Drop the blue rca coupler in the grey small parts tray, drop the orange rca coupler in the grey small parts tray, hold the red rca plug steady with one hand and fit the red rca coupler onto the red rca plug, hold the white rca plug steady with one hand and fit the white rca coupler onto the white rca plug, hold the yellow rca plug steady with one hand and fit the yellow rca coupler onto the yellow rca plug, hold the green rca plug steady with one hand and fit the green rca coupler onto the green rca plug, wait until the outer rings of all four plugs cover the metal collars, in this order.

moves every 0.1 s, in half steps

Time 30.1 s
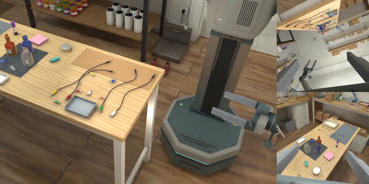C545 R443642599415550483484508598128e533555554 L583692437416507553446478418128e691717462

R501498501500500500460 L501498501
R500506497500498500460
R498516490501496499460
R495538476503494494460
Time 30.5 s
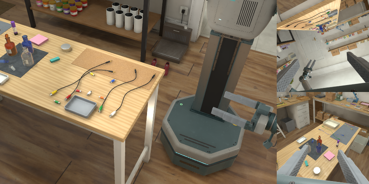C545 R442643598415550482483507598064e532556554 L583692437416507553446479418128e691717462

R490562458507490490460
R490584438508486486476
R492600424511482483500
R499610414511480483500
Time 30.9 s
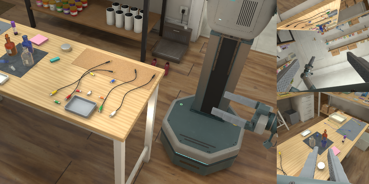C545 R441656588421557479477504597025e526561548 L583692437416507553446479418128e691717462

R505612408511480483500
R512612404511480483500
R520612400511478483500
R527614399512478481500
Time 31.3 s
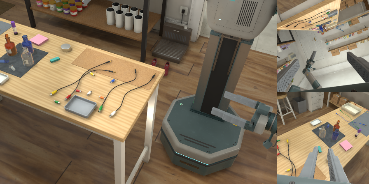C545 R442673573429565474467501594025e520571537 L583692437416507553446479418128e691717462

R536614399512478481500
R544614398512480481500
R551612400511480483500
R560612402509480481500
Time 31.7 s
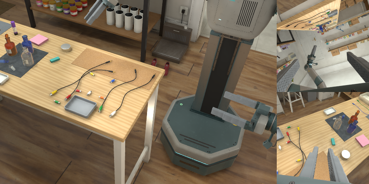C545 R448691557438573472457498590025e520583524 L583692437416507553446479418128e691717462

R567612406511478480500
R574614410511478480500
R581614414512478481500
R589612421511480483500
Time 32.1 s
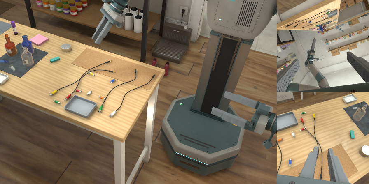C545 R459709543449581470447498584025e523594512 L583692437416507553446479418128e691717462

R593612428511480483500
R589612430512480481500
R577612427511480480500
R563610425511480480500
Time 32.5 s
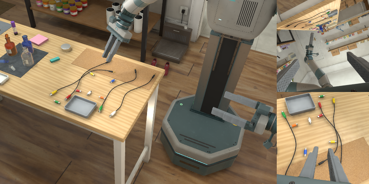C545 R472726531461587471438498578025e530607502 L583692437416507553446479418128e691717462

R550606424509480481500
R539590435508482486500
R530568448507486490500
R519542468504492493500
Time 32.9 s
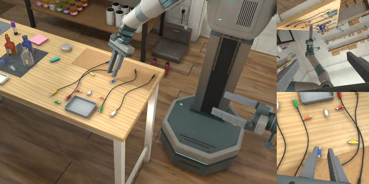C545 R478740521470591472431499572025e534616497 L583692437416507553446479418128e691717462

R511520483
hold
hold
hold
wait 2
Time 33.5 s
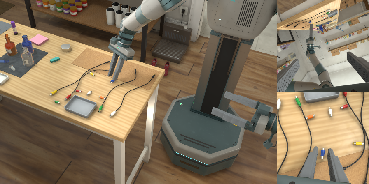C545 R478742520471592472430500572025e535617496 L583692437416507553446479418128e691717462

hold
R502498504
hold
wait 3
R500504503e507516493
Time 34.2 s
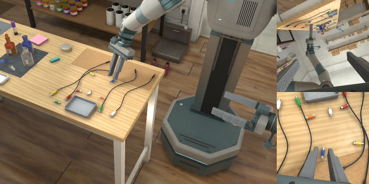C545 R479742520471592472430500572025e535617496 L583692437416507553446479418128e691717462

R497512503500498500500e511532486
R497524503e518556478
R496532502e514560480
R497532500e504548487
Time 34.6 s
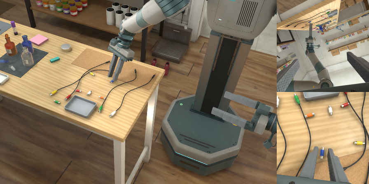C545 R478745520472592472430500571025e536624493 L583692437416507553446479418128e691717462

R497526500e500534492
R499516501
hold
hold
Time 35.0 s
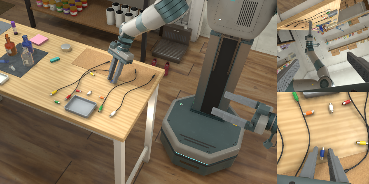C545 R478748520472592472430500571025e536628493 L583692437416507553446479418128e691717462

hold
hold
R501498501500498500474
hold
hold
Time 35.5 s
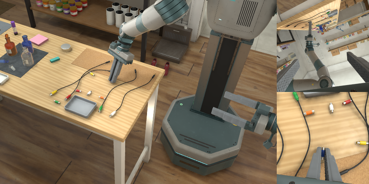C545 R478748520472592472429500571009e536628492 L583692437416507553446479418128e691717462

hold
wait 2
R499484501
R499468501
R493452493
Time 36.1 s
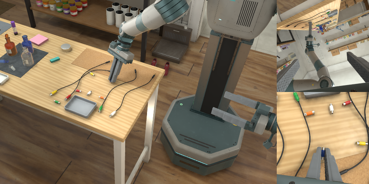C545 R478747520472592472429500571010e536626493 L583692437416507553446479418128e691717462

R484448482500498500500
R462456456500492500500
R439472431500488500500e490468513
R417484407500484500500e492504503
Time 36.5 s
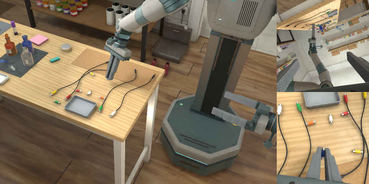C545 R473740514473592471427500569010e537619495 L583692437416507553446479418128e691717462

R404492392500480500500e487520499
R398494384499480501500e483544495
R395494381499480501500e477552495
R395494381499480501500e467554499
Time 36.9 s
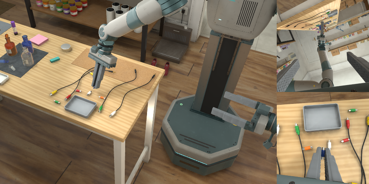C545 R458739497476592469420500561010e534622495 L583692437416507553446479418128e691717462

R399494382499480501500e455550507
R413498398499482501500e451546511
R427506417499484501500e454548511
R452522446e465546508
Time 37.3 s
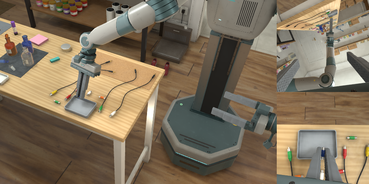C545 R444739480480592467415500552010e527629496 L583692437416507553446479418128e692717462

R472536471e480556501
R488542489e494562494
R497536497e503558491
R500524500
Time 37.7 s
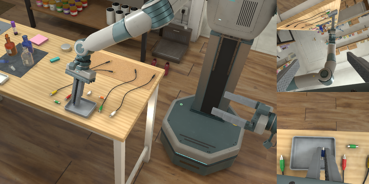C545 R440745476480592466414500550010e525637496 L583692437416507553446479418128e692717462

hold
hold
hold
hold
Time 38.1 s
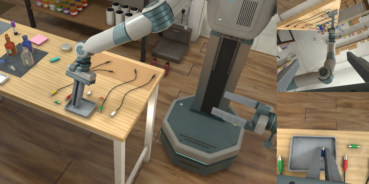C545 R440747476480592466414500550010e526639495 L583692437416507553446479418128e692717462

R503498503500500500512
hold
hold
hold
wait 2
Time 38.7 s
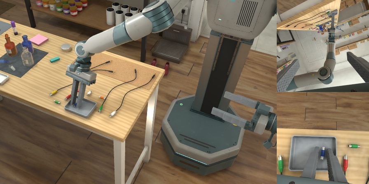C545 R440747476480592466414500550022e526639495 L583692437416507553446479418128e692717462

R500484503500500500504
R499470504499502501500
R496452510497508506500
R492444517493514510500
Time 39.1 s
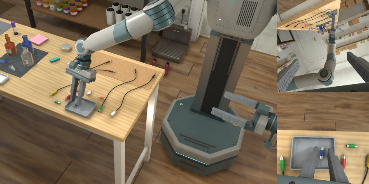C545 R440743477478591465415499552026e527637495 L583692437416507553446479418128e692717462

R488448527489524517500
R483460536486532523500
R480472544485536527500
R476476549484540529500
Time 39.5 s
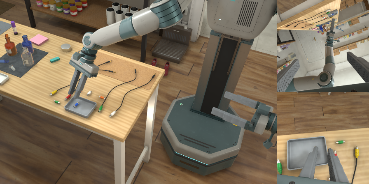C545 R437736482462585464424494565026e532634493 L583692437416507553446479418128e692717462

R477480547487542529500
R480482547488542527500
R487484540496544524500
R492486534503546520500
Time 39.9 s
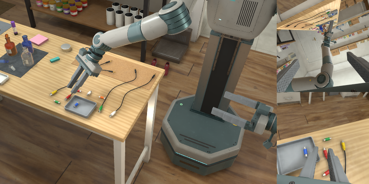C545 R434734488444577470442489581026e540637490 L583692437416507553446479418128e691717462

R496488527509548517500
R501490523513550515500
R503490523516550512500
R503490523517550514500
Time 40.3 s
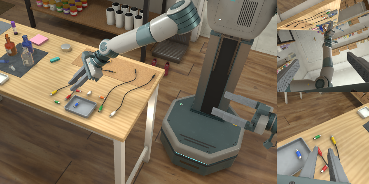C545 R434733492433574491466480592026e548635488 L583692437416507553446479418128e691717462

R508492518519548512500
R512494517520546511500
R522496512519544507500e440444528
R534502510516544501500e461472518
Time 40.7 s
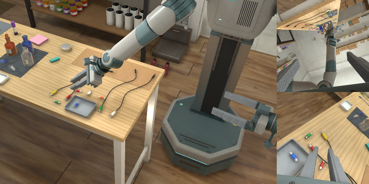C545 R436732494429569515490469595026e542625491 L583692437416507553446479418128e692717462

R554510507504540493500e485488507
R571518504491538483500e503488503
R582520498478534479500e516480501
R586520496468532478500e521476501
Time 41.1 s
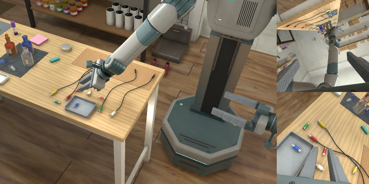C545 R446735494439575526508473596026e542622492 L583692437416507553446479418128e692717462

R589522496464530477500e524474501
R590522495463530475500e523472502
R588520492464530477500e523474502
R582518492465528478500e520478502
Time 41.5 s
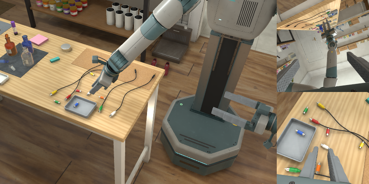C545 R460738493452586519521490597026e547617492 L583692437416507553446479418128e692717462

R566514494470524482500e516486501
R548510496477518486500e511492500
R528506496e507498498
hold
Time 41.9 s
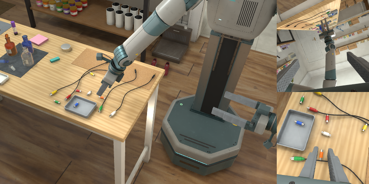C545 R467740492459590513529500596026e549614493 L583692437416507553446479418128e691717462

hold
hold
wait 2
R500504503
R500514503
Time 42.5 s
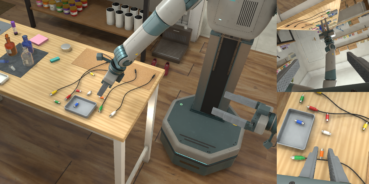C545 R467740492460591512530500596026e549614493 L583692437416507553446479418128e691717462

R500528503
R500540503e495544487
R499540501e495546487
R499532501e498538490
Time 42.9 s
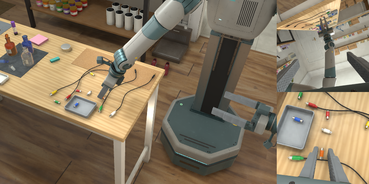C545 R467746492460591513530500595026e548618492 L583692437416507553446479418128e692717462

R500520500e498526493
Re498518496
hold
R500500503
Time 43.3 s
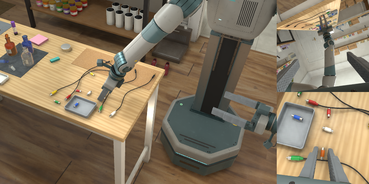C545 R467748492460591512530500596026e547621491 L583692437416507553446479418128e692717462

hold
R500498503500500500474
hold
hold
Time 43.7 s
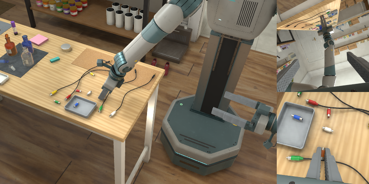C545 R467748492460591513530500596010e547621491 L583692437416507553446479418128e692717462

hold
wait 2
R500486503 L487500507496500502460
R499472501 L469504512490500502460
R494454497 L437512520480498503460
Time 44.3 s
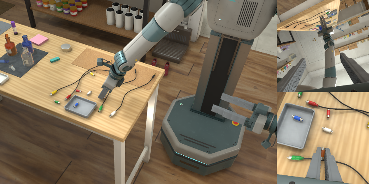C545 R467746492460591513530500596010e548620491 L581693438416508553447476419088e691717462

R487446490 L409520526472496504460
R470454471 L385526534465496505460
R449468449 L368528537459496505464
R429482427 L361528539458496507500
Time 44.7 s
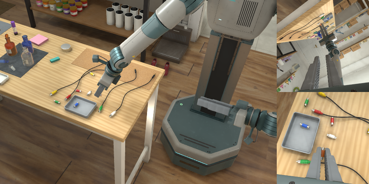C545 R463739487460591513530500595010e549618491 L564697442415515550449460424017e681718463

R419490417 L358528539455496507500
R426500424 L358530539455496507500
R440508441 L361528539455494507500
R464524463 L365528537456494508500
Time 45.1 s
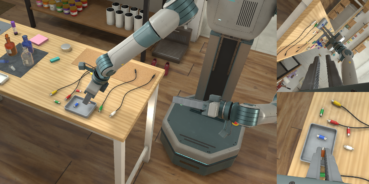C545 R451740475460591513530499595010e545628490 L542702448413523544452442434017e667718464

R481536482 L374524534459494508500
R494538494 L399520528468496505500
R500532500 L426514520475496503500
R503520500 L458508512
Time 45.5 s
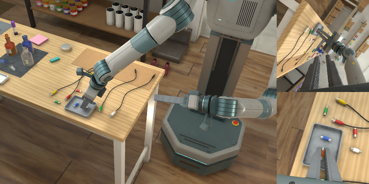C545 R450746473460591513530500595010e542634490 L526705452412527538455430445017e655718466

hold
hold
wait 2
L501498501
hold
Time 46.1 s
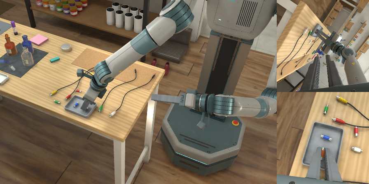C545 R450747473460591513530500596010e542635490 L524706453411528537455429446017e654718466

hold
R501496501 L503496503
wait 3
R501496501500500500512
hold
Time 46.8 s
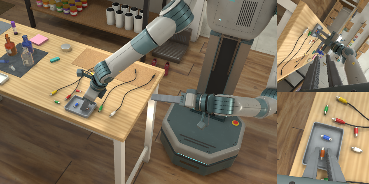C545 R450747473460591513530500596022e542635490 L524705453411528537455429446017e654718466

hold
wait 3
R503482503 L487500505496500502500
R502468504500500500495 L468504511489500503500
R500454511499498499500 L431512520477498503500
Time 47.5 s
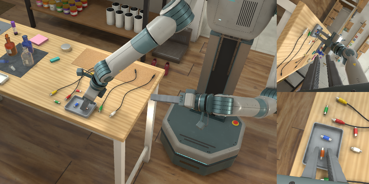C545 R450745473460591513530500596017e542634490 L523706453411528536456428447017e653717467

R494452527498498496500 L400518529468498505500
R482466560497496492500 L376524534462496505500
R467484593495494487500e439454530 L371524534459496505500
R458500620495492485500e422464536 L389522530465496505500
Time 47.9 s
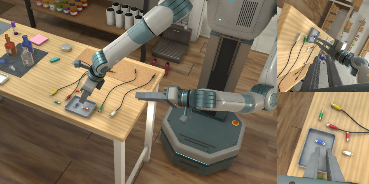C545 R448739480463592511528500596017e538625493 L506709457410531530459418460017e641715470

R457506630495492482500e416476539 L417514523472496504500
R463506614497492486500e426488534 L451508514
R472502587497494489500e445498525
R486500553e469508512 L494500503496498502500
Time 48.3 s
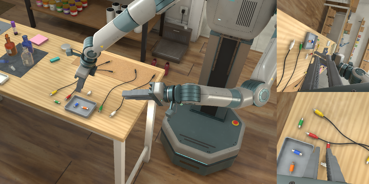C545 R441741498470595507524500597017e527621498 L495711460409533525460413470017e633713473

R495498528
R499498513
hold
hold
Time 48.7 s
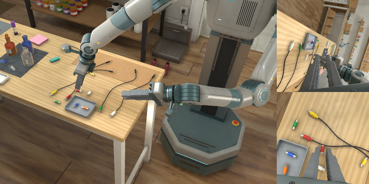C545 R440741501472596507523500597017e525621499 L495711460409533525461413470017e633713473

hold
R501502501
R503512500e504530490
R503526500e507548484
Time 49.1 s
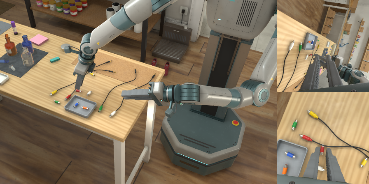C545 R440741501472596507523500597017e525622499 L495711460409533525461413470017e633713473

R503538500e507562481
R501538501e508560483
R501530501e508552486
R503518500
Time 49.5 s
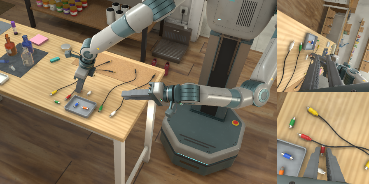C545 R440747501472596507523500597017e526629496 L495712460409533525461413470017e633713473

hold
hold
hold
hold
R501498501500500500483
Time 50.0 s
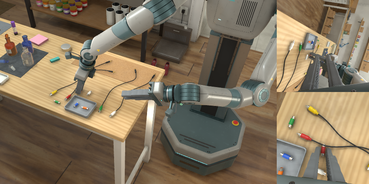C545 R440749501472596507523500597017e526631496 L495711460409533525461413470017e633713473

hold
hold
R503496503
hold
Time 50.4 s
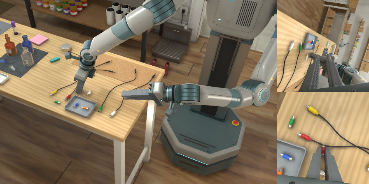C545 R440749501472596507523500597010e526631496 L495712460409533525461413470017e633713473

hold
hold
R506496500
R513496498e518516490
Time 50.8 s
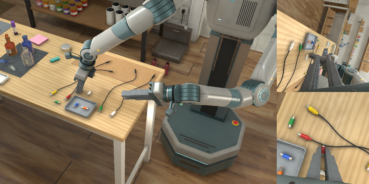C545 R440749501472596507523500597010e526631496 L495711460409533525461413470017e633713473

R523494497e528516485
R530492495e536516482
R532488495e538508483
R532484495
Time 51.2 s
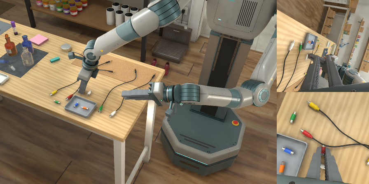C545 R444748500472596507523500597010e531632494 L495711460409533525461413470017e633713473

R531474496
R530466495
R525466497
R520470497
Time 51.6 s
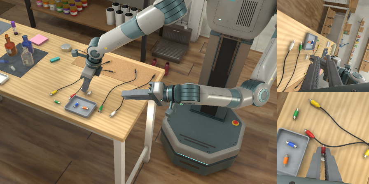C545 R448743499472596507523500597010e536629492 L495711460409533525461413470017e633713473

R514480500
hold
hold
hold
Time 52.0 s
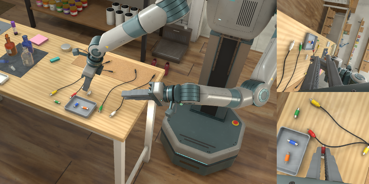C545 R449742499472596507523500597010e537627492 L495712460409533525461413470017e633713473

hold
hold
hold
hold
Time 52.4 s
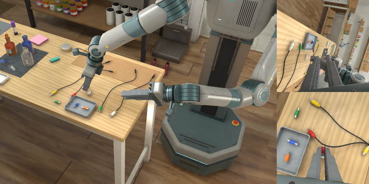C545 R449742499472596507523500597010e537627492 L495711460409533525461413470017e633713473

hold
hold
hold
hold
R499500504500496500500
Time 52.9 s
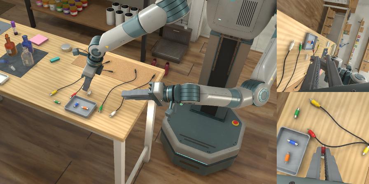C545 R449742499472596507523500597010e537627492 L495711460409533525461413470017e633713473

R493502507500492500500
R483506515500482500500e476506508
R474510519499474501500e470516508
R468514525499468501500e465526508
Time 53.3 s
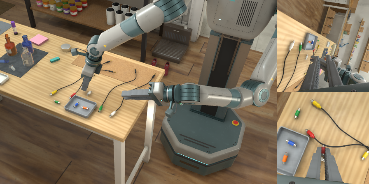C545 R447743500471596505516500599010e535627493 L495712460409533525461413470017e633713473

R464516526499464501500e465532508
R465514528499460501500e465534508 L503496500
R471514525500458500500e469538506
R478508520499454501500
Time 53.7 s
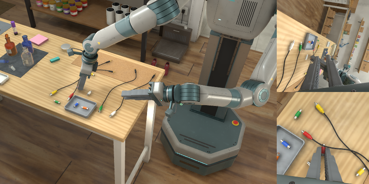C545 R441746504471596499496500600010e529632495 L495711460409533525461413470017e633713473

R486504514499452501500
R493502510499450501500
R497500509500448500500
R500498508501448501500
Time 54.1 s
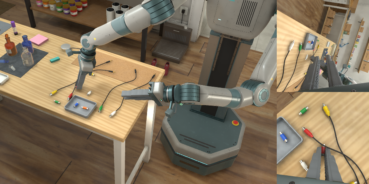C545 R439747506472596491470501595010e525632497 L495711460409533525461413470017e633713473

R500498508501448501500
R500498508500448500500
R499498507500448500500e465498519
R500498506500446500500
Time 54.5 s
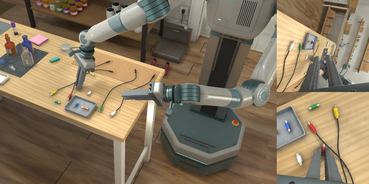C545 R439747507476596484445500584010e521631499 L495711460409533525461413470017e633713473

R499498504500446500500
R499496504499446501500
R500496506499448499500
R500496506499450499500
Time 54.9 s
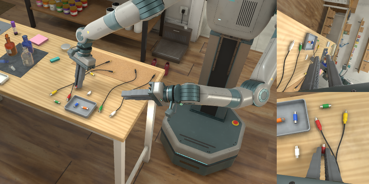C545 R438747507481596478424500565010e516631502 L495711460409533525461413470017e633713473

R500496506500454500500
R502496504499462501500
R503498503499472501500
R503498503500482500500
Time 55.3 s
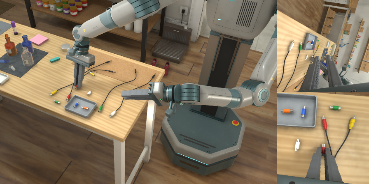C545 R438747508486596474411500546010e512632504 L495711460409533525461413470017e633713473

hold
hold
hold
hold
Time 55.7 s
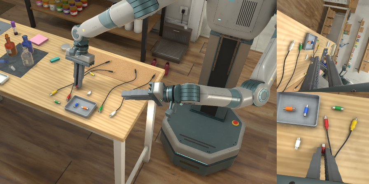C545 R438747508488596474410500543010e511632504 L495711460409533525461413470017e633713473

R504486501 L489500506496500502500
R506474500 L469504512490498502500
R512456490499496499500 L434512520477498503500
R523442478498490496500 L405518528468496505500
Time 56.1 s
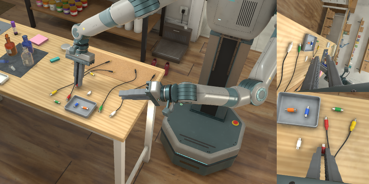C545 R438744508488596473409500542010e512630504 L491712461408533523462412474017e630712474

R543436458498478490500e520458497 L383524533461494507500
R561434442498470484500e527454495 L376524534459492505500
R574432425497462480500 L395520530465494505500
R584430417497460477500 L421512522472494504500
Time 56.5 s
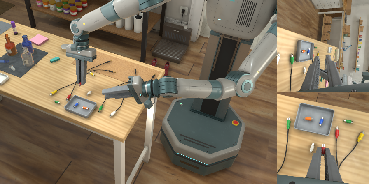C545 R445735500497596471405506530010e517623503 L472716466407534514465407491017e616707482

R587428414497458477500 L455506512
R590428414497456477500
R586430419495458479500
R580436424497462480500
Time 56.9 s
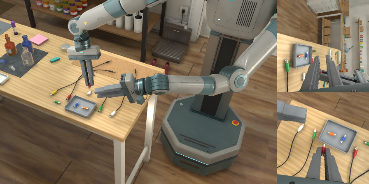C545 R458725486515595471402518508010e522617502 L466717467406534510466406497017e611705485

R565446440497468483500
R548460458498478487500
R529476475498486493500
hold
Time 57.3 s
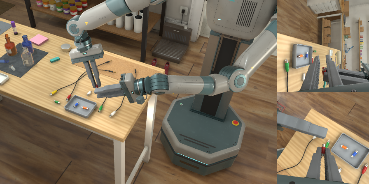C545 R467718478526593473403525494010e524615501 L466718467406534510466406497017e611704485

hold
hold
hold
hold
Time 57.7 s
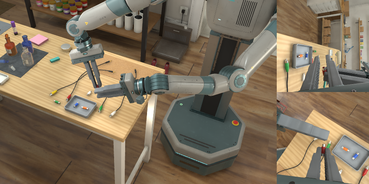C545 R467717478527593473404526492010e525615501 L466718467406534510466406497017e611704485

hold
hold
L506496503
hold
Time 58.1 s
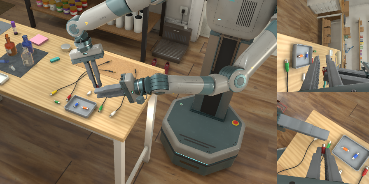C545 R467717478527593473404526492010e525615501 L466718467406534510466406497017e611705485

hold
hold
L503498506
L504498510
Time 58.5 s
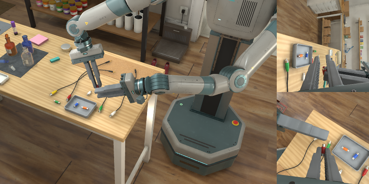C545 R467717478527593473404526492010e525615501 L467717467406534510466406497017e611705485

L502498518
L502498524
L501498523
L502496518
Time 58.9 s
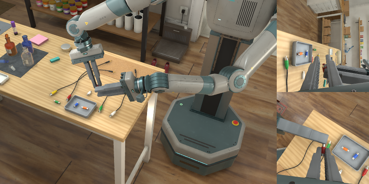C545 R467717478527593473404526492010e525615501 L466718470406534510466406497017e611706486

L503496511
hold
hold
hold
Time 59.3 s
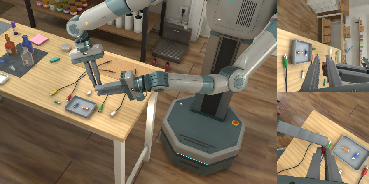C545 R467718478527593473404526492010e525615501 L466718471406534510466406497017e611706486

L503498503501500501483
hold
hold
hold
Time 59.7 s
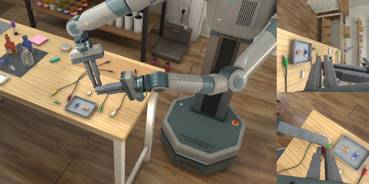C545 R467718478527593473404526493010e525615501 L466718471406533510466406497007e611707487

L504496501
hold
hold
hold
R503496503499500499516
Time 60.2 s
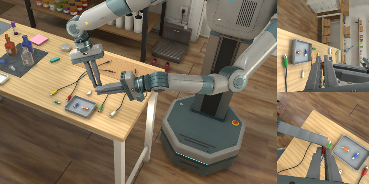C545 R467718478527593473404526493010e525615501 L466718471406533510466406497007e611707487

hold
hold
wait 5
R504498498
hold
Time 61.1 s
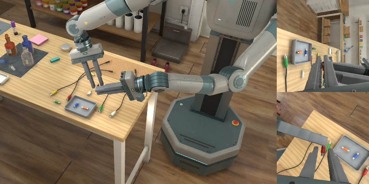C545 R467717478527592473404526492026e524615502 L466718471406533510466406497007e611707487

hold
hold
hold
R502496513
R502494524499500501491
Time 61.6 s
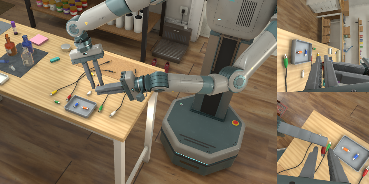C545 R467718478527592473404526492026e524615501 L466718471406533510466406497007e611707487

R495494537500502503500
R487498543499504504500
R467514538497508509500
R444532530495514511500
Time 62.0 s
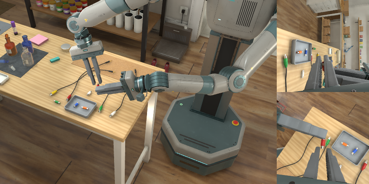C545 R465718483525593472403524494017e523613503 L466718471406533510466406497007e611707487

R419552522492520517500
R397564518488526522500
R386572516488530524500
R383574516487530526500e440556523
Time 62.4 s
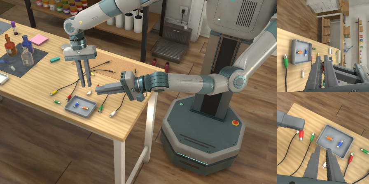C545 R451727486513593465401515504017e516619505 L466718471406533510466406497007e611707486

R386570516488530527500
R394564515488528524500
R415552513491524521500
R438536510493516516500
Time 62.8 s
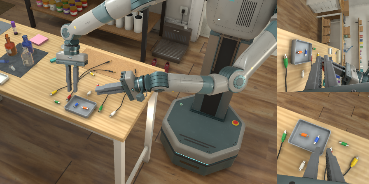C545 R434737488496591459402504518017e507627508 L466718471406533510466406497007e611707486

R465520508496510510500
hold
R496500502
hold
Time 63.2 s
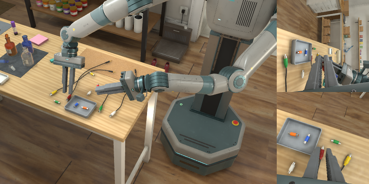C545 R430740489491590457403500522017e505630509 L466718471406533510466406497007e611707486

hold
R503504503499504501500
R504510504499508501500e508524488
R506516508499512501500e514534483
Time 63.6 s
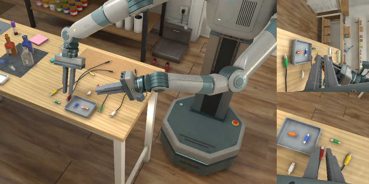C545 R430741489489590457403500525017e506630509 L466718471406533510466406497007e611707486

R507522510500514500500e519538480
R507526507500512500500
R504528507
R503526503
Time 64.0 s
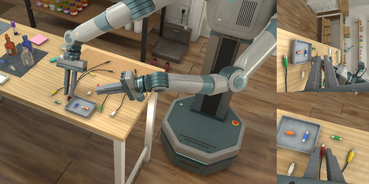C545 R430746490487590458405500530017e508635506 L466718471406533510466406497007e611707486

R501522501
hold
hold
hold
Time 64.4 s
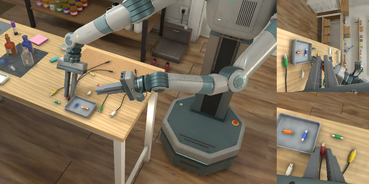C545 R430748490487590458405500530017e508638506 L466718471406533510466406497007e611707486

hold
R504498501500502500483
hold
hold
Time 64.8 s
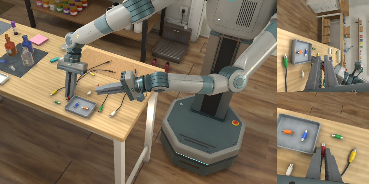C545 R430748490486590458405500531010e508638506 L466718471406533510466406497007e611707486

hold
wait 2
R504482504
R506462508
R509422514
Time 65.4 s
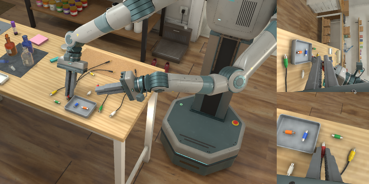C545 R431746490486590458405500531010e508636506 L466718471406533510466406497007e611707486

R513390518
R522368521500498500500
R530366520500494497500e526404508
R555388511498484490500
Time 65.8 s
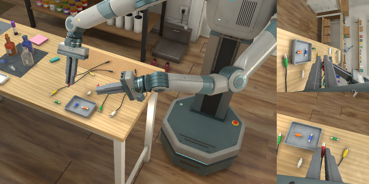C545 R434727493487590458405500530010e513623506 L466718471406533510466406497007e611707486

R581418502500476483500
R606450493498466476500
R623470484496460472500
R631482481496456469500
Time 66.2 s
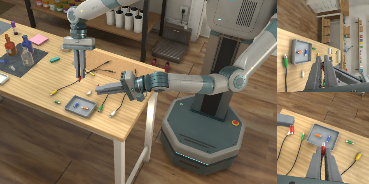C545 R449719492504590456402512513010e516614507 L466718471406533510466406497007e611707487

R630486480496456469500
R609490485497464475500
R582492489498472482500
R552494494
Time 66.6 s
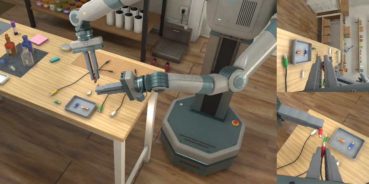C545 R464718490524587457403524495010e518612506 L466718471406533510466406497007e611707487

R527496498500490494500
hold
hold
hold
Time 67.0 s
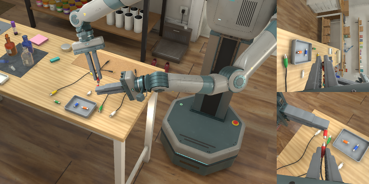C545 R466718489527587458404526492010e519612506 L466718471406533510466406497007e611707487

hold
hold
hold
hold
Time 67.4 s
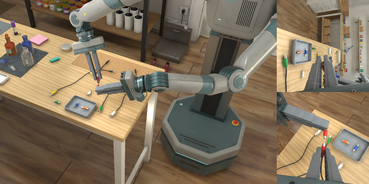C545 R466718489527587458404526492010e519612506 L466718471406533510466406497007e611707487

hold
hold
hold
hold
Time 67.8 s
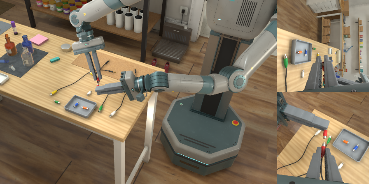C545 R466718489527587458404526492010e519612506 L466718471406533510466406497007e611707487

hold
hold
hold
hold
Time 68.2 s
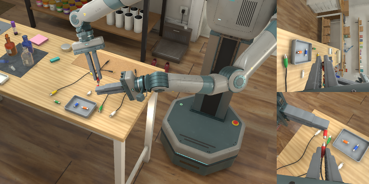C545 R466718489527587458404526492010e519612506 L466718471406533510466406497007e611707487

L503498506500502500500
L503500508
L503500511500504500500
L503500514500504500500
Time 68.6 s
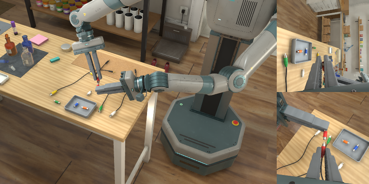C545 R466718489527587458404526492010e519612506 L466718472406533511466406497007e611707487

L502500516
L502500518e496496499
L500498517e498494496
L503496514e501492490
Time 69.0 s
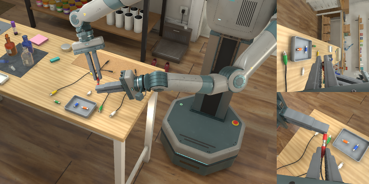C545 R466718490527587458404526492010e519612506 L466719474407534512466406497007e611707487

hold
R504496498 L503496508
hold
hold
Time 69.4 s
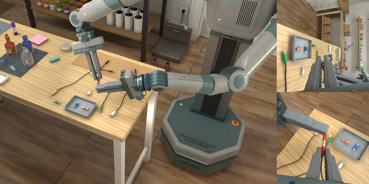C545 R466718490527587459404526492010e519612506 L466719475407533512466406497007e612706486

L502496510500502500500
L502498513
L501498520
L501498528
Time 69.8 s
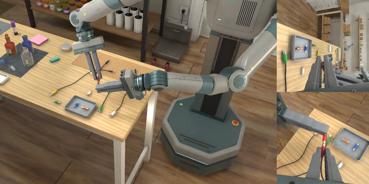C545 R466718490527587459404526492010e519612506 L466719475407533512466406497007e612706486

L499498535503502500500
L498500540e494498503
L498500542503504500500e496492499
L498500542503506500500e496490496
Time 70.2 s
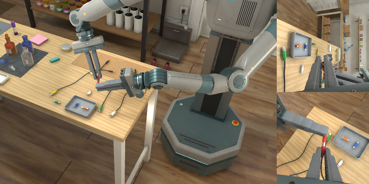C545 R466718491527588460404526493010e519612506 L466719478406533511466406496007e612707486

L498498540e493490499
L498498534e492492500
hold
L499496527
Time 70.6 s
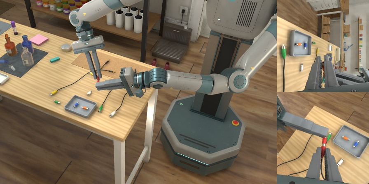C545 R466718492527588461404526493010e519612506 L466719479406533511466406495007e613707485

L501496520500506500500
L502494510
L504492498497504500500
L504492490
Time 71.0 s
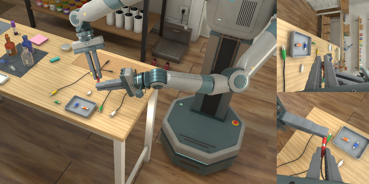C545 R466718491526588460404526493010e519612506 L466719478406533512466406496007e613706485

L504492487
L505494489497502500500
L505494491
hold
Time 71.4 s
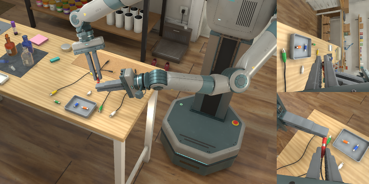C545 R466718489527587458404526492010e519612506 L466718476407533512466406498007e613705483

hold
hold
L504496498500500500512
hold
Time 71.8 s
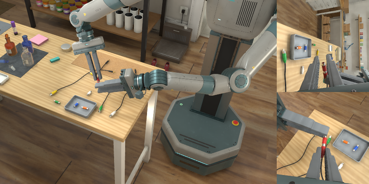C545 R466718489527587458404526492010e519612506 L466718476407534512466406498019e613705483

hold
hold
R490498504500504503500 L505498491
R472498509500512503500 L509500479
R437498517500522508500 L523510456500504500497
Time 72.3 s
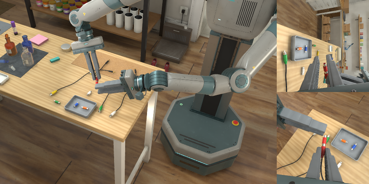C545 R464718490524587457403525495010e518612506 L466719474407534512466406498017e613704483

R407498525502532513500e462510519 L539522438500506500500
R382498531500540517500 L560536425500512500500
R368498537502546518500 L576546420500514500500
R365502546503550520500 L583550422499516501500
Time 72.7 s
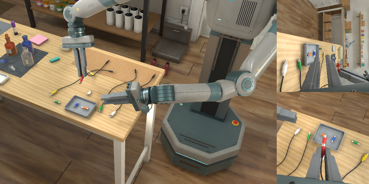C545 R446718494509589455403518515010e512613509 L475725462408534518465406500016e617705478

R367506556503550520500 L579548429499516501500
R373514567505552518500 L565538443499514501500
R376518578506552517500 L549528461
R382524584506552517500 L531516477500506500500
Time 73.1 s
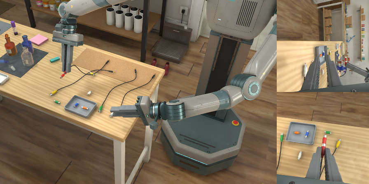C545 R426720504489590458409509541010e506617513 L484731454409534524466406503016e622707475

R388530583507550515500e461546518
R401546563506546514500e462558514
R417564537506540511500e468570508
R438588504503532508500
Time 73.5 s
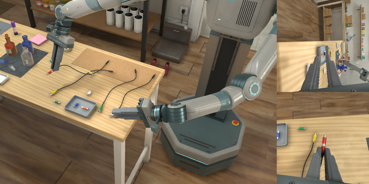C545 R411728513474590465421502561010e500625515 L485732453409534525466406503016e623706475

R457604481502524504500
R474602475500516503500
R487590479500510503500
R495566487
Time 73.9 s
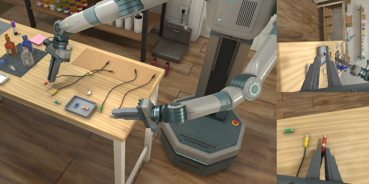C545 R406744510470590468427500568010e497638515 L485732452409534525466406503016e623707475

R500544494
R501524499500502500500
R503510500
hold
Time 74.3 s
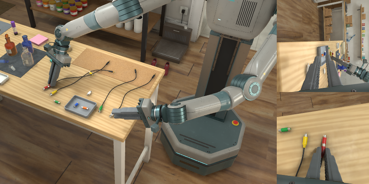C545 R405748509470590468428500569010e497643515 L485732452409534525466406503016e623707475

hold
hold
hold
hold
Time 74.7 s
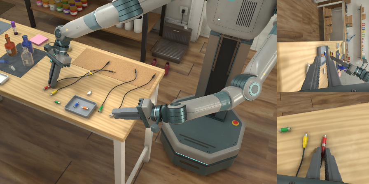C545 R405748509470590468428500569010e497643515 L485732452409534525466406503016e623707475

hold
hold
R503496503500500500512
hold
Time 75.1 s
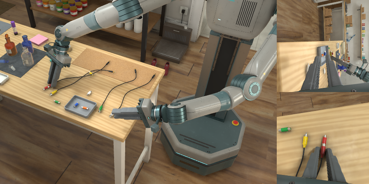C545 R405748509470590468428500569022e497643515 L485732452409534525466406503016e623707475

hold
hold
hold
hold
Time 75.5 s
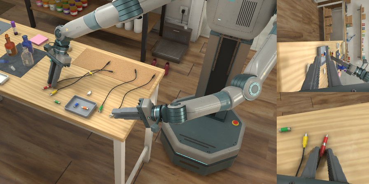C545 R405748509470590468428500569022e497643515 L485732452409534525466406503016e623707475

hold
hold
hold
hold
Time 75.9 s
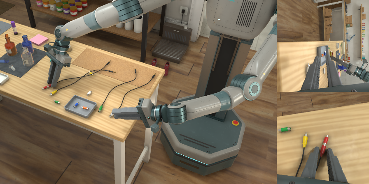C545 R405748509470590468428500569022e497643515 L485732452409534525466406503016e623707475

hold
hold
hold
hold
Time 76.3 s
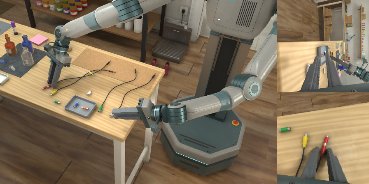C545 R405748509470590468428500569022e497643515 L485732452409534525466406503016e623707475

hold
hold
hold
hold
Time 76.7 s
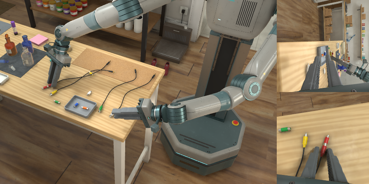C545 R405748509470590468428500569022e497643515 L485732452409534525466406503016e623707475

hold
hold
hold
hold
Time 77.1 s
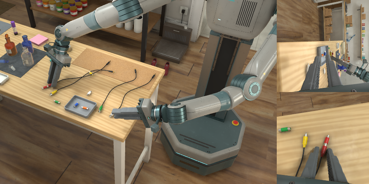C545 R405748509470590468428500569022e497643515 L485732452409534525466406503016e623707475

hold
hold
hold
hold
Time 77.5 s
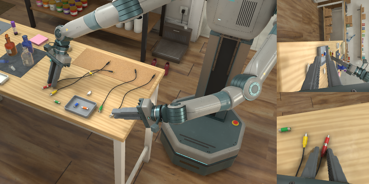C545 R405748509470590468428500569022e497643515 L485732452409534525466406503016e623707475

hold
hold
hold
hold
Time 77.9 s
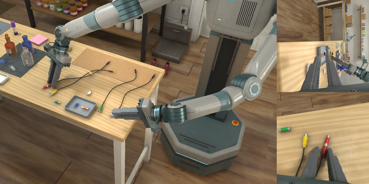C545 R405748509470590468428500569022e497643515 L485732452409534525466406503016e623707475

hold
hold
hold
hold
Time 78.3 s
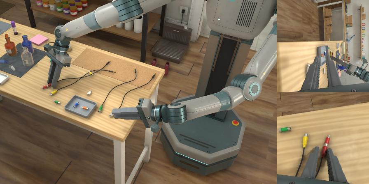C545 R405748509470590468428500569022e497643515 L485732452409534525466406503016e623707475

hold
hold
hold
hold
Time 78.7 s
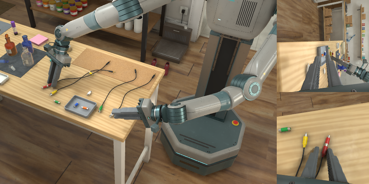C545 R405748509470590468428500569022e497643515 L485732452409534525466406503016e623707475

hold
hold
hold
hold
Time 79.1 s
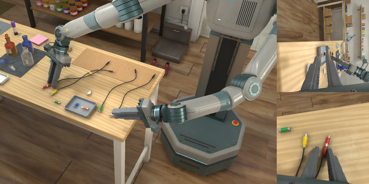C545 R405748509470590468428500569022e497643515 L485732452409534525466406503016e623707475

hold
hold
hold
hold
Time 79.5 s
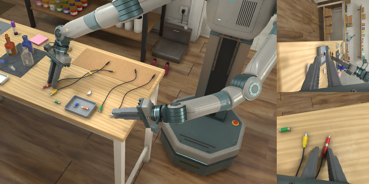C545 R405748509470590468428500569022e497643515 L485732452409534525466406503016e623707475

hold
hold
hold
hold
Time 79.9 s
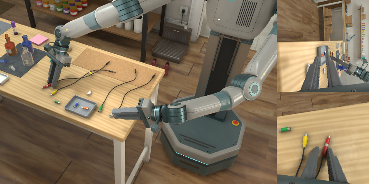C545 R405748509470590468428500569022e497643515 L485732452409534525466406503016e623707475

hold
hold
hold
hold
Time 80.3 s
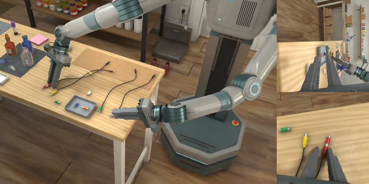C545 R405748509470590468428500569022e497643515 L485732452409534525466406503016e623707475

hold
hold
hold
hold
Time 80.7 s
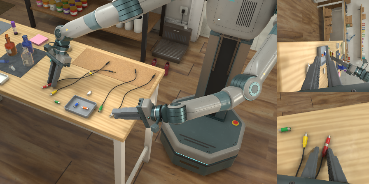C545 R405748509470590468428500569022e497643515 L485732452409534525466406503016e623707475

R503484500
R506472500500500500504
R510458498500498500500
R523452497
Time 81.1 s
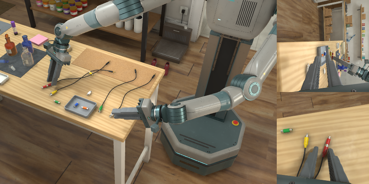C545 R406745509470590468427500569026e498641514 L485732452409534525466406503016e623707475

R549460489500492500500
R582474484500488500500e546460466
R613486475500484500500e561460456
R634492470501480499500e572462450
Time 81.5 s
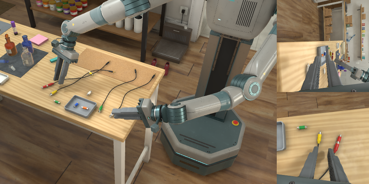C545 R418741506472590466423500564026e504634510 L485732452409534525466406503016e623707475

R646494468501478499500e585466446
R649496468501478499500e591472445
R648498469501478499500e589478450
R639498470501478499500e587480455
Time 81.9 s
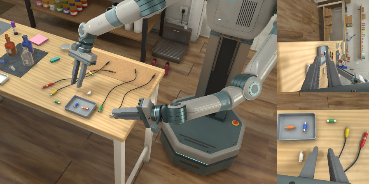C545 R440740501476590464417500555026e517628501 L485732452409534525466406503016e623706475

R614498476501482499500
R586498482501486499500
R552498492
hold
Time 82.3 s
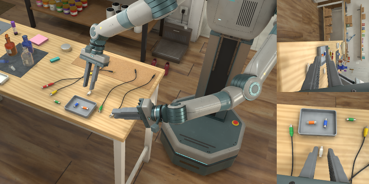C545 R453740498479590463413500549026e527626497 L485732452409534525466406503016e623706475

R511498500
hold
hold
hold
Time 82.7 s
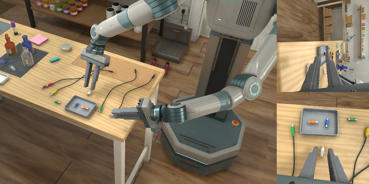C545 R453741498479591463413500549026e528626496 L485732452409534525466406503016e623706475

hold
hold
hold
hold
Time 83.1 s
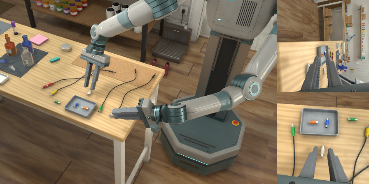C545 R453740498479591463413500549026e528626496 L485732452409534525466406503016e623706475

hold
hold
hold
hold
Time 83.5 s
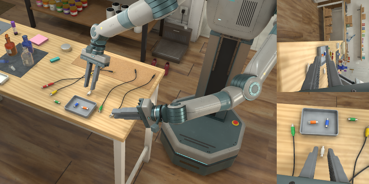C545 R453740498479591463413500549026e528626496 L485732452409534525466406503016e623706475

hold
hold
hold
hold
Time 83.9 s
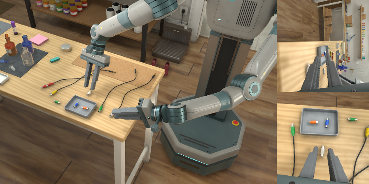C545 R453740498479591463413500549026e528626496 L485732452409534525466406503016e623706475

hold
hold
R501504501
R501512501
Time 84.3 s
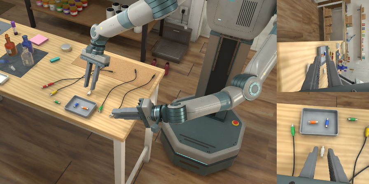C545 R453741498479591463413500549026e528626496 L485732452409534525466406503016e623706475

R501528501
R501538501
R500538500
R501530501e497540494
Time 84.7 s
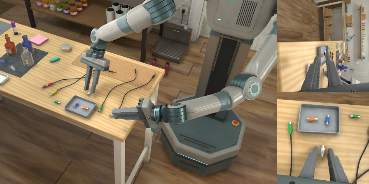C545 R453747498479591463413500549026e527631496 L485732452409534525466406503016e623706475

R503518500e504532493
Re506520494
hold
hold
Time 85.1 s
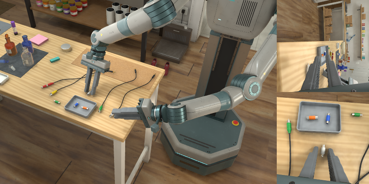C545 R453748498479591463413500549026e527634495 L485732452409534525466406503016e623706475

hold
R501496501500500500474
hold
hold
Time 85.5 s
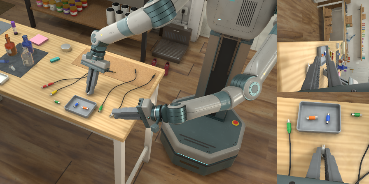C545 R453748498479591463413500549010e527634495 L485732452409534525466406503016e623706475

hold
hold
hold
R503486500
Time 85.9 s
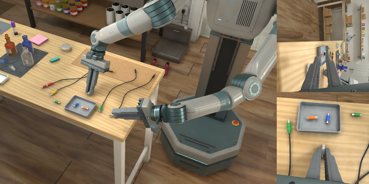C545 R453748498479591463413500549010e527634495 L485732452409534525466406503016e623706475

R506476500
R514460491499496499500
R528452477498492496500
R548452452497484489500e524458498
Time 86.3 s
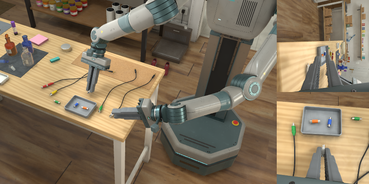C545 R455743496481591462412501547010e529631495 L485732452409534525466406503016e623706475

R570458429495476485500e528460496
R587464412495470482500e532464495
R597466401494466480500e534470493
R602466398494464480500e534476493
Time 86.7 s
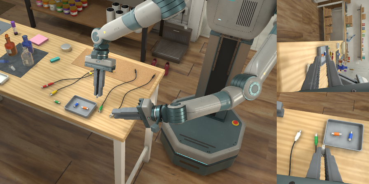C545 R467738483496591458406511533010e534624494 L485732452409534525466406503016e623706475

R603466397492464479500e534480493
R601468400492464479500e527486495
R594470407494466480500
R576474426494472483500
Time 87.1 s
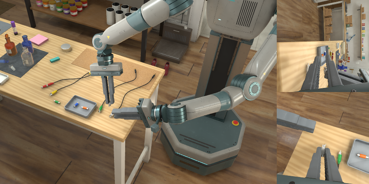C545 R482733467513589456403521514010e540621493 L485732452409534525466406503016e622706475

R555480448495480487500
R535488469
hold
hold
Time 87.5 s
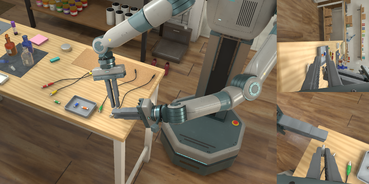C545 R487732462520587456404526508010e541620493 L485732452409534525466406503016e623706475

hold
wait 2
L504498507
L504498510
L505500518
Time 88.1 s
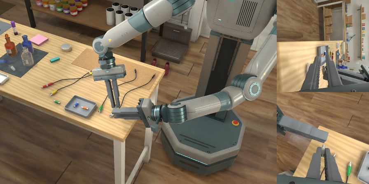C545 R487732462520587456404526507010e541620493 L485732453409534525466406503016e623707475

L506500522
L506500522
L506500517
hold
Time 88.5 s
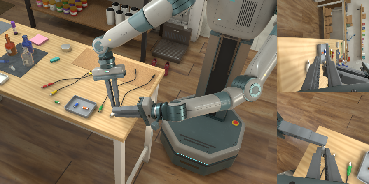C545 R487732462520587456404526508010e541620493 L486732456409534525466406503016e624709476

hold
L504496504
L503496503499500501484
hold
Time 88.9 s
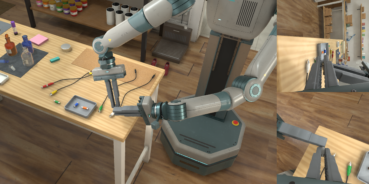C545 R487732462520587456404526507010e541620493 L486732456409534525466406503007e625709476

hold
L503496503500500500500
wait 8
R504496501500500500516
hold
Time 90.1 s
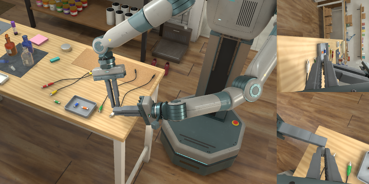C545 R487732462520587456404526508024e541620493 L486732456409534525466406503007e625709476

hold
hold
R501498501
hold
L503496503
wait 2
R503496514 L513496498
R505494527 L522496494
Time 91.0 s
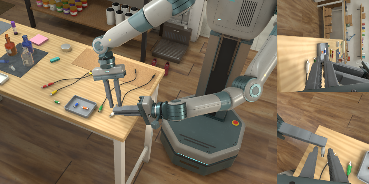C545 R487732463520587456404526507026e541620493 L486732456409534525466406503007e625709476

R505494538500504503500 L538496486e531506482
R504496540502508504500 L549494483
R501504528503518508500 L549494483
R496512513505528513500 L544494486
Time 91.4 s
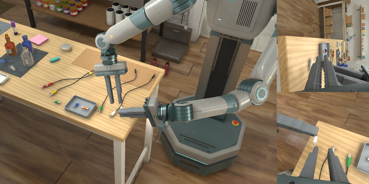C545 R487732468516588455404524513026e543619493 L492732454409534524466406503007e631711473

R492520500506536517500 L530496492
R489524495509542520500 L517496497
R487526493508546521500e574522480
R487526493509548522500e576526481
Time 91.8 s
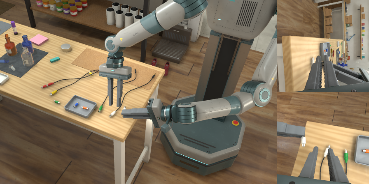C545 R485736467497591458407513535026e552621490 L495732453409534525466406503007e634712472

R489526495508548521500e575528483
R489524495508546521500e573532484
R490518496505538518500e554520490
R494514497503528514500e532510495
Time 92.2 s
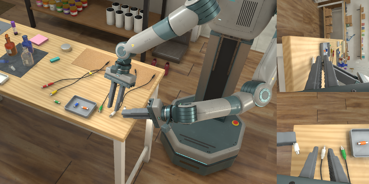C545 R483740466479591464417503555026e563624488 L495732453409534525466406503007e634712472

hold
hold
hold
hold
hold
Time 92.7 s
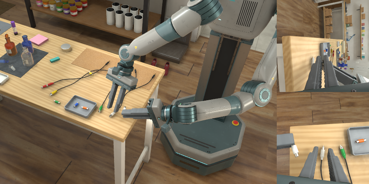C545 R483740466475590465420500559026e565624487 L495732453409534525466406503007e634712472

R501504501
R500512500
R500528500
R499538501
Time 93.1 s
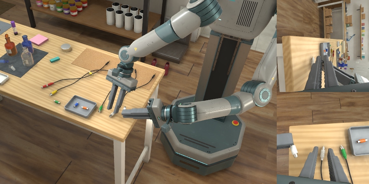C545 R483743465475590465420500559026e565626487 L495732453409534525466406503007e634712472

R499540501
R499532501
Re491518497
R501508501
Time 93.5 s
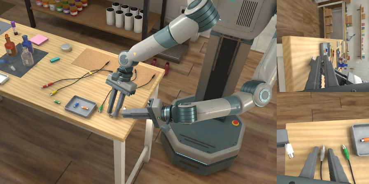C545 R482748465475590465419500559026e564631486 L495732453409534525466406503007e634712472

hold
hold
hold
R501498501500500500474
hold
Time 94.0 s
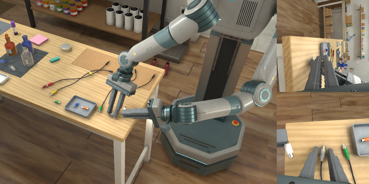C545 R482748465475590465420500559020e563631486 L495732453409534525466406503007e634712472

hold
hold
hold
hold
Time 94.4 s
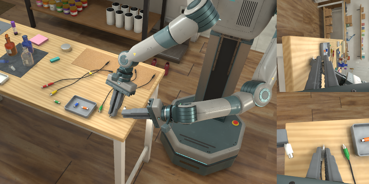C545 R482748465475590465420500559010e563631486 L495732453409534525466406503007e634712472

R503486503
R503474503500498500500
R506458506500492497500e490466507
R507448507498484493500 L500496503
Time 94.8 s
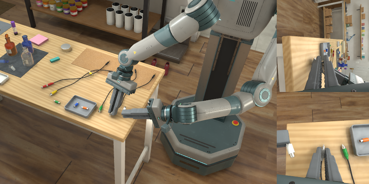C545 R483746466475590465419500559010e564629487 L495732453409534525466406503007e634712472

R512450511497474489500 L494496506
R513458515495466485500 L482496510
R516464518492460482500 L468498516
R516468518491458480500 L455500521
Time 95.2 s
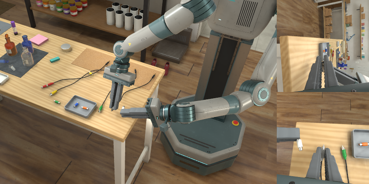C545 R484739467487591461411507545010e558623489 L493732454409534525466406503007e632711472

R517470519492456479500e420476520 L454500522
R519470521492456479500 L461500518
R519470521492458479500 L476498513
R517472519492460482500
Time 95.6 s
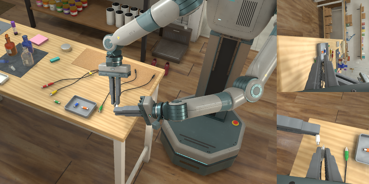C545 R486735470507590456405518523010e546619492 L486732456409534525466406503007e625709475

R515476517494468486500
R512482511496476490500
R509488508
hold
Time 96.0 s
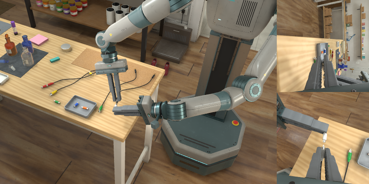C545 R488732472519588456404525509010e540618494 L485732457409534525466406503007e625709476

hold
hold
hold
hold
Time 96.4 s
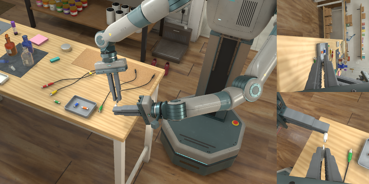C545 R488732472520587456404526508010e539617494 L485732457409534525466406503007e624709476

hold
hold
hold
hold
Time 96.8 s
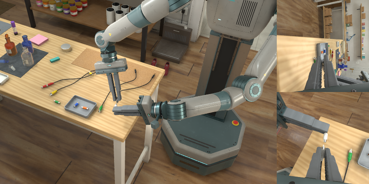C545 R488732472520587456404526508010e539617494 L485732457409534525466406503007e624709476

hold
hold
hold
L504496501
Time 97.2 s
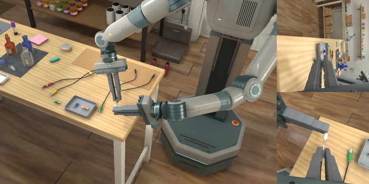C545 R488732472520587456404526508010e539617494 L485732457409534525466406503007e624709476

L507496504
L507496507499500501500
L507498513497500500500
L507498515
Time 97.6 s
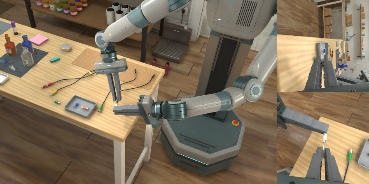C545 R488732472520587456404526508010e539617494 L486732457409534524466406504007e625710475

L506498517
L506498517
L503498514
hold
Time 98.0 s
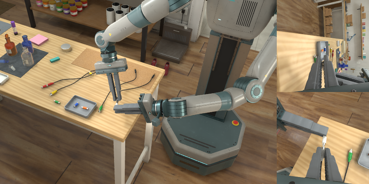C545 R488732472520587456404526508010e539617494 L486732459409534524466406504007e627711476

L503496508
hold
hold
hold
L504498507
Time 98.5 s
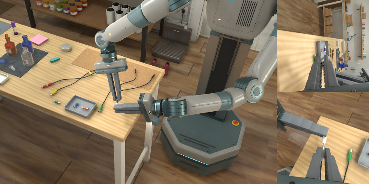C545 R488732473520588456404526508010e539617494 L486732460409534524466406504007e627711476

L503498511
L503498520
L505500527503502500500
L505500535
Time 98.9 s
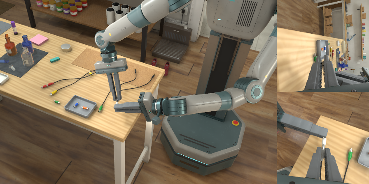C545 R488732473520588457404526508010e539617494 L486732461409534523466406504007e627712476

L505500538
L504500540503504500500
L502500541
L502502538
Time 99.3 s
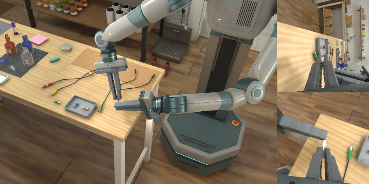C545 R488732474520589458404526508010e540618494 L487733464409534522466406503007e629714477

L502500532503508500500
L502500530503508500500
L501498525
L502496518
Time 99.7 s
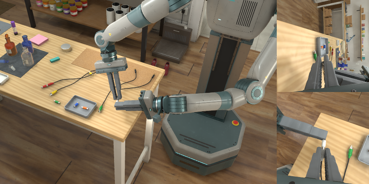C545 R488732475520589459404526508010e540618494 L487733464409533523466406503007e629714477

L500496508500506500500
L500494497
L501492487497504500500
L502492486e490480490
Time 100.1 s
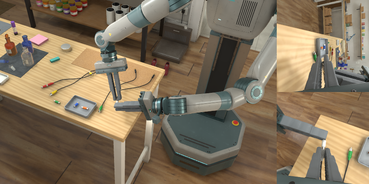C545 R488732473520588457404526508010e540618494 L486732462409534524466406504007e628713477

L502492486
hold
hold
hold
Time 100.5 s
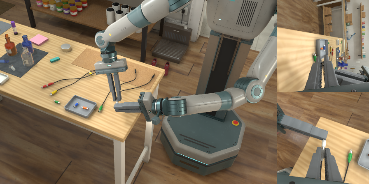C545 R488732472520587455404526508010e539617494 L486732461409534524466406505007e627711476

L503496497500498500500
hold
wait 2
L504496498499498501512
hold
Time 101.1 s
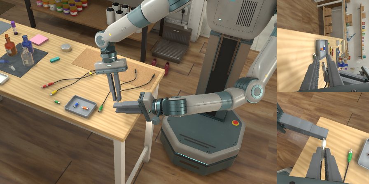C545 R488732472520587455404526508010e539617494 L486732461409534524466406505019e627711475

hold
hold
R500500500501504501500 L500492489500498500500
R498504496502510504500 L494486478500496500500
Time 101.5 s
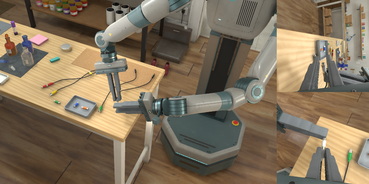C545 R488732472519588456404525509010e540617494 L486732460409534523466406504019e628711476

R494512492504522510500 L479464467500488500497
R491518486506532514500 L468444464503480500497
R490522482508540518500 L464436471503476500500
R488524483509544520500 L467438482501476501500
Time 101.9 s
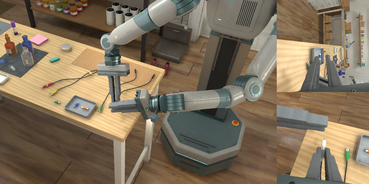C545 R486735470506590457405518525010e546619492 L481725455407534515466406500016e624707474

R487526482509546522500e576524478 L477458492
R485528483509548522500
R487530485509546522500
R488532486509542520500
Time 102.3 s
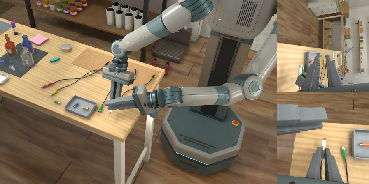C545 R484740467486592462413506548010e557623489 L479721454406533510466406498016e623705474

R494536489506534517500 L504496501
R496540493503524511500
R499538499
R499530499
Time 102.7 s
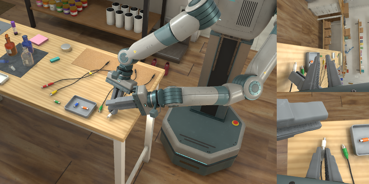C545 R483746466476591467419500559010e564629487 L479721454406533510466406499016e623705474

R500518500
hold
hold
hold
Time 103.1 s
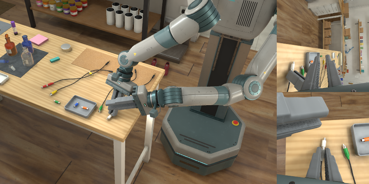C545 R483748466476591467419500559010e564631486 L479721454406533510466406499016e623705474

R503498503
hold
hold
hold
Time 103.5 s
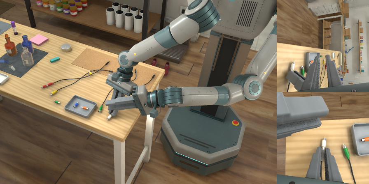C545 R483748466476591467419500559010e564631486 L479721454406533510466406498016e623705474

hold
hold
hold
hold
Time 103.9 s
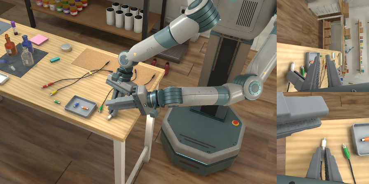C545 R483748466476591467419500559010e564631486 L479721454406533510466406498016e623705474

R501498501500500500512
hold
hold
hold
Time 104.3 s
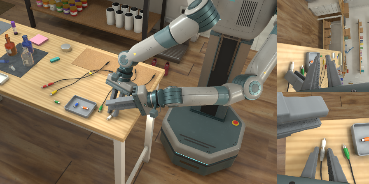C545 R483748466476591467419500559022e564631486 L479721454406533510466406498016e623705474

hold
hold
R503486503e494486503
R503472503500500500495
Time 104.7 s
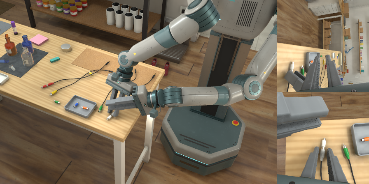C545 R483748466476591467419500559022e564631486 L479721454406533510466406498016e623705474

R499458507500502500500
R493452516500504500500 L500496503
R477460539500510500500 L492494503500496500500
R461474565500514500500e470484505 L476490505500490500500
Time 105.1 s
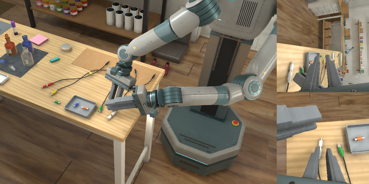C545 R481741469475591467421500562017e564626487 L478721454406533509466406498016e622705474

R443488592500520500500e448494506 L454484508501484499500
R432494612500524500500e432500507 L434478512501478499500
R424498624499528501500e425506509 L434476512503478500500
R421498629499530501500e420508512 L446480510500480500500
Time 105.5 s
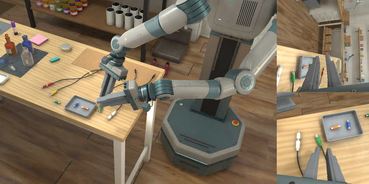C545 R470740485471591470430501571017e555625488 L469718455406534500466406494016e615702478

R423498631500530503500e417508515 L468486505
R423496631501530501500e409508521 L486490503
R423496631501530501500e404510525
R424496629500528500500e406512526
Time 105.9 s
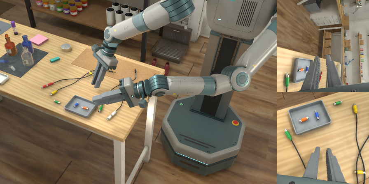C545 R458740505466591475442500581017e542626491 L465717455406534496466406493016e611700481

R424496626500528500500e405512531
R431498619499526501500e413510530
R443496598500522503500e429508529
R461498570500516503500
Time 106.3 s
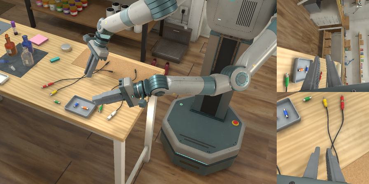C545 R447740522463591480453501588017e528627496 L465717456406534496466406493016e611700481

R477496542501510501500
hold
hold
hold
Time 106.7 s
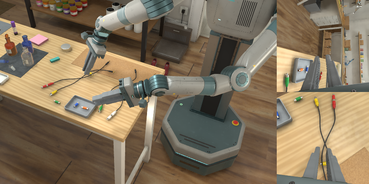C545 R445740526462591481456500590017e524627498 L465717455406534496466406493016e611700481

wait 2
R501506501
R501516501
R501530501
R501538501
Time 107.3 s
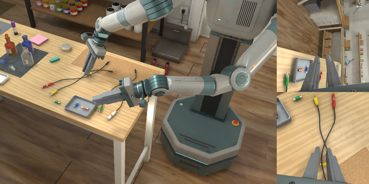C545 R445742526462591481456500590017e524629497 L465717455406534496466406493016e611700481

R501534501
hold
R503510500
hold
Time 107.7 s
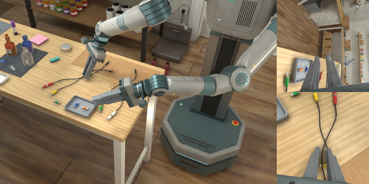C545 R444747526462591482456500590017e523634497 L465717455406534496466406493016e611700481

hold
hold
R501496501500500500483
hold
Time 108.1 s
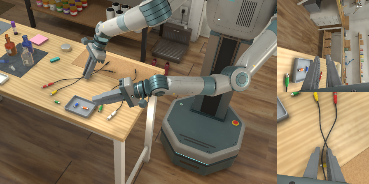C545 R445747525462591482456500590005e523634497 L465717455406534496466406493016e611700481

hold
hold
hold
hold
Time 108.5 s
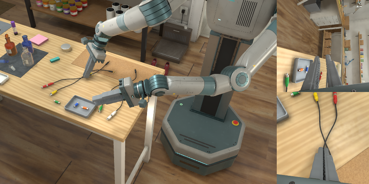C545 R444747526462591482456500590001e523634497 L465717455406534496466406493016e611700481

R503488503e497490503
R500478506e494480506
R497462511e489470512
R491452519e488462513
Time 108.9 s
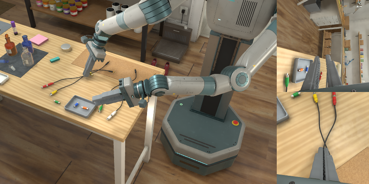C545 R444745526462591482456500590001e523632498 L465717455406534496466406493016e611700481

R481456532e478468518
R471466545e462480525
R465482557e450494530
R461490562
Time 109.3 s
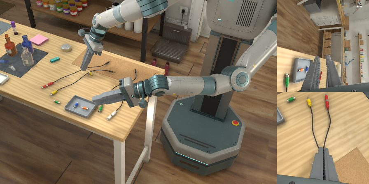C545 R440740532462591482456500590001e518627501 L465717455406534496466406493016e611700481

R465502555
R474514542
R485530527
R492542517
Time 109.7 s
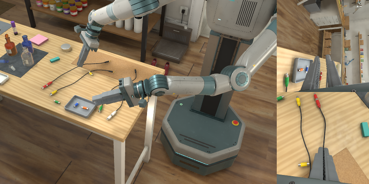C545 R435741539462591481456500590001e511630505 L465717456406534496466406493016e611700481

R496542510
R499534504e489532503
R502520504499500501500
R503510503
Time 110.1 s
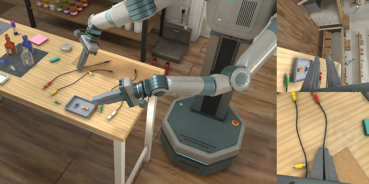C545 R434747540462591481456500590001e509636505 L465717455406534496466406493016e611701481

hold
hold
hold
R501498501500500500515
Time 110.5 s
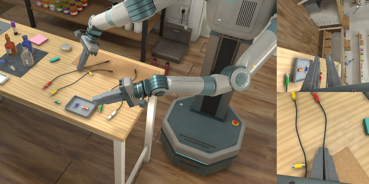C545 R434748540462591481456500590001e509636505 L465717455406534496466406493016e611701481

hold
hold
hold
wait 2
R504484501
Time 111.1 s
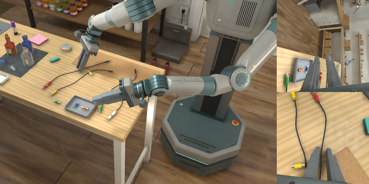C545 R434748540462591481456500590016e509636505 L465717455406534496466406493016e611701481

R504470501500502500509
R504456501500504500500
R506452500500508500500
R508462497500518500500e521460492
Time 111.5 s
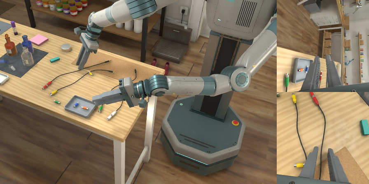C545 R435743540462591482457500590025e510632505 L465717455406534496466406493016e611701481

R514476494500528500500e524468489
R518486492500538500500
R522494491500546500500
R522496491500550500500
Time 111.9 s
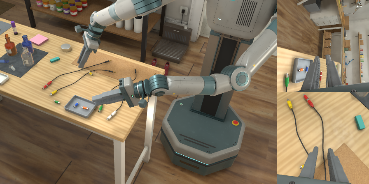C545 R437741539459591489473500596025e515627503 L465717455406534496467406493016e611700481

R524496489500554500500e530468492
R525496491500554500500e524458498
R525496491500554500500e525466497
R525496491500552500500e528480491
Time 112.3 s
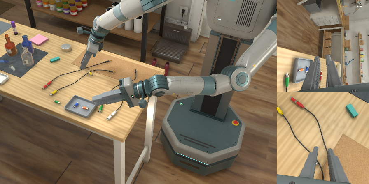C545 R440741537458591500502501600025e520622501 L465717455406534496466406493016e611700481

R527498489501552499500e535492484
R527498489500554500500e535506481
R527498489500554500500e540518475
R525496491500554500500e543530472
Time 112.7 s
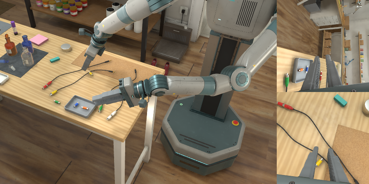C545 R443741535460591512529500596025e526622498 L465717455406534496466406493016e611700481

R527496492500554500500e549538469
R528498491500554500500
R530498492500554500500
R528498491500552500500
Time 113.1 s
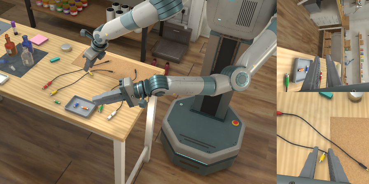C545 R447741534465591522555500584025e533627494 L465717455406534496466406493016e611700481

R528498494500550500500
R524496495500542500500
R518496498500532500500
hold
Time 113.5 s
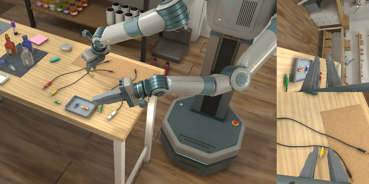C545 R451741532472591530573500569025e539634491 L465717455406534496466406493016e611700481

R506498500
R504498501500504500500
hold
R503498500
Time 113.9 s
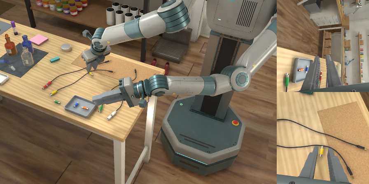C545 R451741532473591531576500565025e540636490 L465717455406534496466406493016e611700481

hold
hold
R503504500
R501512501
R500526500500502500500
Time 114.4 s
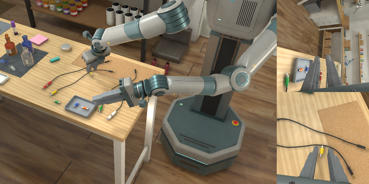C545 R451742532473591531576500565025e540636490 L465717455406534496466406493016e611700481

R500538500
R500538500
R500532500
hold
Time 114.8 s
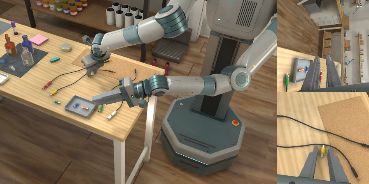C545 R451748532474591531576500565025e538641490 L465717455406534496466406493016e611700481

hold
hold
hold
R504498501500502500474
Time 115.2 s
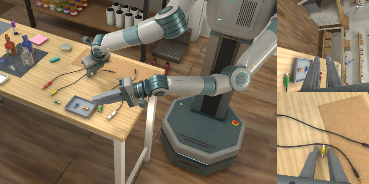C545 R451748532474591531576500565024e538642490 L465717455406534496466406493016e611700481

hold
hold
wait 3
R501486501
R503472500499498501500
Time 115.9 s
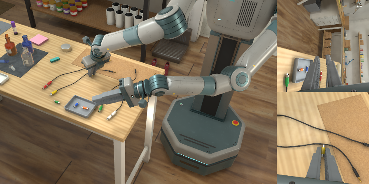C545 R451748532474591532577500564010e538642490 L465717455406534496466406493016e611700481

R503458494499492501500
R504452487497484500500
R504456476496472499500e503444506
R505466466497462497500e500438508
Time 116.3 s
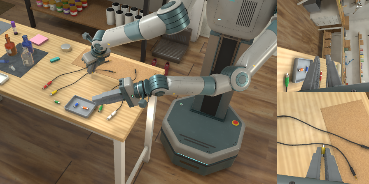C545 R451742530472592529572501569010e540636490 L465717455406534496467406493016e611700481

R503474459494454497500e493434513
R507480455494450497500
R507480455493448496500
R507480452493446496500
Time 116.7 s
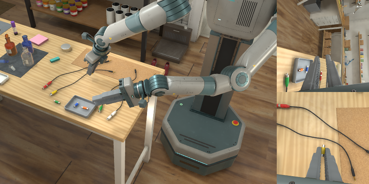C545 R451739523467593518552502585010e539625492 L465717455406534496466406493016e611700481

R509480453493446496500e485446519
R507480452491446497500e497470509
R510482452491446497500e502484504
R510480452493446499500e502486504
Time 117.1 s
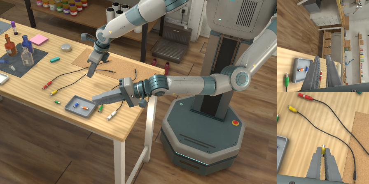C545 R452736516466594505526504596010e538618495 L465717455406534496466406493016e611700481

R509480450493446499500e496482507
R510480452494446497500e492482509
R509482453494448497500e488484510
R510480452493448496500
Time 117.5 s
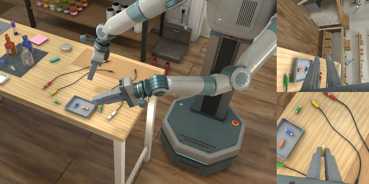C545 R453734508467594493498507600010e537615496 L465717455406534496466406493016e611700481

R511480450491446497500
R513480452491446497500e494504500
R513480454491446497500e501518493
R513480454494448497500e497518494
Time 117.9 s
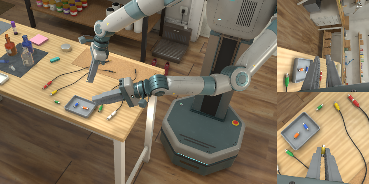C545 R454731501473594480471511595010e537613496 L465717455406534496466406493016e611700481

R514480453494446497500
R514480453494446497500
R514480453491446497500
R514480453491448497500
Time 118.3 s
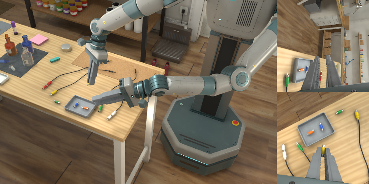C545 R456729493481594471445514582010e535614497 L465717455406534496466406493016e611700481

R514480456493448496500
R514478456493448496500
R516478457493446496500e468494516
R516478457493446496500
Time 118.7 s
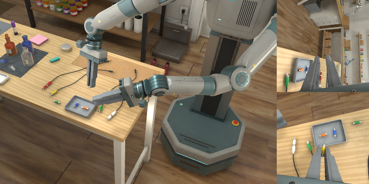C545 R458726486492593464425518563010e531613499 L465717455406534496466406493016e611700481

R516480457491446497500
R516480457491446497500
R516480457491448497500
R517478459493448496500
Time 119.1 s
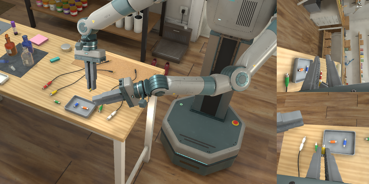C545 R460723479505592460410522539010e527612501 L465717455406534496466406493016e611700481

R516478460494448497500e479530499
R516478460494446497500e482538496
R516480460494446497500e482540496
R516480460491448497500
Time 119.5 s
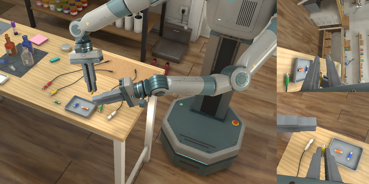C545 R462720473518590461404524511010e524616501 L465717455406534496466406493016e611700481

R516480463493448496500
R516480466493452496500
R512482473494460497500
R511486480496470499500
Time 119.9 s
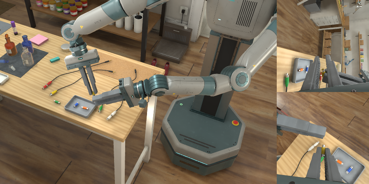C545 R464718467529589464404526485010e520619502 L465717455406534496466406493016e611700481

hold
hold
hold
hold
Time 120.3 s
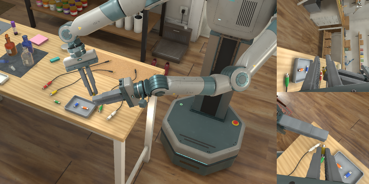C545 R464717465532588465406526478010e519620503 L465717455406534496466406493016e611700481

hold
L503498506
L502498510501500501500
L499498518
L499498524
L499498524
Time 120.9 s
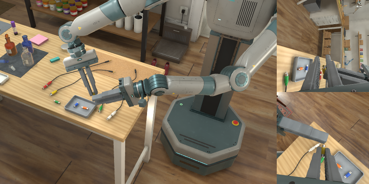C545 R464717465532588465406526478010e519620503 L465718457406534496467406492016e611701482

L501498520
L502498513
hold
hold
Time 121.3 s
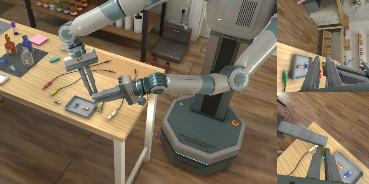C545 R464717465532588465406526478010e519620503 L464718459406533496467406492016e611702483

hold
L504496504501500501484
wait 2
L503496503500500500500
hold
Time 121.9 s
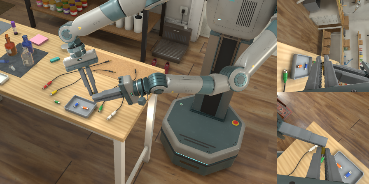C545 R464717465532588466406526478010e519620503 L464718459406533496467406492007e611702483

hold
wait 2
R504498501500500500516
hold
hold
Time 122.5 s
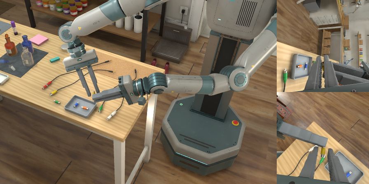C545 R464717465532588466406526478026e519620503 L464718460406533496467406492007e611702483

hold
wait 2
R500494511
R496494524
R490494537499502501500
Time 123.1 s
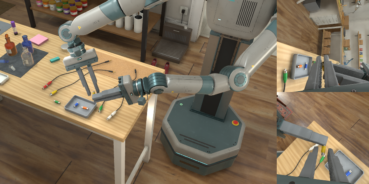C545 R464717467532588466406526478026e519620503 L464718460406533496467406492007e611702483

R481498546500506503500
R464506546500516506500
R447518541500526508500
R430528539500536511500
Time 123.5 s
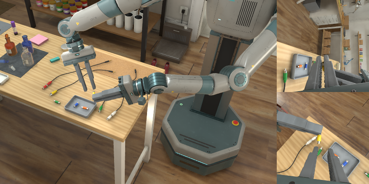C545 R458718474527589463404523486026e517619504 L464718460406533496467406492007e611702483

R418536540502544513500
R411540542502548513500
R408542542500548514500
R406542543502550516500
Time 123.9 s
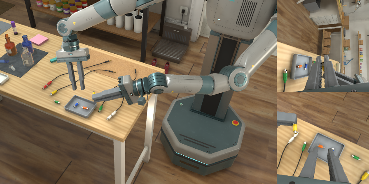C545 R444725480511590459402517510026e512622506 L464718460406533496467406492007e611702483

R406542543502550516500
R408540545502550516500
R408540545500550517500e471538511
R406540546500550517500
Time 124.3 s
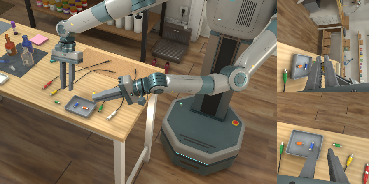C545 R429732486493591459407510536026e509627507 L464718459406533496467406492007e611702483

R406540546500550517500
R409538546502548516500
R416536545500546514500
R432526534500536511500
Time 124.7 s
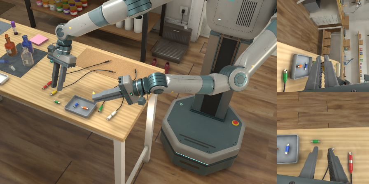C545 R415738493477590463419503558026e505633509 L464718460406533496467406492007e611702483

R451518525500528508500
R474508516 L506496503
R489504509
hold
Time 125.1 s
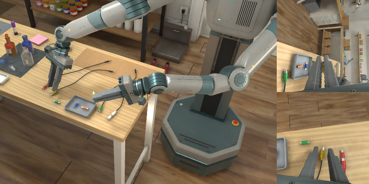C545 R410740495471589466424501565026e504637509 L464718460406533496467406492007e611702483

hold
R501496501
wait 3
R504502501
R504512501
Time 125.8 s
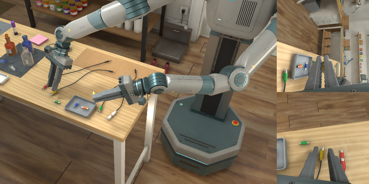C545 R410741495471589466424501565026e503637509 L464718460406533496467406492007e611702483

R504526501
R501536501
R501536501
R503530503
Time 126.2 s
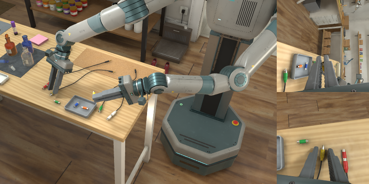C545 R410746495471589466424501565026e503641510 L464718460406533496467406492007e611702483

R503518500500498503500
hold
hold
R504498501500500500500
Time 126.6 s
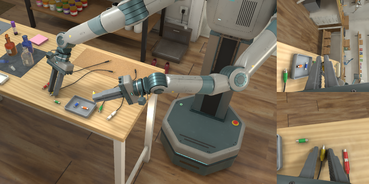C545 R410748495471589466424500565026e503643510 L464718460406533496467406492007e611702483

hold
R503496503500500500474
hold
hold
hold
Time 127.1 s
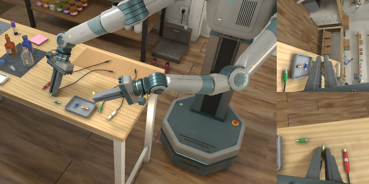C545 R410748495471589466424500565010e503643510 L464718460406533496467406492007e611702483

hold
hold
R506484500
R510470498499498499500
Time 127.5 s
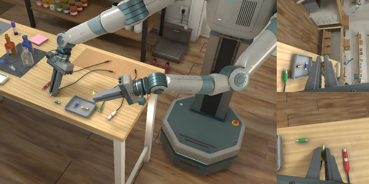C545 R410748495471589466424500565010e503643510 L464718460406533496467406492007e611702483

R524450492500490497500
R542438485498480493500e506454500
R564436476497468492500e510448498
R581442470497460489500e513448498
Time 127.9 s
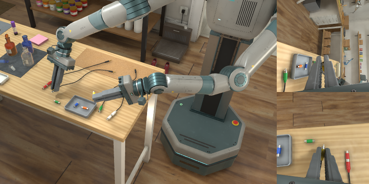C545 R415740493476590463419502558010e504636509 L464718460406533496467406492007e611702483

R594448465497454486500e513454498
R599450462497450486500
R602450462495448485500
R602450462495448485500
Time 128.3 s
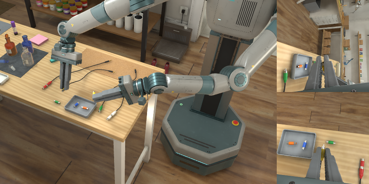C545 R429733488491590457407509536010e508628508 L464718460406533496467406492007e611702483

R604450463497448483500
R602452465498448484500
R602450465498448484500
R601450466497448486500
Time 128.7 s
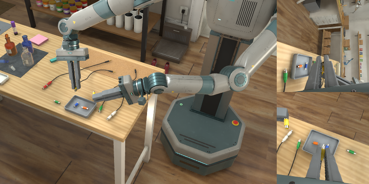C545 R444726482511589456402517510010e511622507 L464718460406533496467406492007e611702483

R600452468495450485500
R594454471497454486500
R577462477498462487500
R558472483498472490500
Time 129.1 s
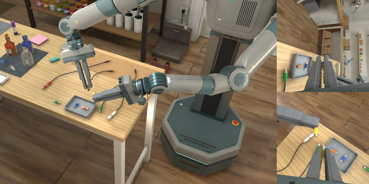C545 R458719477527587460404523485010e515619506 L464718460406533496467406492007e611702483

R537482491
hold
R508492500499496499500
hold
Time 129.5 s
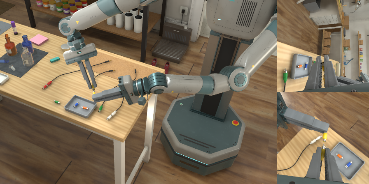C545 R462717476533586461406526478010e516618505 L464718460406533496467406492007e611702483

hold
hold
hold
R504498501
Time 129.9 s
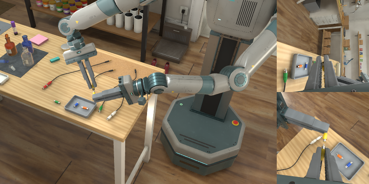C545 R462717476533586461406526478010e515618505 L464718460406533496467406492007e611702483

hold
hold
hold
hold
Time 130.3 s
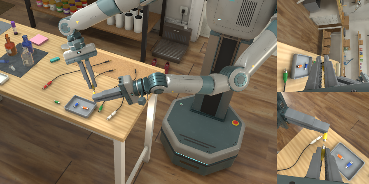C545 R462717476533586461406526478010e515618505 L464718460406533496467406492007e611702483

hold
hold
L504496504499500499500
L503496506496500499500
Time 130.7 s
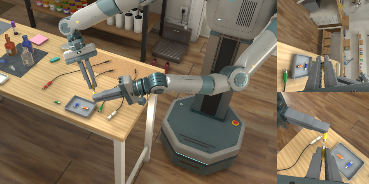C545 R462717476533586461406526478010e515618505 L464718460406533496467406492007e611702483

L503494508493500499500
L503494511491500497500
L502496516493500499500
L502496518
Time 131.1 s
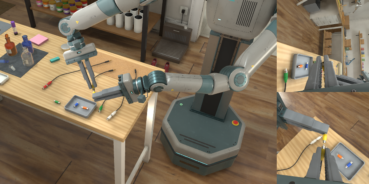C545 R462717476533586461406526478010e515618505 L464717461406534495466406495007e611703484

L500498517
L500498514
hold
hold
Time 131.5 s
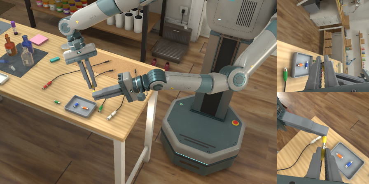C545 R462717476533586461406526478010e516618505 L464718462406534494466406496007e610704485

hold
L503496508
L502496513
L499498521501502501500
L496498527e493496504
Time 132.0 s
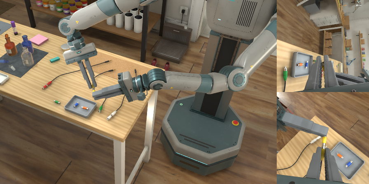C545 R462717476533586462406526478010e515618505 L464718463406534494466406496007e610704485

L495500534503502500500e492494503
L494500538503502500500e493492502
L494500541e492490500
L494498541e492488500
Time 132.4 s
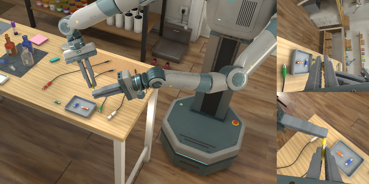C545 R462718478533587463406526478010e515618505 L463718466406534493466406495007e610704485

L494498538503506500500e492488500
hold
hold
L498496526
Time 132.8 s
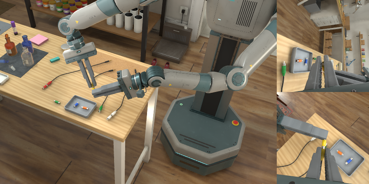C545 R462718478533587464406526478010e515618505 L463718467406534493466406494007e610704485

L499494518
L502492510500506500500
L504492498499504501500
L507492490497504500500
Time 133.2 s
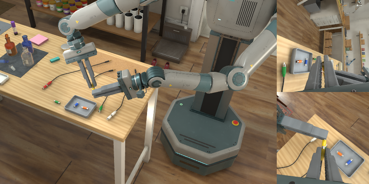C545 R462717477533587463406526478010e516618505 L463718466406534494466406495007e610703484

L508492488
L508492488
L507494493
hold
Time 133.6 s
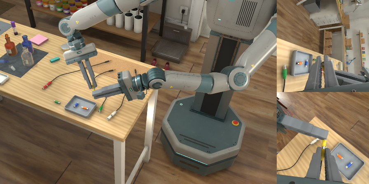C545 R463717475533586461406526478010e516618505 L464718464406535495466406496007e611702483

hold
hold
L504496498500500500512
hold
hold
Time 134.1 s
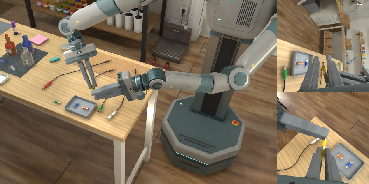C545 R462717476533586461406526478010e515618505 L464717464406535495466406496019e611702482

hold
hold
hold
R493502504500504503500 L511498488499500501497
R482506508502510504500 L523504473500504500497
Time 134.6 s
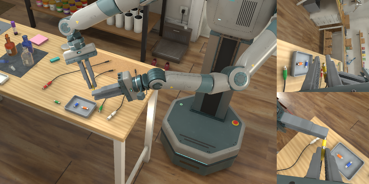C545 R462717476532586461406526479010e515618505 L464718463406534495466406496016e611701482

R461516515502522507500 L548522449501512501500
R444526521503532508500 L573540434504520501500e552500448
R427534527503540511500 L597558427506528500500e564512450
R417538532505544513500 L607564431507532501500e560522463
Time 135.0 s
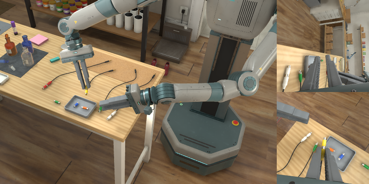C545 R453722479522588458403522494010e513620506 L474725453407535505465406498016e618702475

R410540536506548514500 L595554447506530503500e546520478
R406540538505548515500 L574540466504524504500
R406540538505550515500 L545520482
R408542539505550515500e473538508
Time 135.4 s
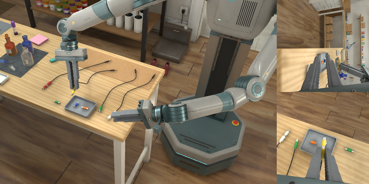C545 R439728484505590457403515520010e510625507 L485731447407534517466406500016e625705472

R408542539505550515500
R408540539505548515500 L507500501500502500500
R408540539505548515500
R409538538505548515500
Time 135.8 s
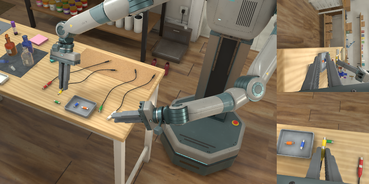C545 R424735490488591460411507544010e506630508 L486732447407533518466406500016e625705472

R415542538503546514500 L504496501
R424542533505542513500
R443546528502532510500
R462544519502522507500
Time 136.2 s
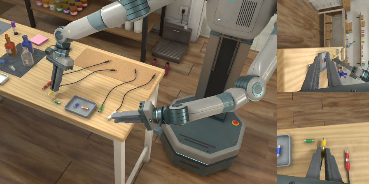C545 R412742494475591466422501562010e504638509 L486732447408534518466406500016e625705472

R480538512
R494528506
R500516503
hold
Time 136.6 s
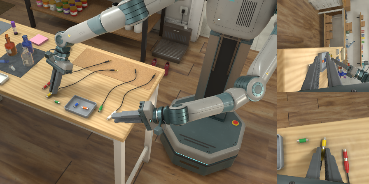C545 R410747495472590467424500565010e503643509 L486732447408534518466406500016e625705472

hold
hold
hold
R503496500500500500512
hold
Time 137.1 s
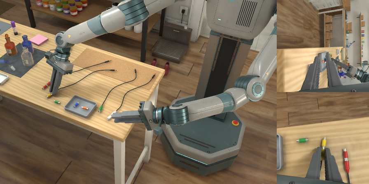C545 R410748495472590467424500565019e503643510 L486732447408534518466406500016e625705472

hold
hold
hold
R503498503
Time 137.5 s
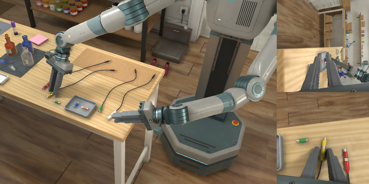C545 R410748495473590467424500565022e503643510 L486732447408534518466406500016e625705472

hold
hold
hold
R503484500
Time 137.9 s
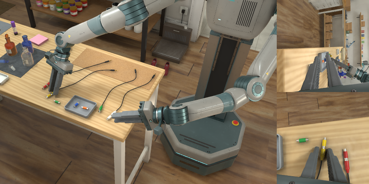C545 R410748495473590467424500565022e503643510 L486732447408534518466406500016e625705472

R503470500500500500504
R503456500500502500500
R504452498501508501500
R506460494500518503500
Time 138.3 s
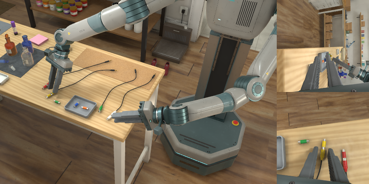C545 R410743495472590468425500566026e504640509 L486732447408533518466406500016e625705472

R507474490500528503500
R510488487499540501500
R511494483500546500500e539510471
R512496481500550500500e542510471
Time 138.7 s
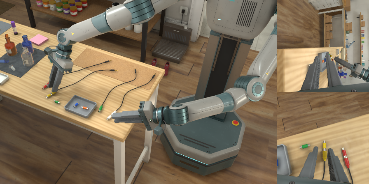C545 R411740493466590473438500578026e509639505 L486732447408534518466406500016e625705472

R511496480501552501500
R512496481500554503500
R512496481500554503500
R514496480500554503500
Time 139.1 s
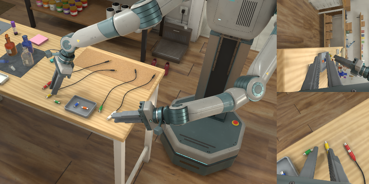C545 R413740490460590484462500592026e516641500 L486732447408533518466406500016e625705472

R514496480499552501500
R514498483499552501500
R514498483499552501500
R515498484500554503500
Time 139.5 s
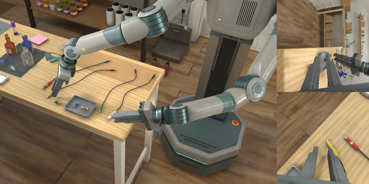C545 R414740487457590495488500599026e523647496 L486732447408534518466406500016e625705472

R515498481500554503500
R515498481500554503500
R518498481500554503500
R518498484500552503500
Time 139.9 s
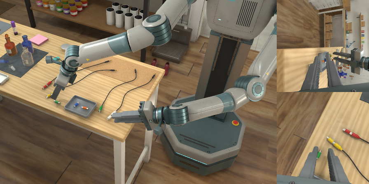C545 R416740484456590508517500599026e526655495 L486732447408534518466406500016e625705472

R517498485500550503500
R514496488499540501500
R511496491499530501500
hold
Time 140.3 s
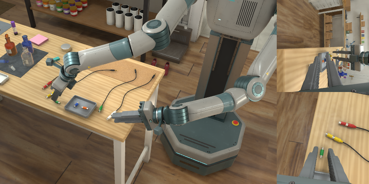C545 R418740481458589518539500592026e526660495 L486732447408534518466406500016e625705472

hold
R504496501500504500500
hold
hold
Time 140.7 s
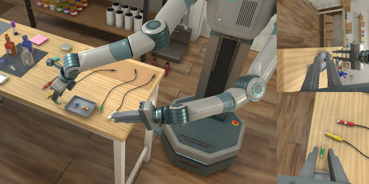C545 R419740481459589519543500590026e525661496 L486732447408533518466406500016e625705472

hold
R501504501
R503512500
R501526501
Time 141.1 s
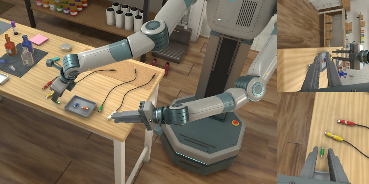C545 R418742481459589519543500590026e525661496 L486732447408533518466406500016e625705472

R503536500
R503538503
R503532503
hold
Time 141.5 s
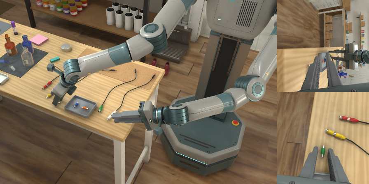C545 R418748481459589519543500590026e524665497 L486732447408534518466406500016e625705472

hold
hold
hold
R504498501500500500474
hold
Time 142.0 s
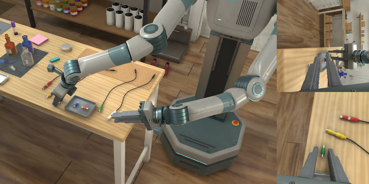C545 R418748481459589519543500590014e524666497 L486732447408533518466406500016e625705472

hold
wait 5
R503494503
hold
hold
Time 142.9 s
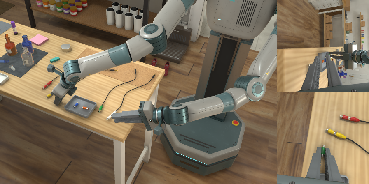C545 R418748481459589519543500590010e524666497 L486732447408533518466406500016e625705472

R503496503
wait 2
R503484503
R504470501500498500500
R511458497499492499500
R521452492497482500500
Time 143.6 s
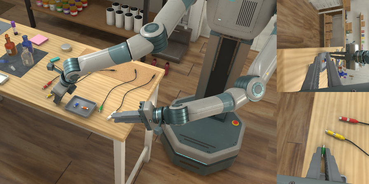C545 R418745481459589519542500591010e524664497 L486732447408534518466406500016e625705472

R535460486496470499500
R548472482494460497500
R557480477496452496500
R562486476496450496500
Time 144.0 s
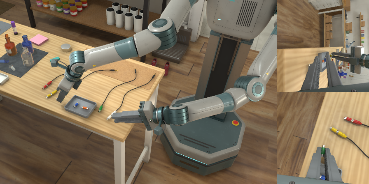C545 R424741478458590508524502597010e533655492 L486732447408533518466406500016e625705472

R563488477494448494500e541434483
R564488476493446496500e532430489
R564486476493446496500
R567488476493446496500
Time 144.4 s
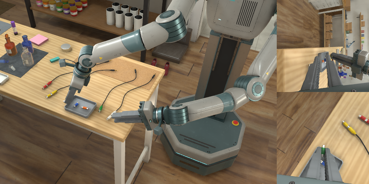C545 R433739474459591493496506600010e539644490 L486732447408533518466406500016e625705472

R567486476494446494500
R567488476494446494500
R567488476494444494500
R567488476493444496500
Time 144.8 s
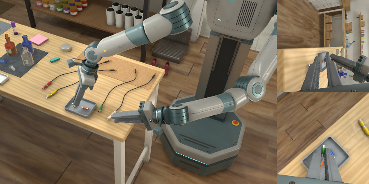C545 R443738470466592480469509595010e542636489 L486732447408533518466406500016e625705472

R567488476493444496500
R570488476491446495500
R569488477491446495500
R570486478491446495500
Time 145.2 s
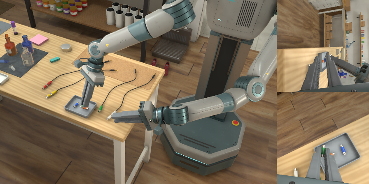C545 R453737466476591467443514581010e543631490 L486732447408533518466406500016e625705472

R570486478493444496500e496480504
R570486478493444496500e493484504
R570488478493444496500
R572488480491446495500
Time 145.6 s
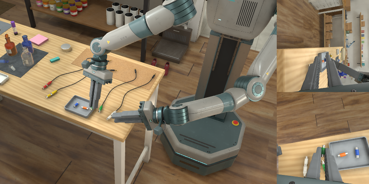C545 R464735463488590459422518560010e544628490 L486732447408533518466406500016e625705472

R572486480493446493500
R570486481493446493500
R570486481494446494500
R572488483493446496500
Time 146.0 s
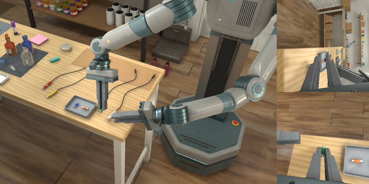C545 R474733460504589454409522535010e543627491 L486732447408533518466406500016e625705472

R569486483493446496500
R566488486493450496500
R555488489493458496500
R542492493496468496500
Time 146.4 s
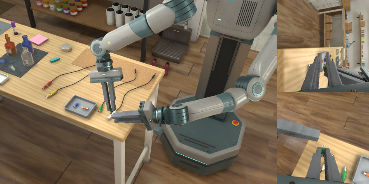C545 R484732457518587454403524509010e544626491 L486732447408533518466406500016e625705472

R527494495e489500503
Re492498503
hold
hold
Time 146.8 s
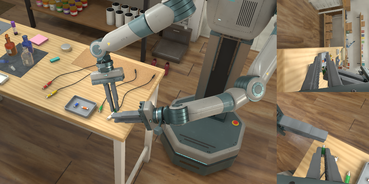C545 R487731456523586455403526501010e543626491 L486732447408534518466406500016e625705472

hold
L503498506
L503498511
L503500520
L505500524
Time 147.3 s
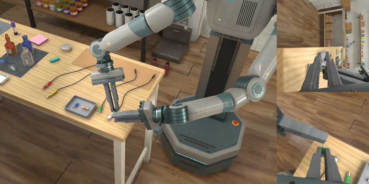C545 R487731456523586455403526501010e543626491 L486732448407533518466406500016e625706472

L503500523
L505500518
L503498511
hold
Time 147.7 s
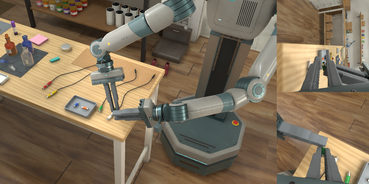C545 R487731456523586455403526501010e543626491 L486732451408534518466406500016e627707472

hold
hold
L503496503501500501484
hold
hold
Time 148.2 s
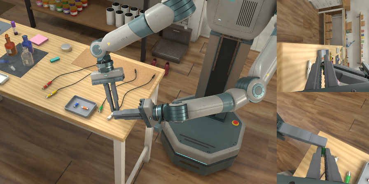C545 R487732456523586455403526501010e543626491 L486732451407533518466406500007e627708473

hold
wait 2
R503496503497498500500
hold
hold
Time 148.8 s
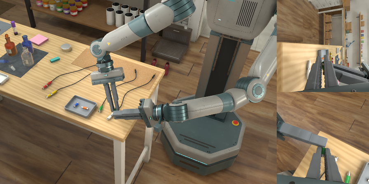C545 R487731456523586454403526500010e543626491 L486732451407533518466406500007e627708473

hold
R503496500500500500500
hold
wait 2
R503496503500500500516
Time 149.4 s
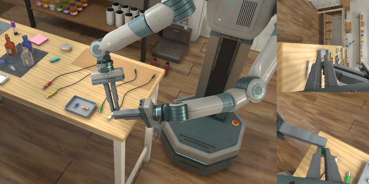C545 R487731456523586454403526500010e543626491 L486732451407533518467406499007e627708473

hold
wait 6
R503498500
hold
hold
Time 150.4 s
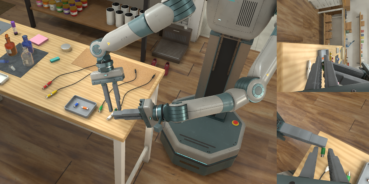C545 R487731456523586454403526500026e543626491 L486732451407533518466406500007e627708473

R502496513
R502496527500500500491
R495496543500502503500
R486500550502506507500
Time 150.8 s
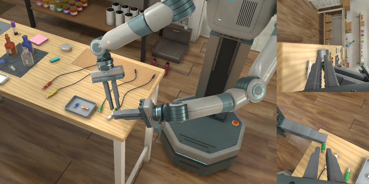C545 R487731460522586454403525501017e542625491 L486732451407533518466406500007e627708473

R465514552503512517500
R442528550506520525500
R425540547508526532500
R416544547508530535500
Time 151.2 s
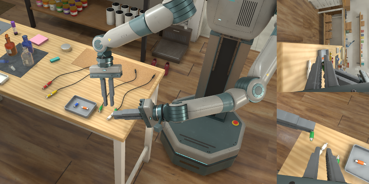C545 R478736467507589455401513511017e543627491 L486732451407533518466406500007e627708473

R427538541508526530500
R447528532505520524500
R469514521
hold
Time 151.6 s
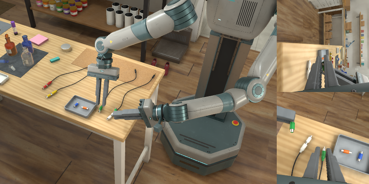C545 R469740472492590458402501522017e545632489 L486732451407533518466406500007e627708473

R494500506
R500500503501502501500
hold
hold
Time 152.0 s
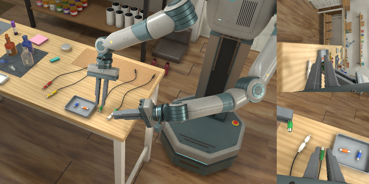C545 R469741472491590458403500523017e545633489 L486732451407533518466406500007e627708473

hold
R501504501e493502502
R501512501
R501526501
R501536501
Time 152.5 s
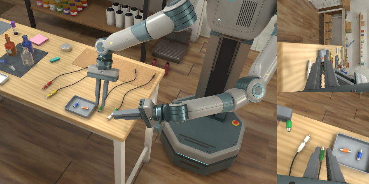C545 R468742472490590458403500523017e545634489 L486732451407533518466406500007e627708473

R503536503
R503528500
R503518500
hold
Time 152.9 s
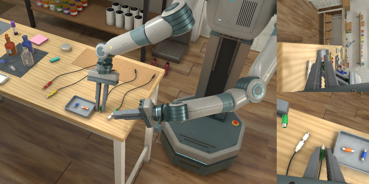C545 R469748472491590458403500523017e544638489 L486732451407533518466406500007e627708473

hold
hold
R503496503499500501483
hold
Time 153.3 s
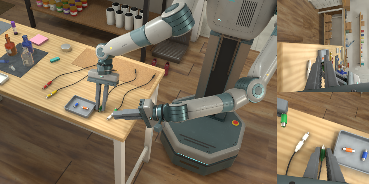C545 R468748472490590458403500523011e544638489 L486732451407533518466406500007e627708473

hold
hold
hold
hold
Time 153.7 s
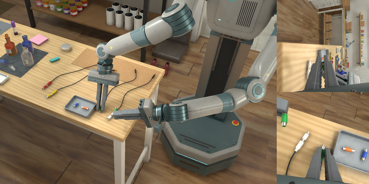C545 R469748472490590458403500523010e544638489 L486732451407533518466406500007e627708473

hold
R503486500
R506474500500498497500
R518456495500494494500
R534442491498490487500e500456506
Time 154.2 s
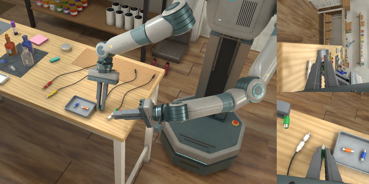C545 R469745472491590458402501522010e544636489 L486732451407533518466406500007e627708473

R555440486498482479500e495450509
R570440481496476472500e486450512
R580448480496474469500e479458513
R580452480496474469500e480466512
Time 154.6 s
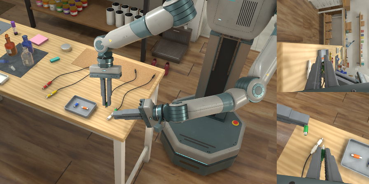C545 R478737469506590456401513511010e544628490 L486732451407533518466406500007e627707473

R566462483498478473500
R549472489497484480500
R531482494498490487500
hold
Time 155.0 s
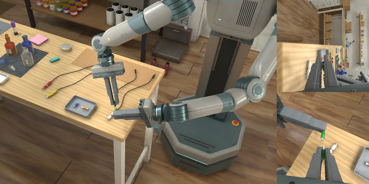C545 R486732467521587457403525502010e542624491 L486732451407533518466406500007e627707473

hold
hold
hold
hold
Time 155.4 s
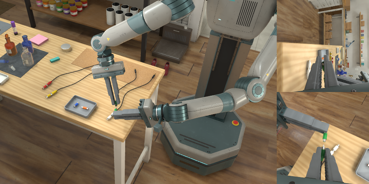C545 R487732467523587457403526501010e542624492 L486732451407533518466406500007e627707473

L504496504499500499500
L504496507496500499500
L504494510494500500500
L505494513494498500500
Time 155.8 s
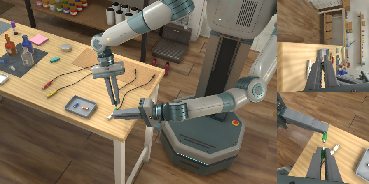C545 R487732467523587457403526501010e542624492 L486732451407534518466406501007e627707472

L505496518
L503496520497500500500
L503498517
L503498514
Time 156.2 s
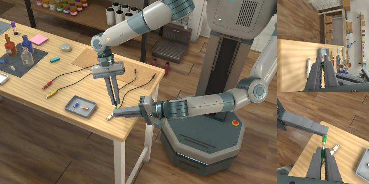C545 R487732467523587457403526501010e542624492 L486732453407534516466406503007e628708472

hold
R503498500
hold
hold
L503498508
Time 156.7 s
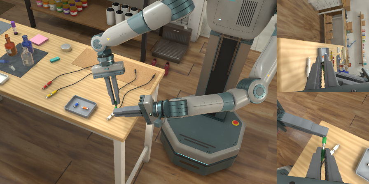C545 R487732467523587457403526501010e542624492 L486732454407534516466406503007e629709472

L505498513
L503498520
L504500528503502500500
L502500535
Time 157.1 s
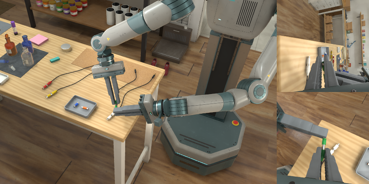C545 R487732468523587457403526501010e542624492 L486732456407534516466406502007e629710473

L502502538
L502502541503504500500
L501502542504506498500
L501500540
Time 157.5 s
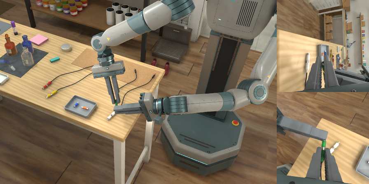C545 R487732469523588459403526501010e542624491 L486733458407534515466406501007e630711473

hold
hold
L501500525
L500498517500506500500
L502496507
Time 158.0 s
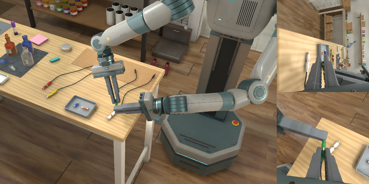C545 R487732469524588459403526501010e542625492 L486733459407534516466406501007e630711473

L503494497497504500500
L504492487
L504492484
L504492484497500500500
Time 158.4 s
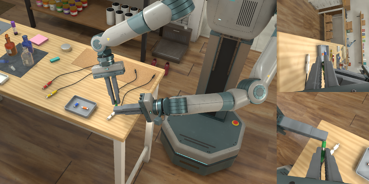C545 R487732467523587457403526501010e542624492 L486732457407534517466406503007e629710473

L504494487
hold
hold
hold
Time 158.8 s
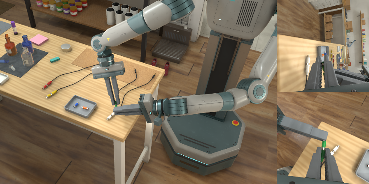C545 R487732466523587456403526500010e542624492 L486732456408534517466406503007e629710473

hold
L504496496500498500512
hold
hold
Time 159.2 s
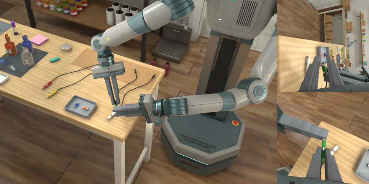C545 R487732467523587456403526501010e542624492 L486732455407534516466406503019e629709473

hold
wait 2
R493502504502504504500 L507496493
R480510506502510510500 L514492483
R459522511505520518500 L533484471e521492478
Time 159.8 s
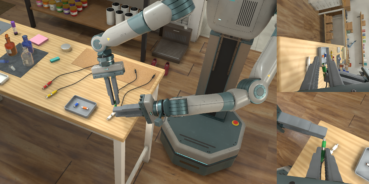C545 R486733467521588457403524502010e542625491 L486732454407534516466406503019e629709472

R441532516505530527500 L556474467e546496466
R428540520508536532500 L584462472e579504454
R426546523507538534500 L607454483e605510451
R437550520505532530500 L617450490e615510452
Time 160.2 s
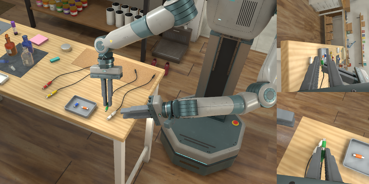C545 R476738469501591458402510519010e545629490 L496728450407534515466406503019e640710466

R454552514505524524500 L617450496
R473548511 L596458500
R486538506 L571470501
L541480503
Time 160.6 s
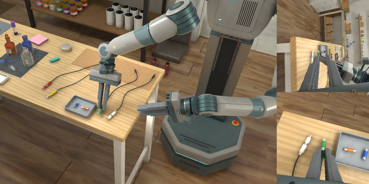C545 R470746471488591460404500529010e547636488 L512721449407534515466406503019e656711460

R500512503
hold
hold
hold
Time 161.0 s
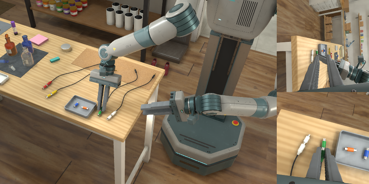C545 R470748471488591460404500529010e547638488 L514720449407534516466406503019e658711460

hold
hold
R501496501500500500512
hold
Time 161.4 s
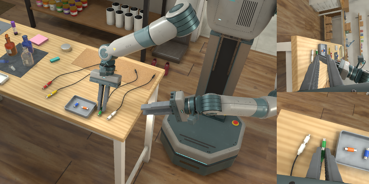C545 R470748471488591460404500529019e547638488 L514720449407534516466406503019e658711460

hold
hold
R501498501
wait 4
R500498503
hold
hold
R501484501
R503468503
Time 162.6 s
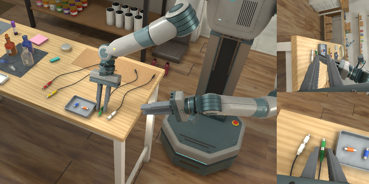C545 R470748471488591460404500529022e547638488 L514720449407534516466406503019e658711460

R504444510e504460504
R509426522
R514410544
R520402560
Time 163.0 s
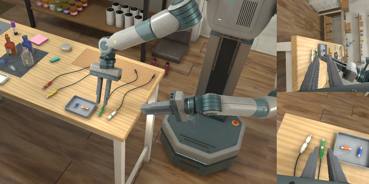C545 R471738474488591460404500529022e549630489 L514720449407534516466406503019e658711460

R520410563
R518430553
R512456534
hold
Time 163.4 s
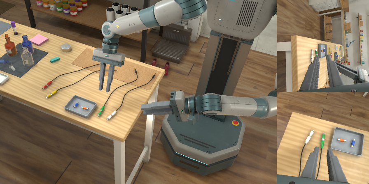C545 R473726482487591460404499529022e552621490 L515720449407534516466406503019e658711460

L501498501
hold
hold
hold
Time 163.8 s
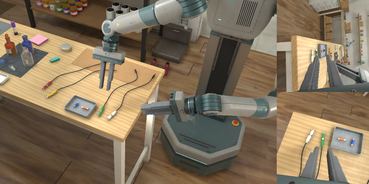C545 R473725483488591460404500529022e552621490 L514720449407534516466406503019e658711460

hold
hold
hold
hold
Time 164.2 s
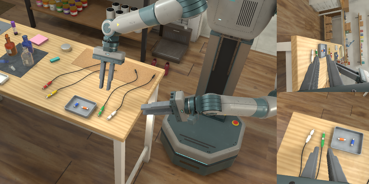C545 R473725483488591460404500529022e552621490 L514720449407534516466406503019e658711460

hold
hold
hold
hold
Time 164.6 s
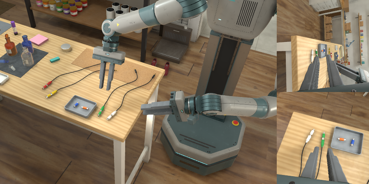C545 R473725483488591460404500529022e552621490 L514720449407534516466406503019e658711460

hold
hold
hold
hold
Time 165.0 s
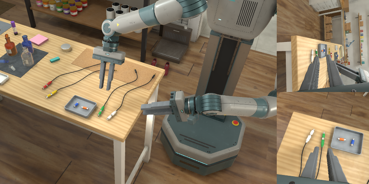C545 R473725483488591460404500529022e552621490 L514720449407534516466406503019e658711460

done
